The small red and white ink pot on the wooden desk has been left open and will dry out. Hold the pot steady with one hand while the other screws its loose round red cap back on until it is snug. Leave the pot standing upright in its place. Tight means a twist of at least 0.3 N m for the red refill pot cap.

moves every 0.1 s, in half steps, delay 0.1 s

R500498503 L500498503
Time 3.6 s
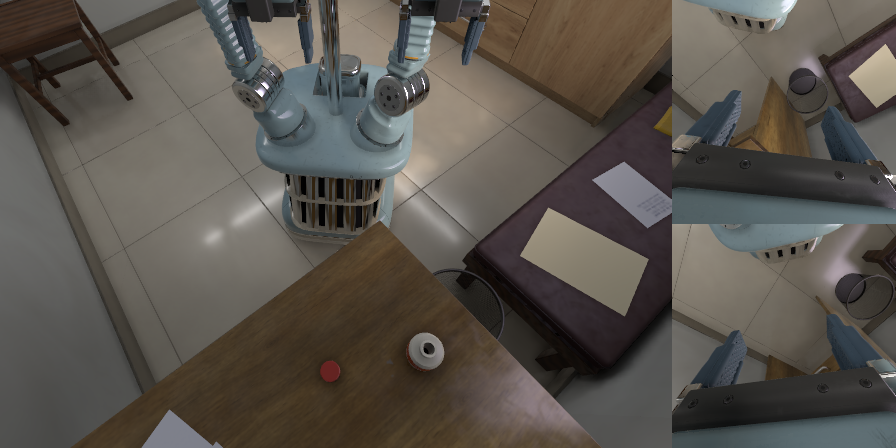C561 R465598384500600500599500488094e424580439 L530597379500600500599500488094e538580447

hold
Le517502496
L498496501
R500498500 L499498498500498500462e522502493
R501498494502506496500 L497500492498494501500e515502493
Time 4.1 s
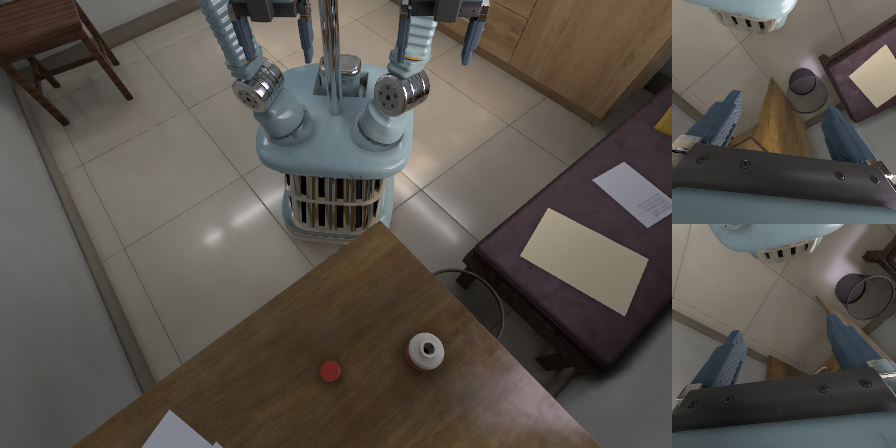C561 R465598384500600500599500488094e424580439 L530598379500600500599500488094e540580446

R506500488503512490500 L493502482495488504500
R510504477505524483500 L490506465493476508500
R514506463507534474500 L483510447490464513500
R520510445511546466500 L477516426488452520500
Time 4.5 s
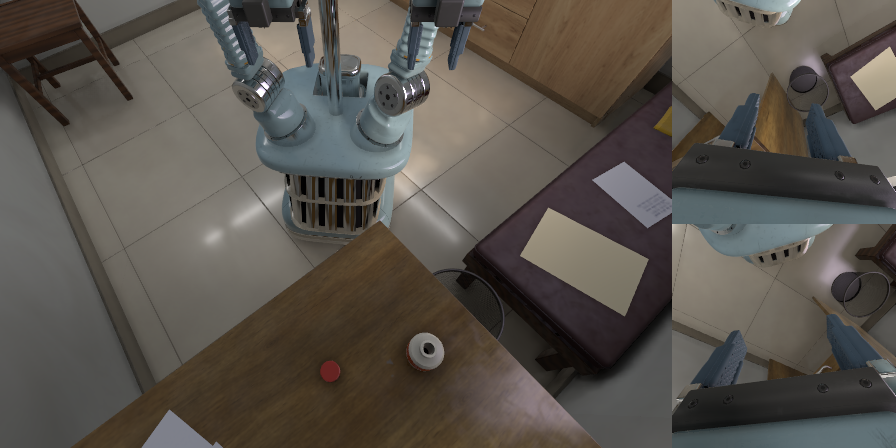C561 R466598382506600502598495480094e424581437 L529598375498600498600502497056e543580444

R526512430513554459500 L471520408487442526500
R532516418514558456500 L468526390490434529500
R535518409514560456500 L467526378489432532500
R534518404514560456500 L465524372492432535500
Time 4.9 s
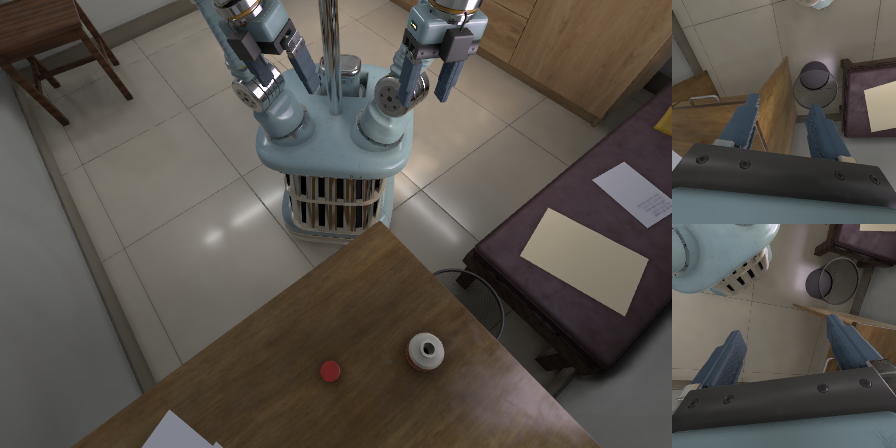C561 R471601368533594503580474447094e423582432 L523603357485598488592518533056e549582434

R534518401512562454500 L459524369493434539500
R533518400514562453500 L453528367497436541500
R533518400514560453500 L455526370500436541500
R533520397512560454500 L458528370502438544500
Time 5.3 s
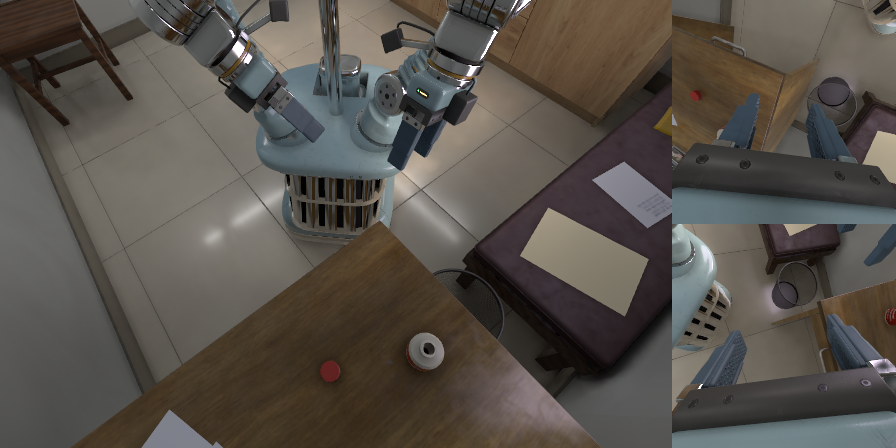C561 R477605348559580492541462417094e423583427 L516609332470592474561539569056e564591411

R531520398512560454500 L459526372503440546500
R531520401512562454500 L459526372505442547500
R531520401514562456500 L459526372507442548500
R533522400514562456500e525506480 L457526373510444551500
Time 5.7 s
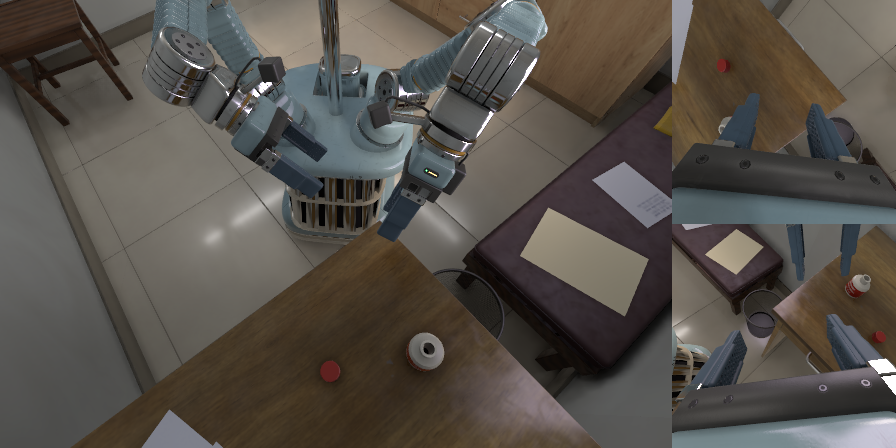C561 R484610328574561471492465407094e423584423 L508615306456582463515547587056e562599395

R531524404514560456500 L456522377512448554500
R530524412512558457500 L459520384514450556500
R526524423510552461500 L462518397514454556500
R525522439508542468500 L466512415514458553500e480548449
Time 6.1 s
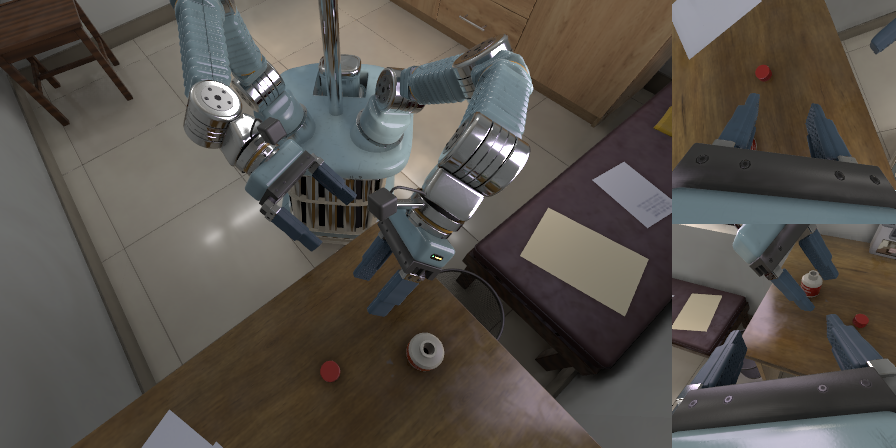C561 R490615308572543446447483417094e428586418 L499620282445569453467534588056e556608380

R523520451506534475500 L468510428515464547500
R520516464505524483500 L474506444513474538500
R516512475503514490500 L476504457509480531500
R512508486 L485500471506486521500
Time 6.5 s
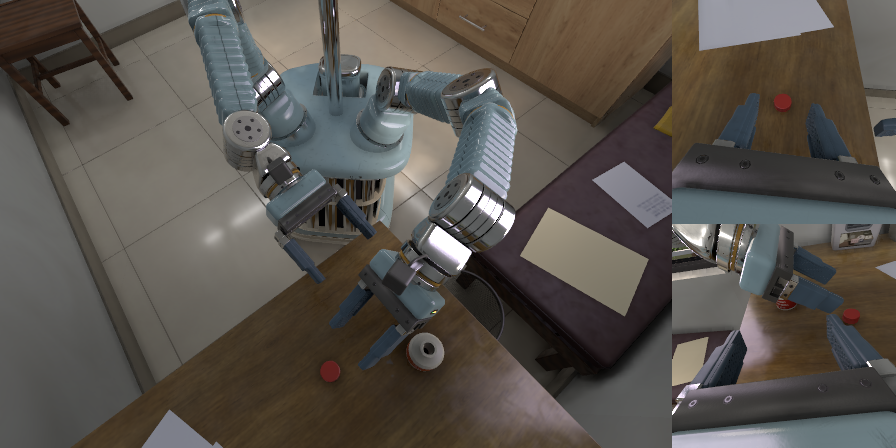C561 R494620297564534431427499432094e432588414 L493623266437555445439510579056e551617372

R508504494499502498500 L489500483503492513500
R504500499
hold
L500496503500500500500
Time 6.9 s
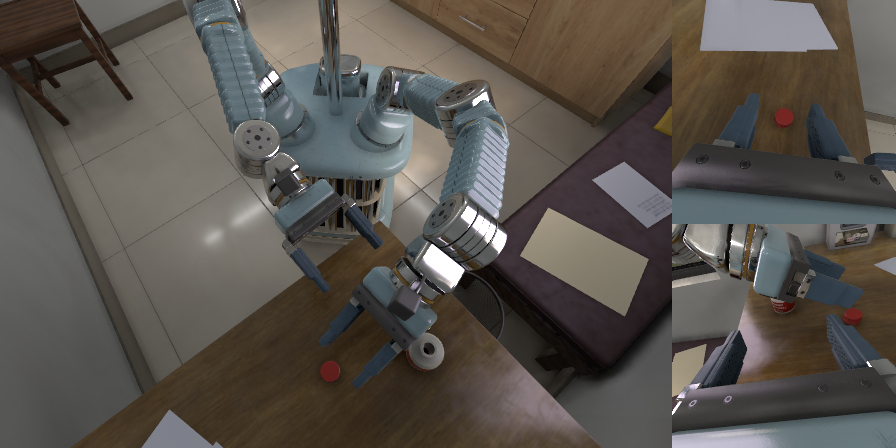C561 R496622295562533429425500434094e434589412 L491624262435550443434500575056e549619369

R498496501
L498496501
L496504501
L492520503
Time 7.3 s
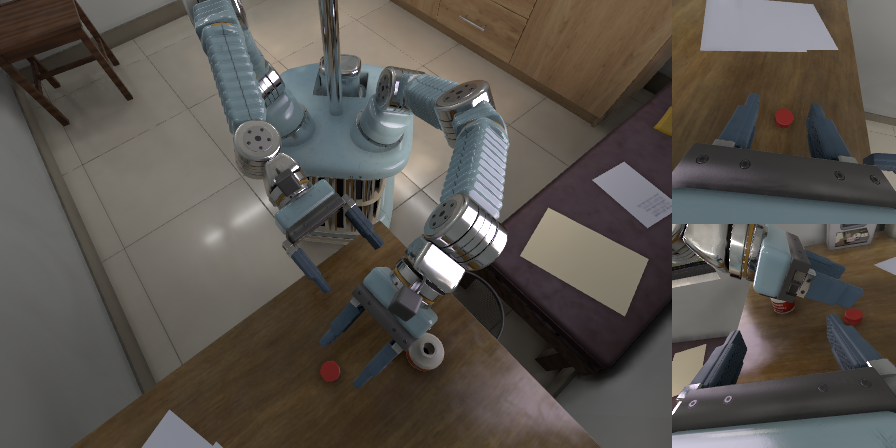C561 R496622294562533429425500434094e434589411 L491624262435550443434500575056e549620369

L486536501
L480544498
L475544492
L477536487
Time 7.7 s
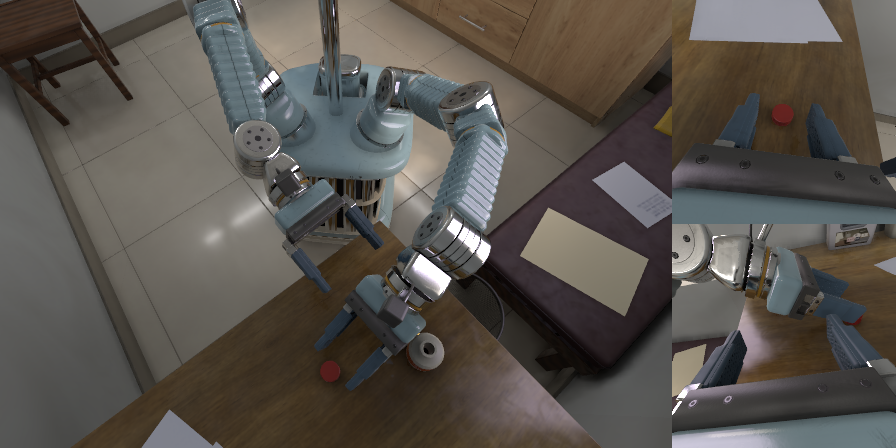C561 R496622294563533429425500434094e434589411 L488632261435550443434500575056e551620369

L480522488
L485512491
L492504496
hold
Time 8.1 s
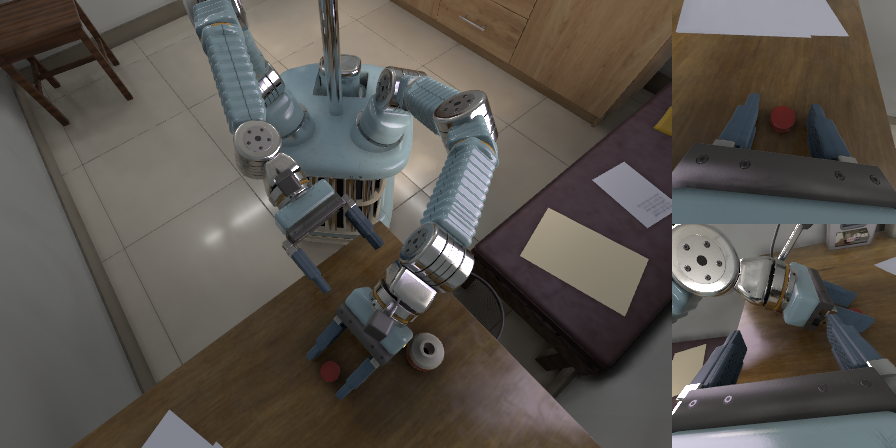C561 R496622294563533429425500434094e434589411 L484637259435550443434500575056e549623367

hold
L497496502500500500460
L497496502500500500460
L498496501500500500460
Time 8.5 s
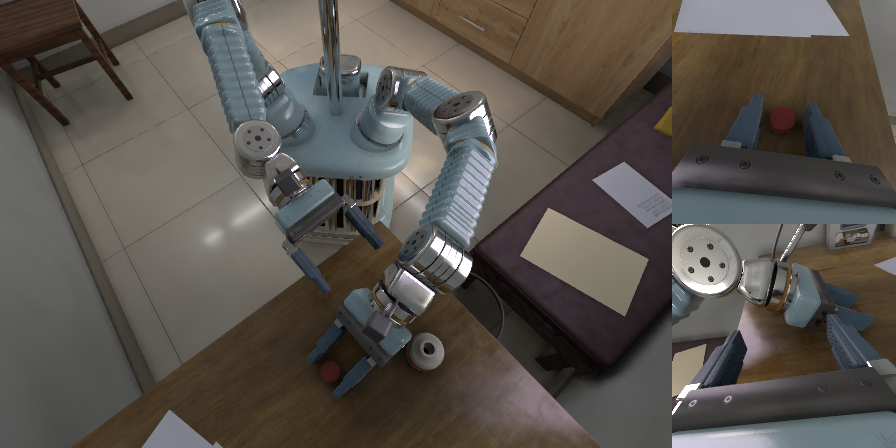C561 R496622294563533429425500434094e434589411 L484637259435550443434500575041e548624367

L500496503500500500466
L500496503
hold
hold
hold
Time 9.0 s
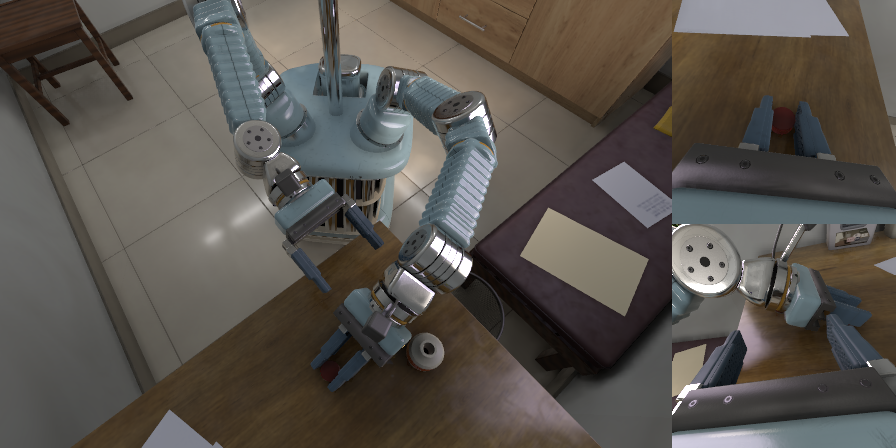C561 R496622294563533429425500434094e434589411 L484637259435550443434500575028e548624367

hold
hold
L498494504
L498492504
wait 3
L502486506500498500500
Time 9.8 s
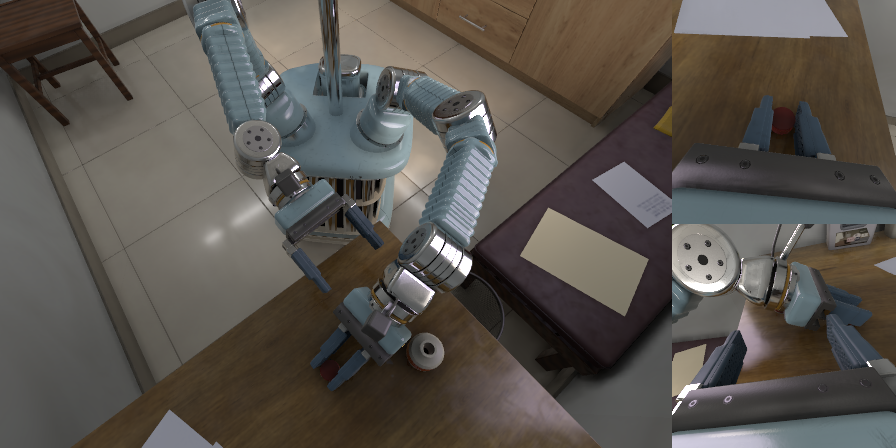C561 R496622294563533429425500434094e434589411 L484637259435550443434500575028e548623367

L508472514500496500500
L530450522500494500500
R500496500 L552436527500492500500
R511496488 L578434527500490500500e541470536
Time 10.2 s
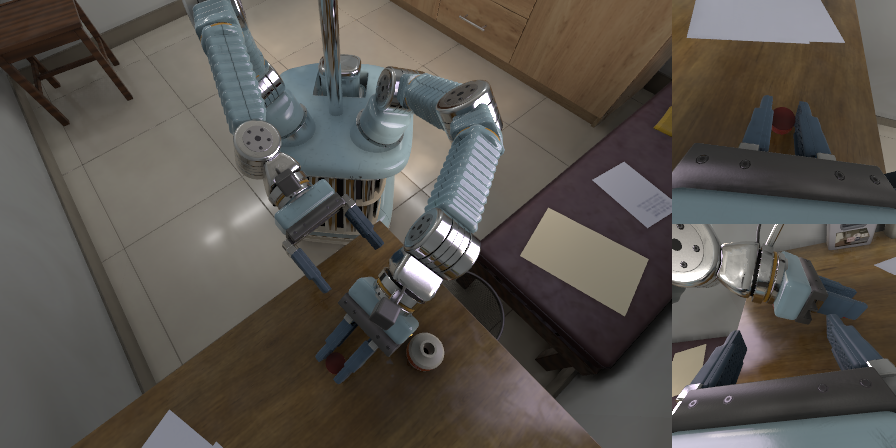C561 R496622294563533429425500434094e434589411 L488630262437550441431500573028e550620369

R526494472 L595442526500490500500e547476537
R545496454 L607452522500490500500e547482534
R557496440 L609460521500492500500e543488532
R563502432 L611466517500492500500e539494530
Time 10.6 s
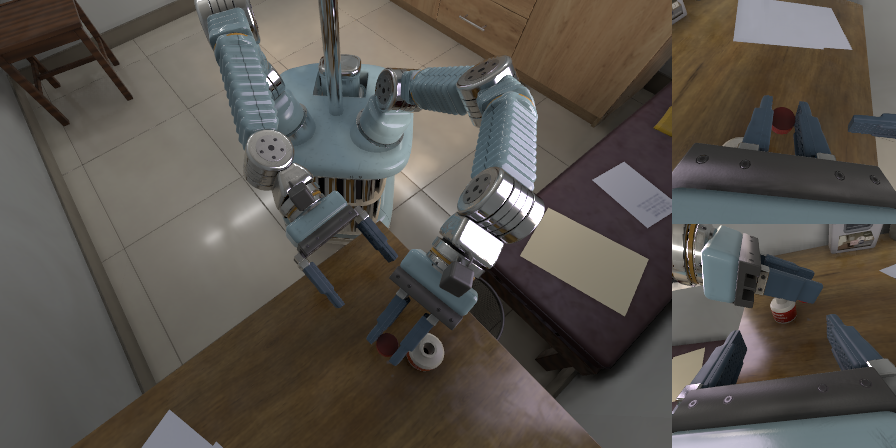C561 R502621287563533429425500434094e440593407 L507620266441550437426500568028e559614377

R560506434 L609472515499490498500e536496525
R547508450 L595476514499490498500
R531506468 L577480510500492500500
R513502484 L552486507500494500500
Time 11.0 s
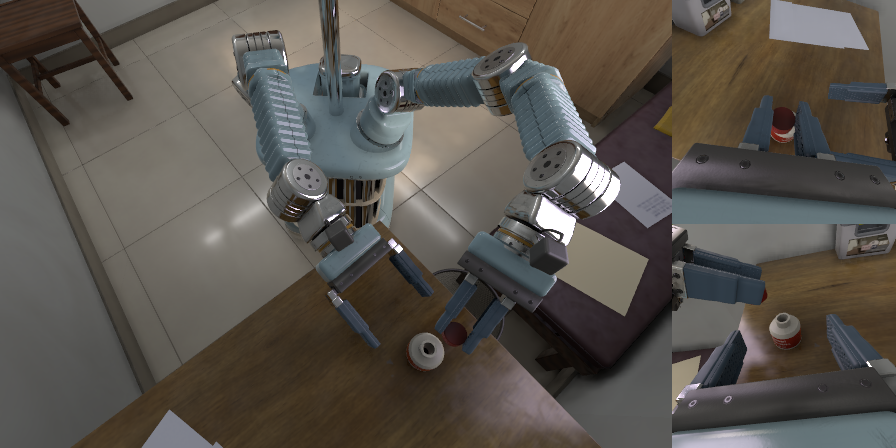C561 R513623275563533429425500434094e452605395 L528615268445550433422500563028e567612383

L532492505
L514494504
hold
hold
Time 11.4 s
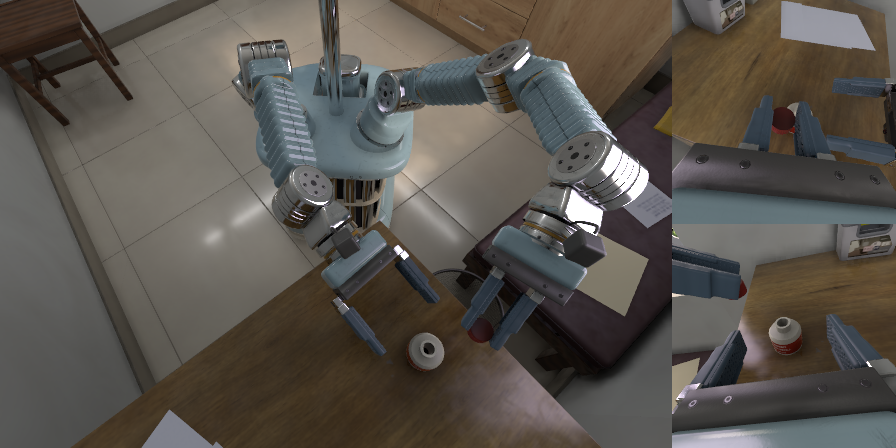C561 R514624274563533429425500434094e454608392 L534614269447550432421500561028e569612384

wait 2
R500496503 L498496501
R503504500
R508520497
R514538489
R522548480
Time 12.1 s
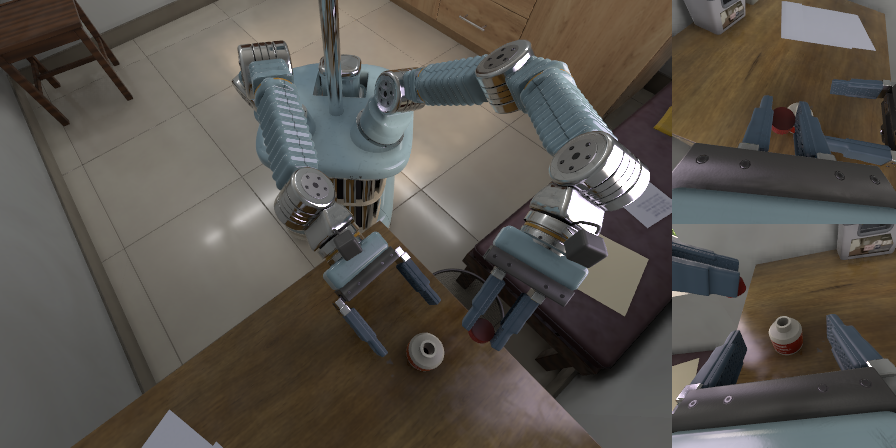C561 R515626273562533429425500434094e455609392 L534614269447550432421500561028e569612384

R528546475500500500492
R527536473
R521522478500500500488
R514512486
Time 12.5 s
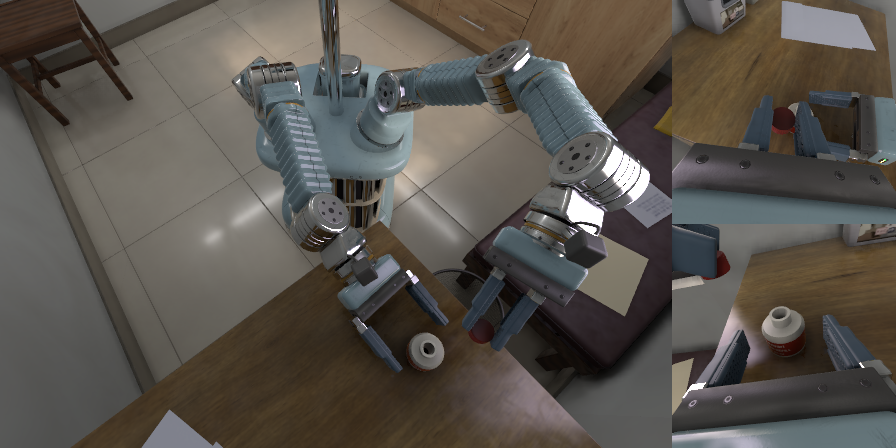C561 R520635268562533429425500434086e458618386 L534614269447550432421500561028e569612384

R508504494
hold
hold
R498496501
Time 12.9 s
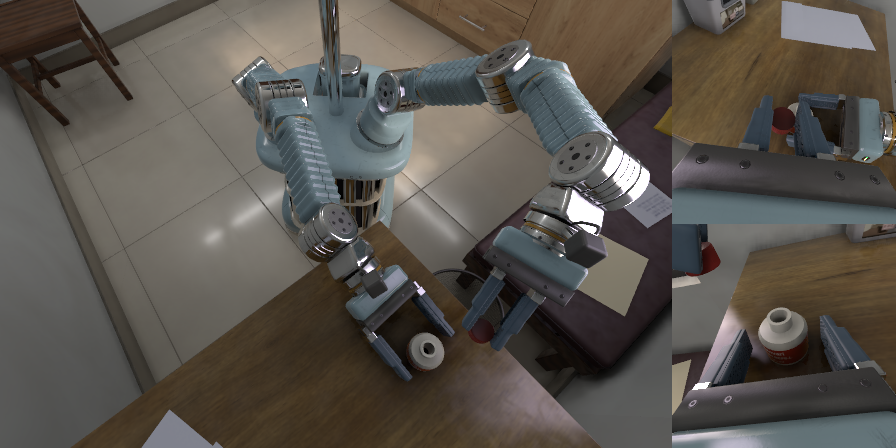C561 R522637266562533429425500434080e460623383 L534614269447550432421500561028e569612384

R498496501499500498460
R498496501499500498460
R497496502500500500460
R498496504500500500471
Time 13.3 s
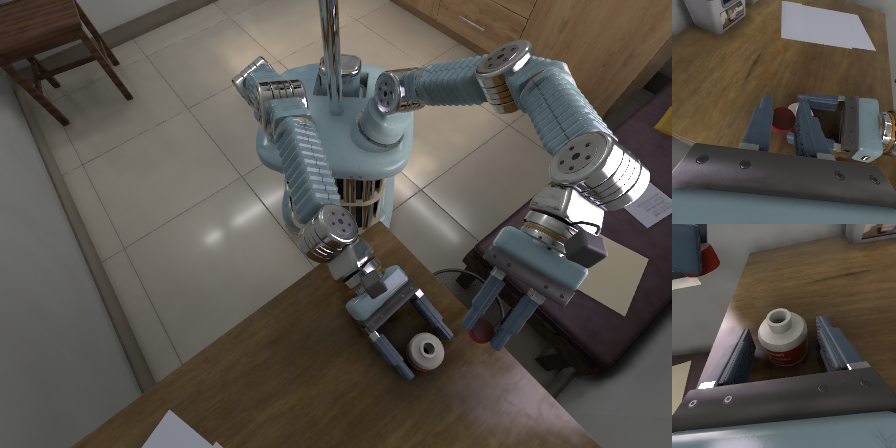C561 R522637266563533429425500434065e460623383 L534614269447550432421500561028e569612384

hold
hold
hold
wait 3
R497494505
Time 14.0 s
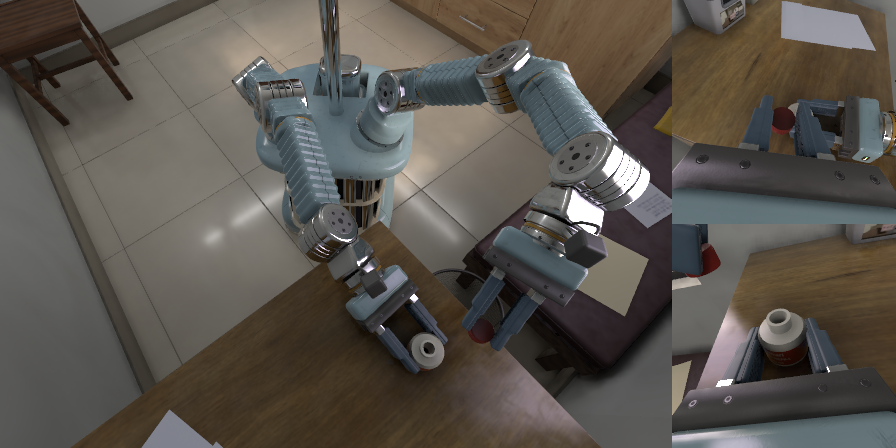C561 R522637266563533429425500434048e460623383 L534614269447550432421500561028e569612384

hold
hold
hold
L490504500
L478510497
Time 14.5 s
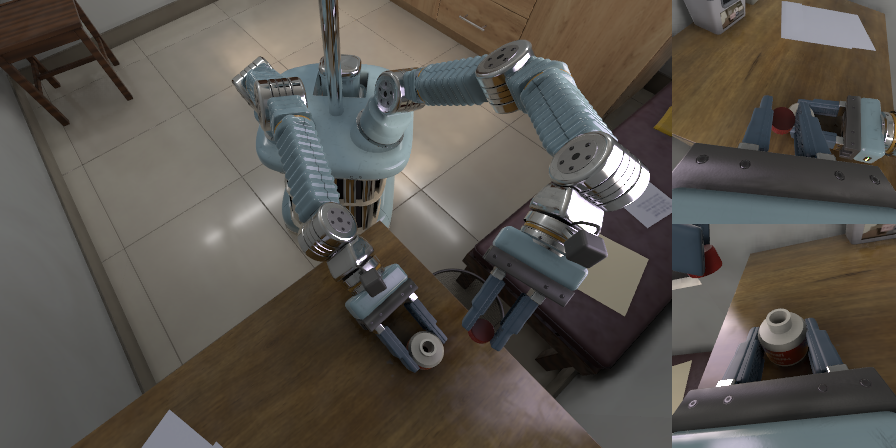C561 R522637266563533429425500434048e460622384 L534614269447550432421500561028e569612384

L465518495
L454520493
L447522491
L448518490
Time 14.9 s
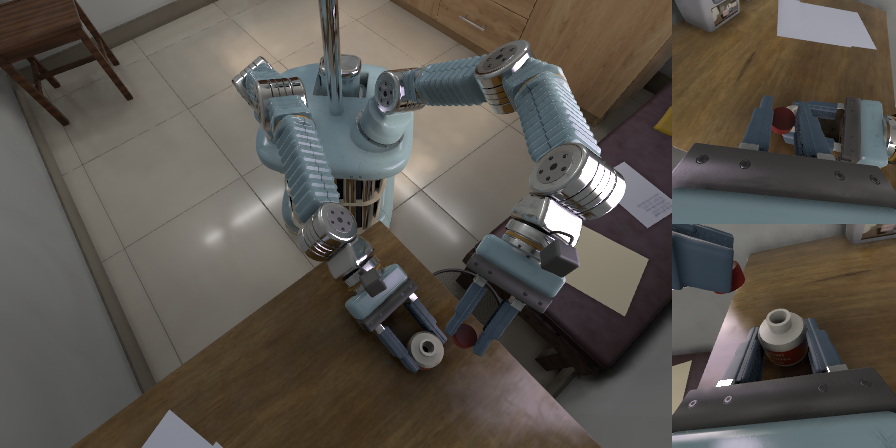C561 R522637266563533429425500434048e460622384 L528618267447550432421500561028e568612384

L459512494
L472504497
L486500501
L493498501
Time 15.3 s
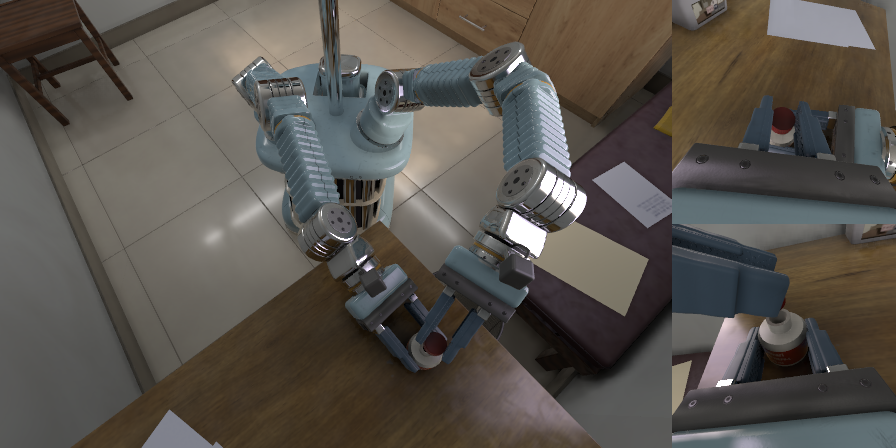C561 R522637266563533429425500434048e460622384 L520621266447550432421500561028e565612382

hold
hold
hold
L500504503
L497510502
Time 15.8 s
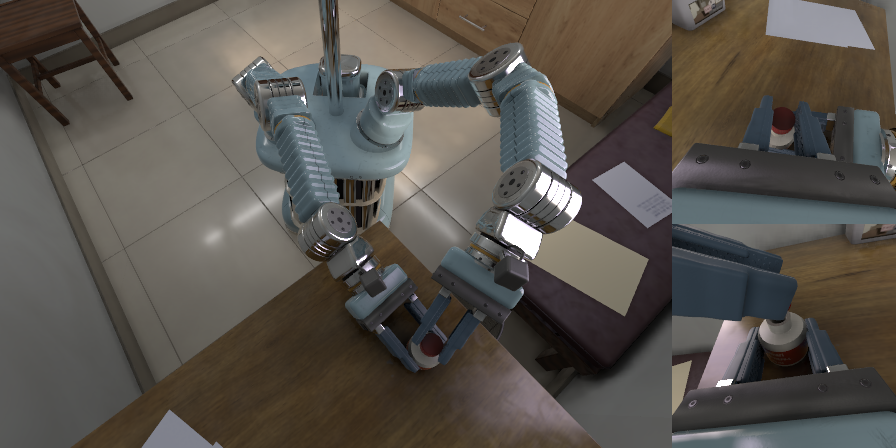C561 R522637266563533429425500434048e460622384 L519621266447550432421500561028e565612382

L497510502
L497506502
L500504503
L500504503
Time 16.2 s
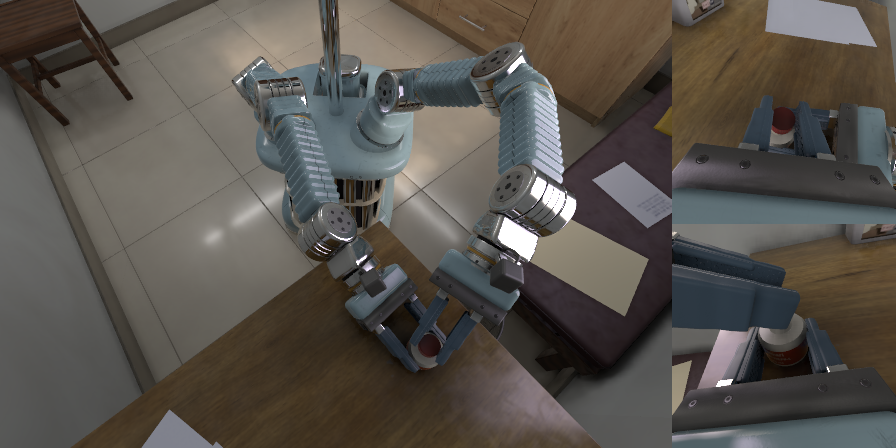C561 R522637266563533429425500434048e460622384 L519624266447550432421500561028e566612383

L498506501500506500500
L497508502502514499500
L497508502502522499500
L497508502502526499500
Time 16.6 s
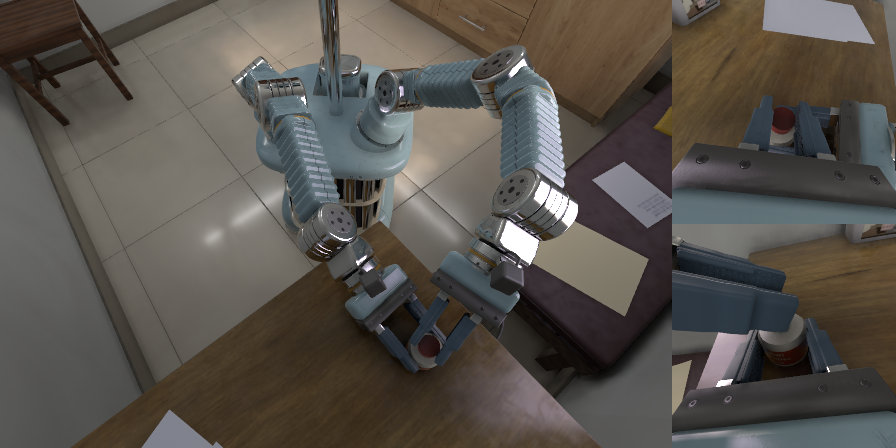C561 R522637266562533429425500434048e460622384 L519625266444550434424500565028e567614381

L497508502502520499500
hold
hold
hold
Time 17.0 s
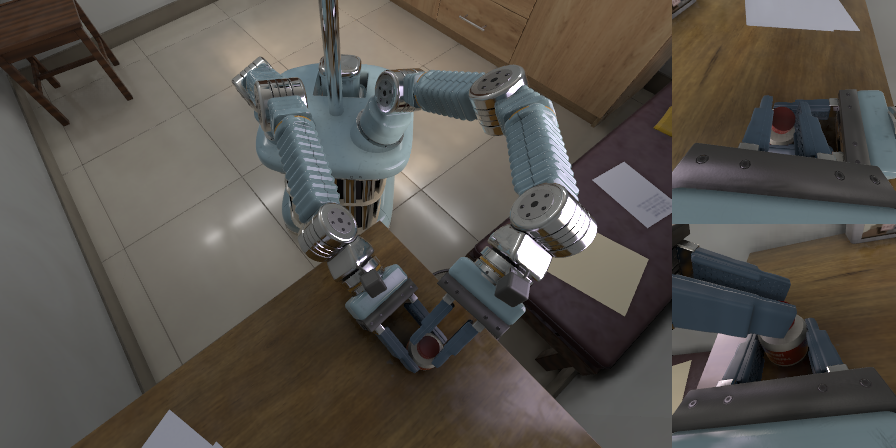C561 R522637266563533429425500434048e460622384 L519626266436550442432500574028e566619377

hold
L498498501500500500519
hold
hold
hold
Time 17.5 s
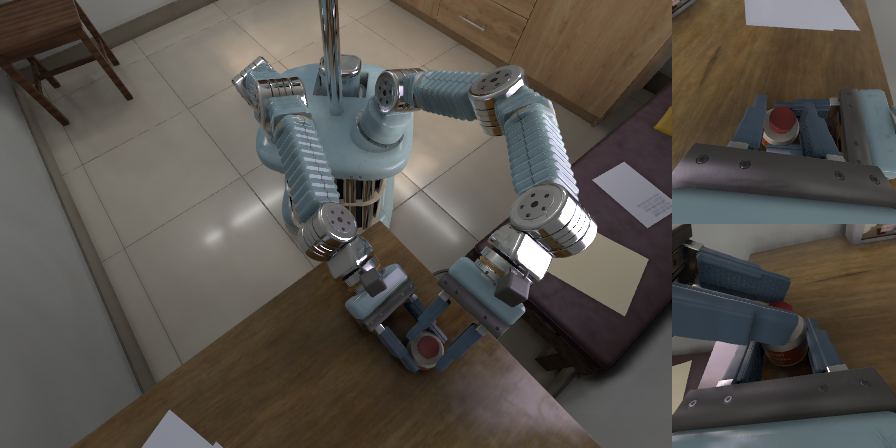C561 R522637266563533429425500434048e460622384 L519627266436550442432500574047e566619377

R496492508 L497490510502500496500
R493484521 L496482521508502491500
R488476546 L489478547518506478500
R481476579 L481482582533508464500e453464505
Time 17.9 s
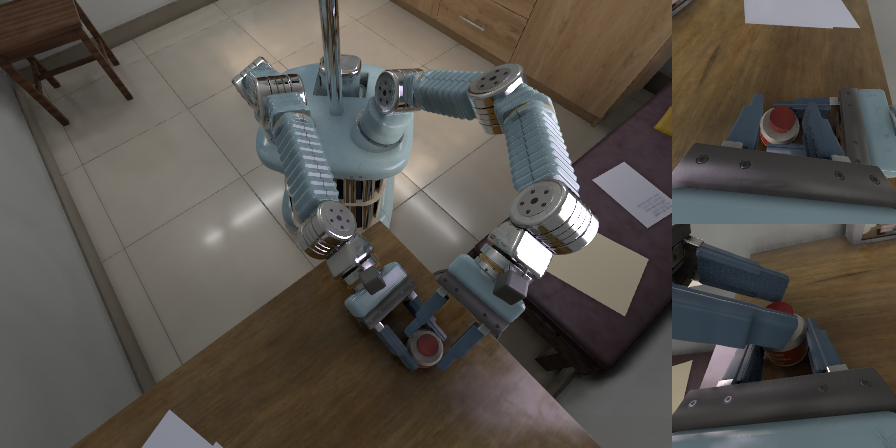C561 R522636267563533429425500434048e459620385 L519625267437553443433500574047e564617377

R477482606 L476486608541508452500e443456509
R473490621e423402577 L478492623544508447500
R475498617e417426563 L479498621543508448500
R478502604e420448551 L483502611540508450500
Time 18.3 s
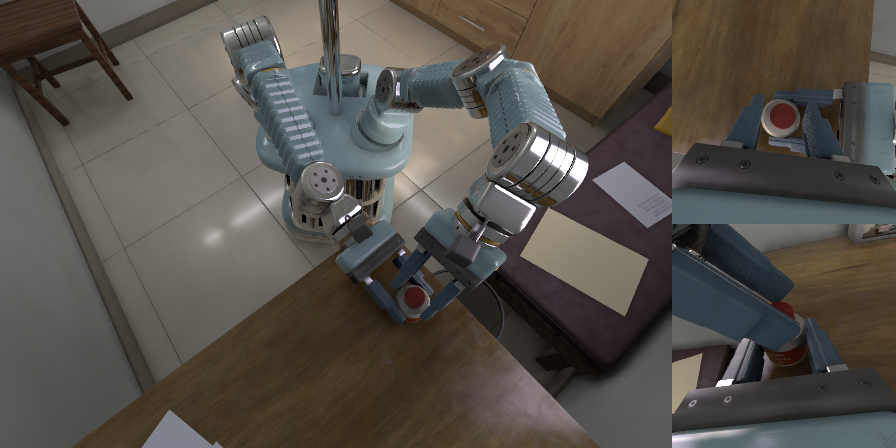C561 R518632286562532429425500434048e447600399 L515623286454581463437500578047e555609380

R481504595e451458554 L484504599536508456500
R483506591 L485504594533508458500
R481502589 L485504594532508459500
R483500572 L488504578527506463500
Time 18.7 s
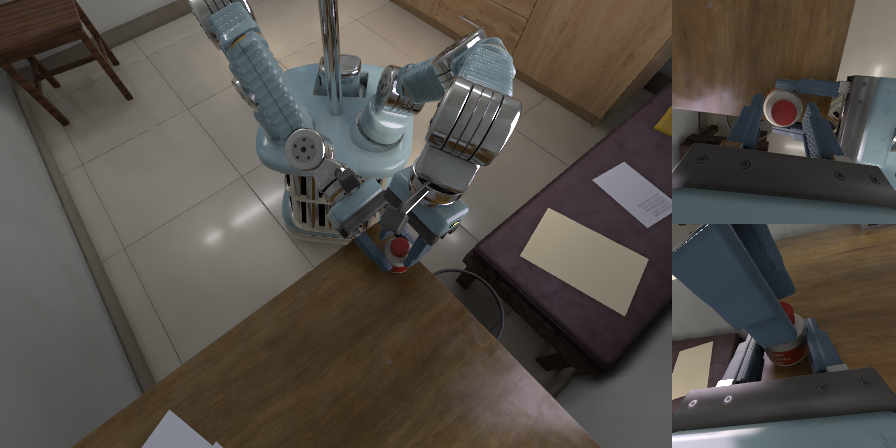C561 R515633305563533429425500434048e437589412 L513624306481597486441500581047e546603382

R487498548 L490502554520504474500
R492498525 L494500531512502486500e480492503
R496496511 Le488494504
hold
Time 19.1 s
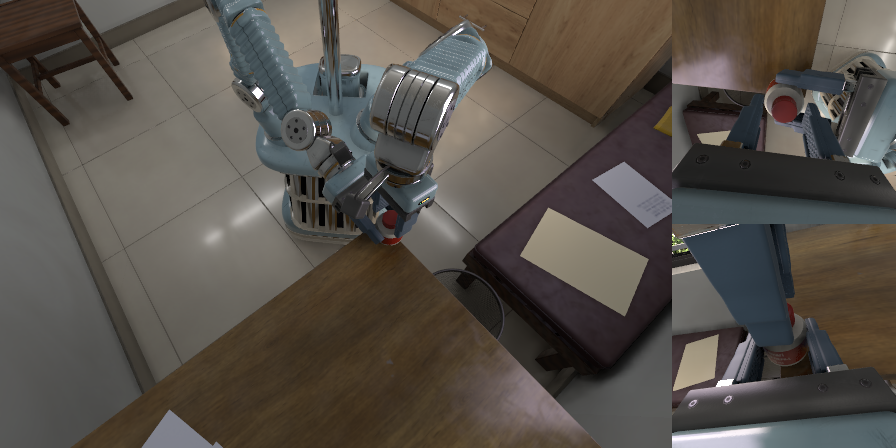C561 R512634316563533429425500434048e437585422 L511625317499600500444500583047e540601383

hold
hold
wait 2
R500496500
hold
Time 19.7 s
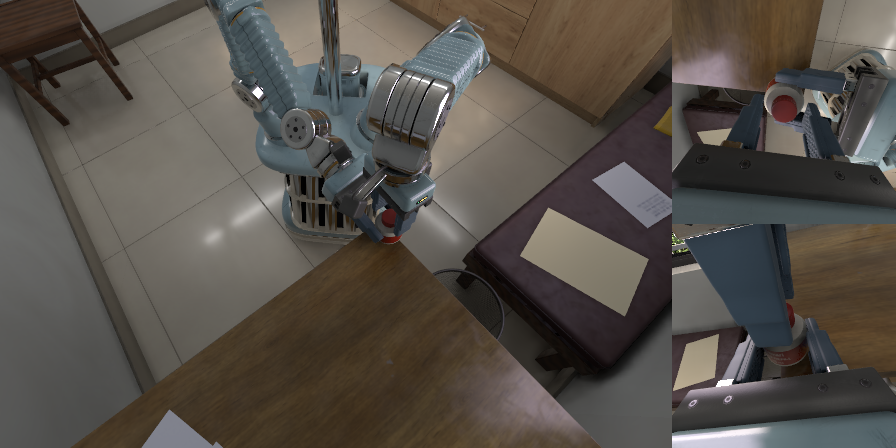C561 R512633316563533429425500434048e437585422 L511625318500600500444500583047e540600384

hold
hold
L497502502499500498487
L498506504500500500460
L498504504500500500460
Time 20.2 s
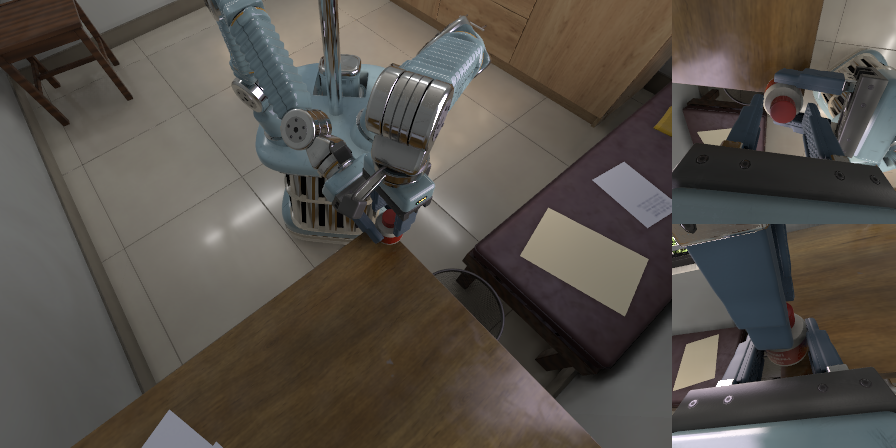C561 R512633316563533429425500434048e437585422 L511626318500600500444500583047e540600384

L500500503500500500460
L498498501
hold
L498498501500500500467
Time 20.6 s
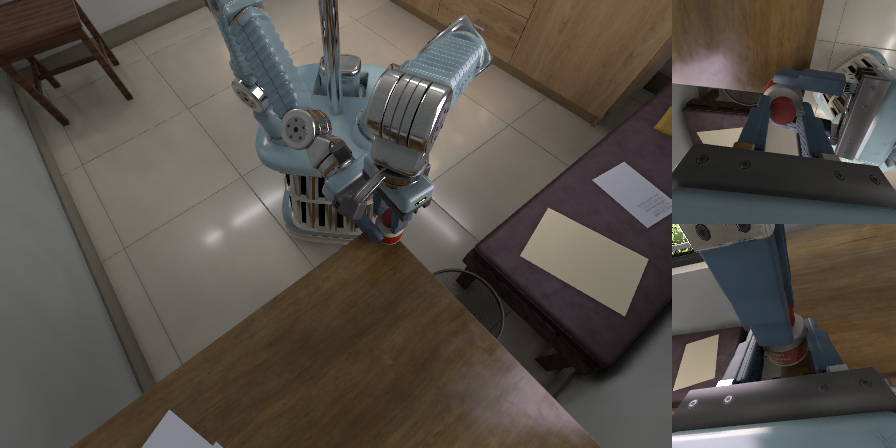C561 R512633316563533429425500434049e437585422 L511626318500600500444500583029e541600384

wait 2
L498498504500502500500
L498498504500512500500
L498498504500526500500
L497500502500552500500
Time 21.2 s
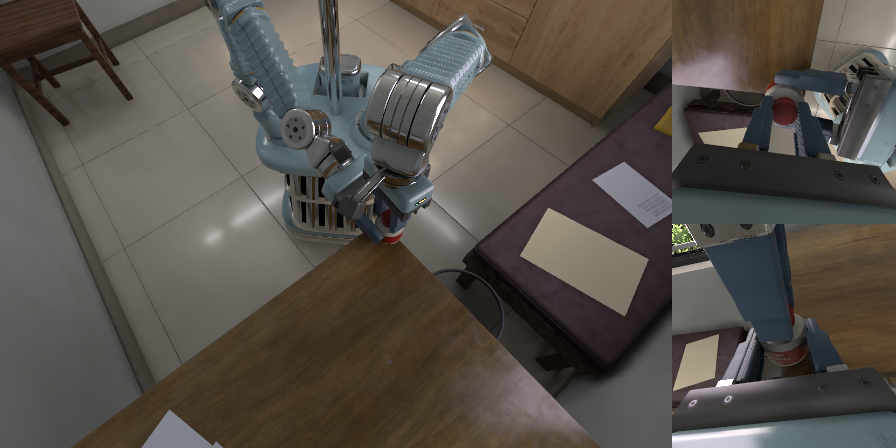C561 R512633316563533429425500434048e437585422 L511626318500600500446500584028e541600384

L497500502500578500500
L500500503500600500500
L500500503500612500500
L498500504502618499500
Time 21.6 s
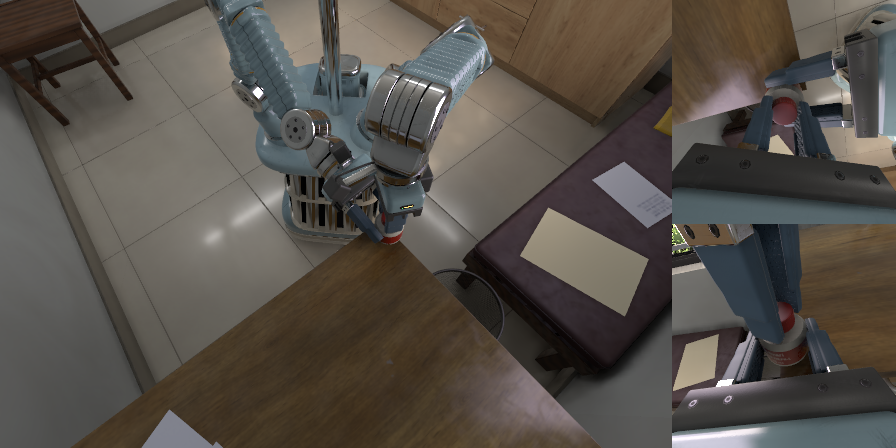C561 R512634316563533429425500434048e438585422 L511627318500600500490501600028e542600384

R500496500 L497500502502618499500
L498498504501618502500e507514487
L498498504501618502500
L498500504500618500500
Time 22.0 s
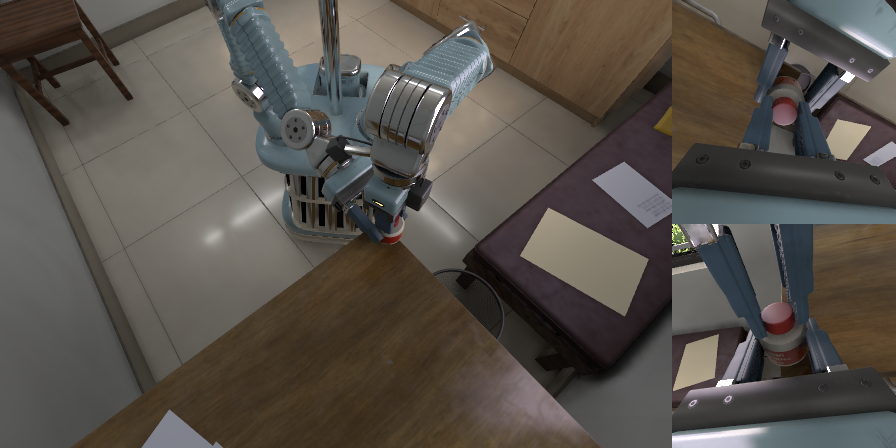C561 R512634316563533429425500434048e438585422 L511627318500600500565500576028e543602383

L497498502500620500500
L498498504500618500500
L498500504500618500500
L498500504500618500500e500500500
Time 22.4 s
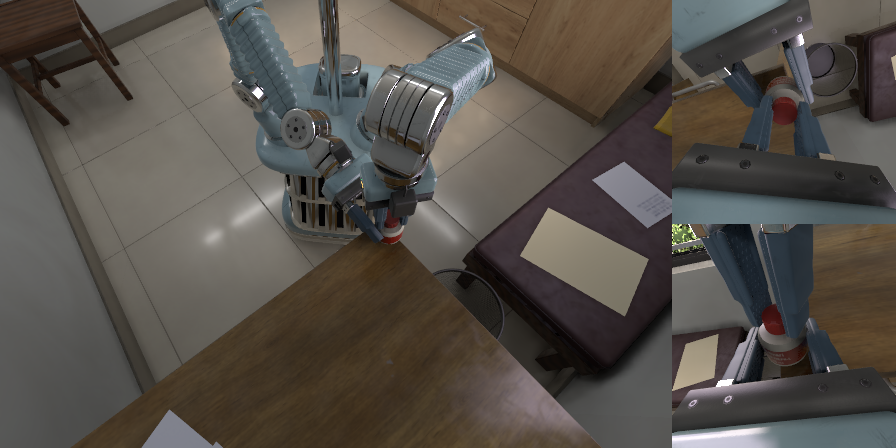C561 R512634316562533429425500434048e437585422 L511627318500600499600500506028e544603382

L498498504502618499500
L498498504502620499500e497498500
L498498504500620500500
L498498504500618500500
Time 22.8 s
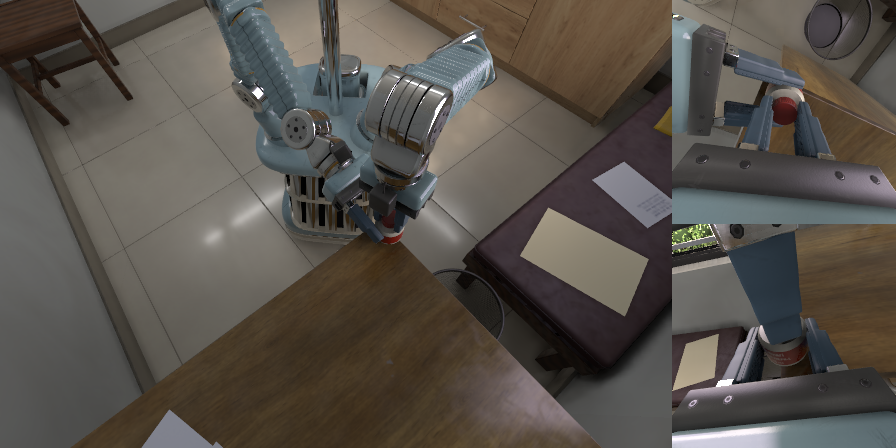C561 R512634316563533429425500434048e437585422 L511627318500600500574500432028e544603382

L498500504500618500500e499502498
L498500504500618500500
L498498504500618500500e496500498
L498498504502618499500
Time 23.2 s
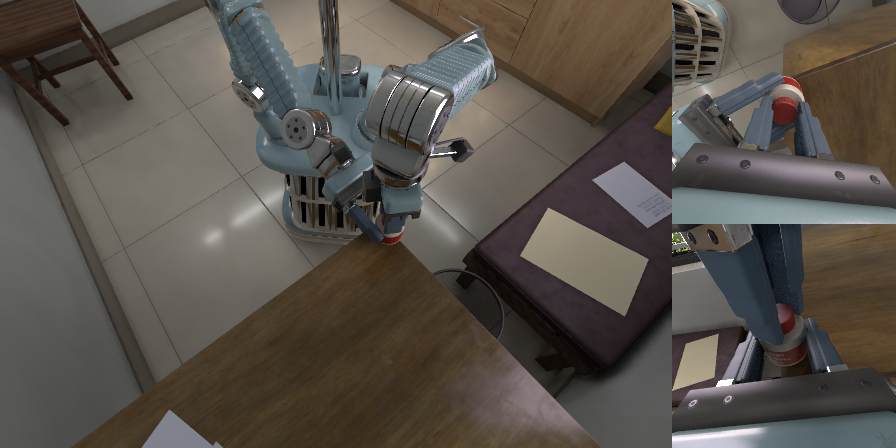C561 R512634316563533429425500434048e437585422 L511627318500600499502499400028e544603382

L498498504502618499500
L498498504500618500500e499500498
L498500504500618500500
L498498504500620500500
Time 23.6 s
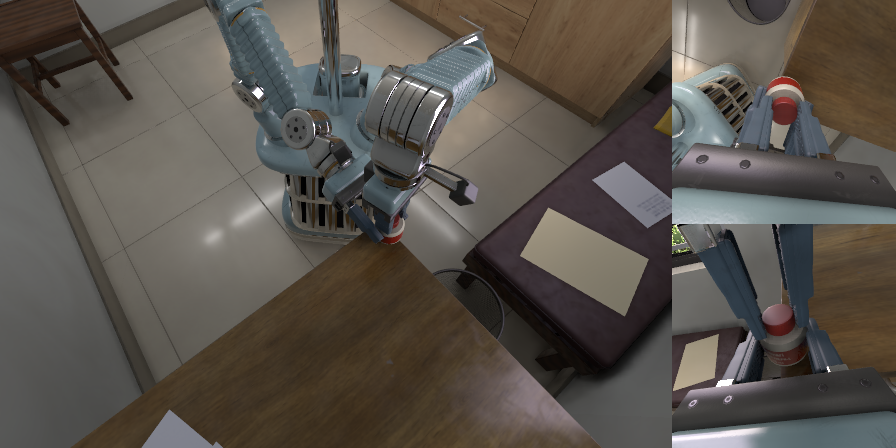C561 R512634316562533429425500434048e438585422 L511627318500600500430500429028e544604381

L500500503500620500500
L498498501500610500500
L500498503500598500500
L498498501500572500500
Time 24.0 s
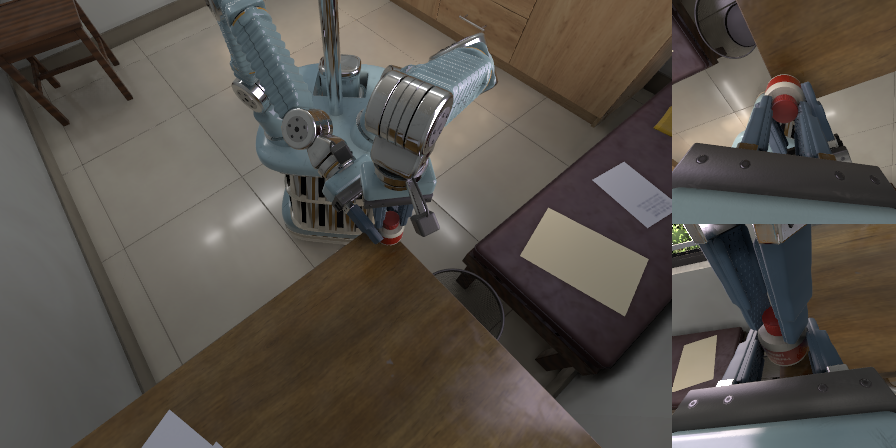C561 R512633316562533428424500435048e438585422 L511627318500600500400500499029e545605381

L498498501500548500500
L497498502500524500500
L497498502500510500500
hold
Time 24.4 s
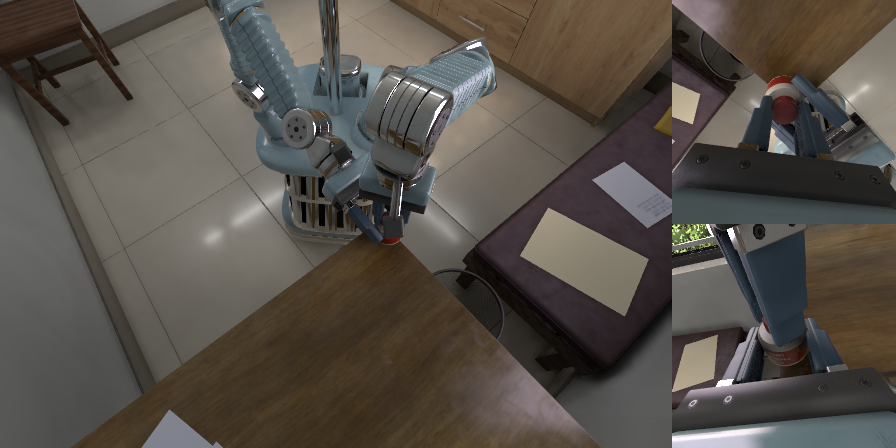C561 R512633316562533429424500435048e438585422 L511627318500600500406500534028e545605380

hold
L497498502500502500512
hold
hold
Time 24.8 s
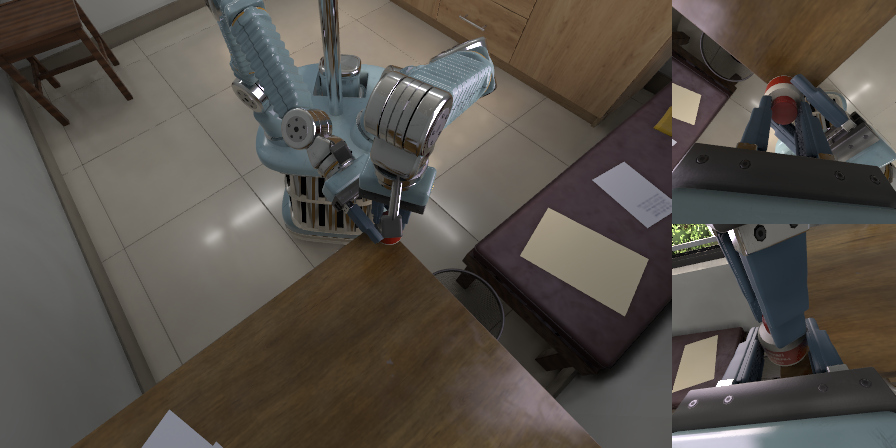C561 R512633316562533429425500434048e438585422 L511627318501600500406500535036e545605380

hold
L498496501
L501484504
R500496500 L507468509e486484511
R501498489 L527450524e491466533
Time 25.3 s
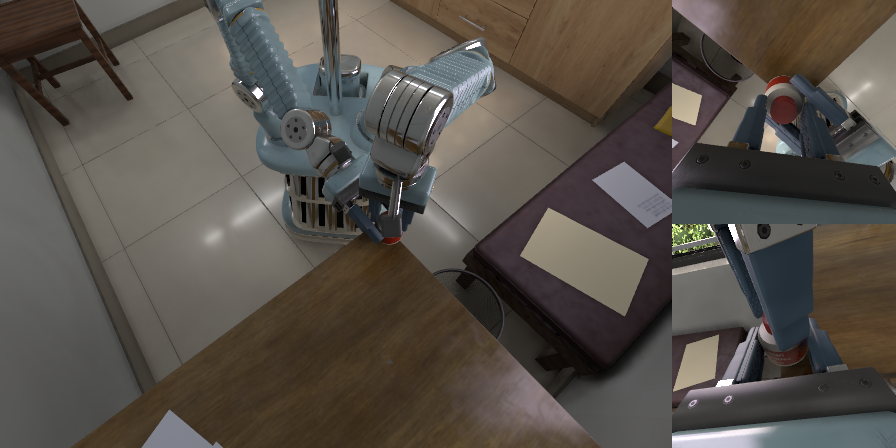C561 R512633316563533429425501434048e437585422 L511626318500600500407500536040e544605380

R505496471 L548444541498500501530e511458550
R512496442 L565454553e543466558
R519496418 L573468557e562476555
R516494408e492550407 L565482550e562488545
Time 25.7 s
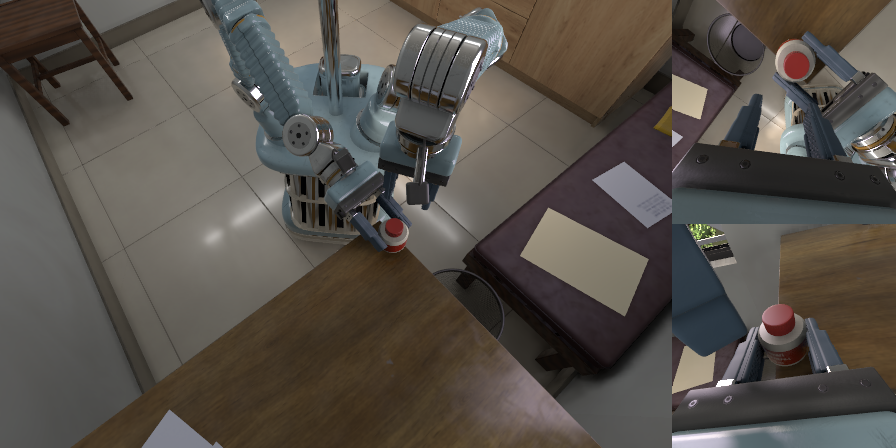C561 R514633310563533429425500434048e438587416 L519617325500600500407500536057e547598389

R511490412e526544433 L554490542e553494537
R511490414e559542453 L544494536e544498529
R520494413 L536494533e536500523
R521498401 L526496523e525502516
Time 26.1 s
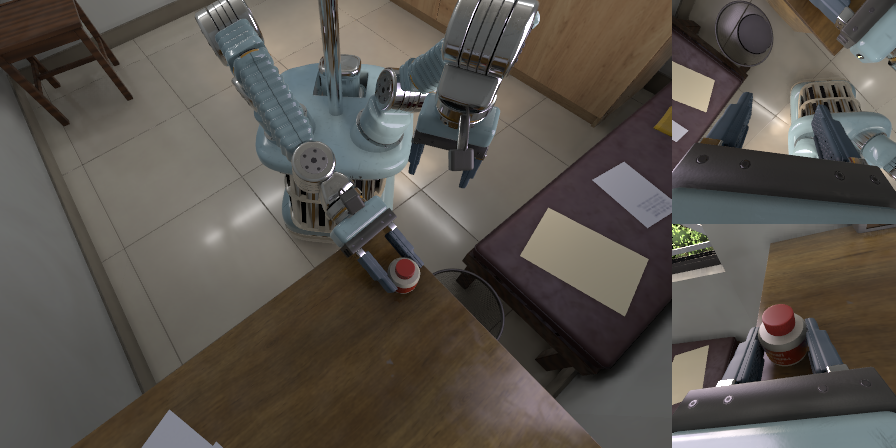C561 R517633292563533429425501434048e442596402 L531615333500600500407500536070e558596397

R519500405 L513496513e512502506
R518502419
R513506436
R511508453
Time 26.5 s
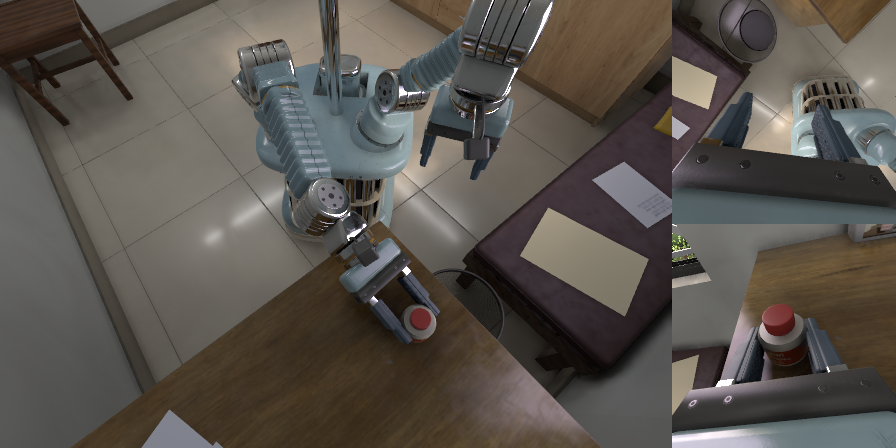C561 R520634273563533429425501434048e456611390 L535615336500600500407500536070e562596400

R508508471
R504506486
R500502497
hold
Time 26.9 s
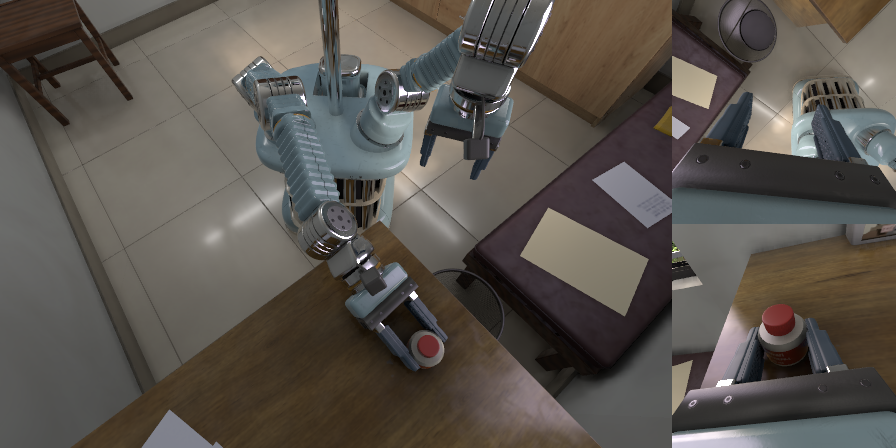C561 R522636266563533429425500434048e459622384 L535615336500600500407500536070e562596400

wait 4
R497496502
hold
hold
R498496501500500500517
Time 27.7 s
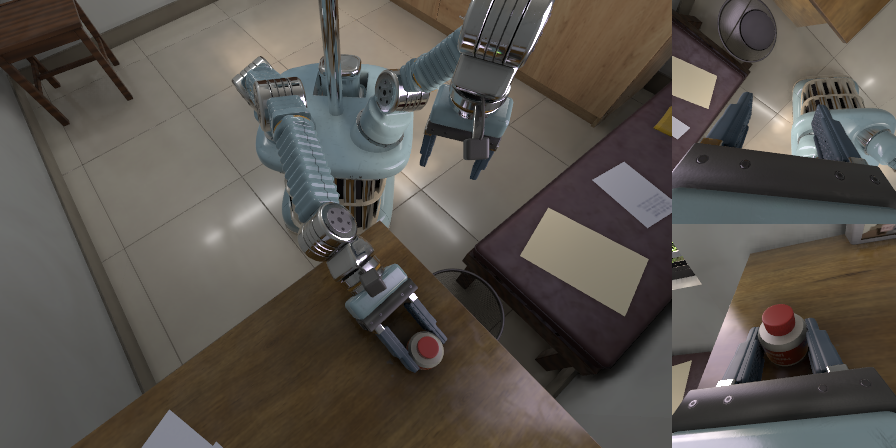C561 R522637266563533429425500434048e459622384 L535615336500600500407500536070e562596400

hold
hold
R498496504
R489492512500500500528
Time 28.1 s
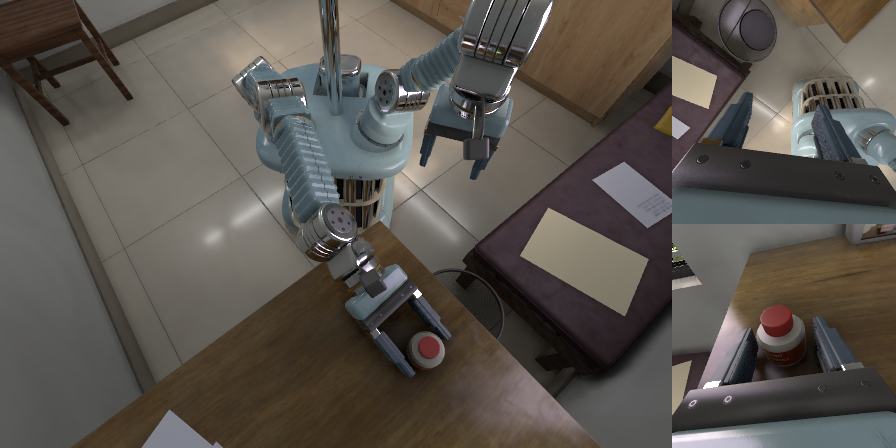C561 R522637266562533429425500434065e459622383 L535615336500600500407500536070e562596400

R476482527
R458466546
R444450565
R436434574
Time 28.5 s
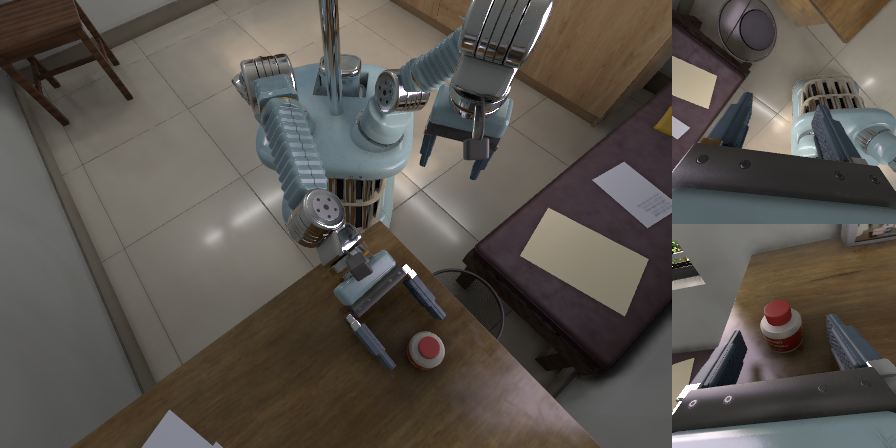C561 R517632272562533429425500434093e455613388 L535615336500600500407500536070e562596400

R438422573
R448426560
R464442539
R478464520
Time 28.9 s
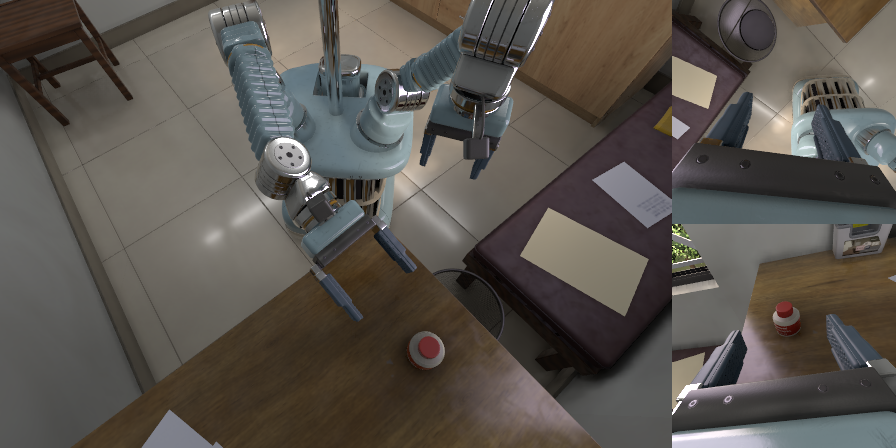C561 R506619285563532429425500434093e445597402 L535615336500600500407500536070e562596400

hold
hold
hold
hold
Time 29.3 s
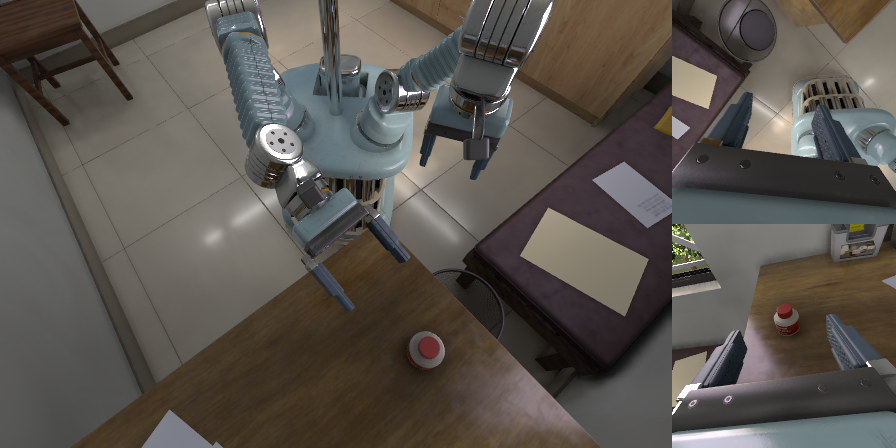C561 R504616286562533429425500434093e443594405 L535615336500600500407500536070e562596400

hold
hold
hold
hold
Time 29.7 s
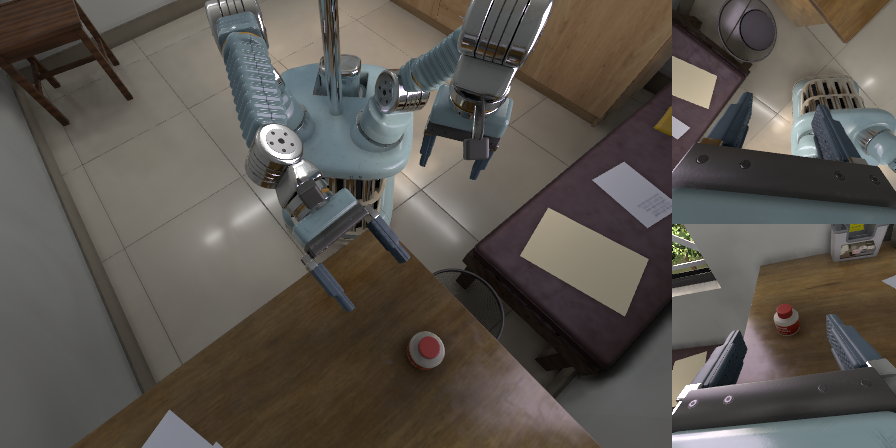C561 R504616286562533429425500434093e443595405 L535615336500600500407500536070e562596400

hold
hold
hold
hold
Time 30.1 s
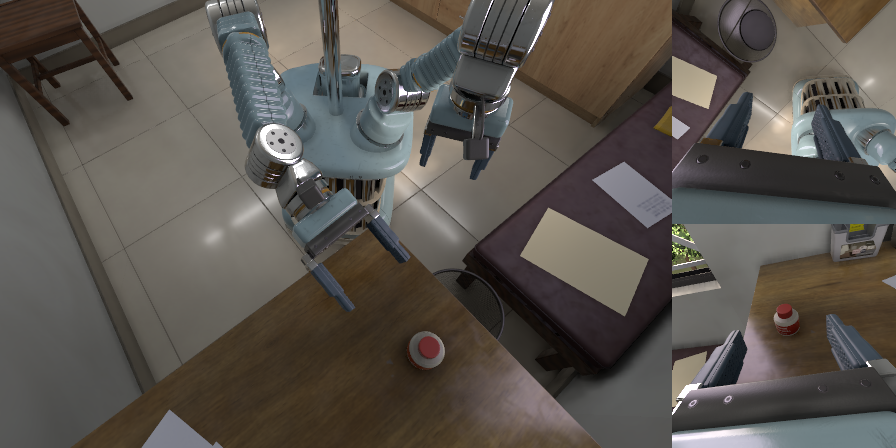C561 R504616286562533429425500434093e443595405 L535615336500600500407500536070e562596400

done
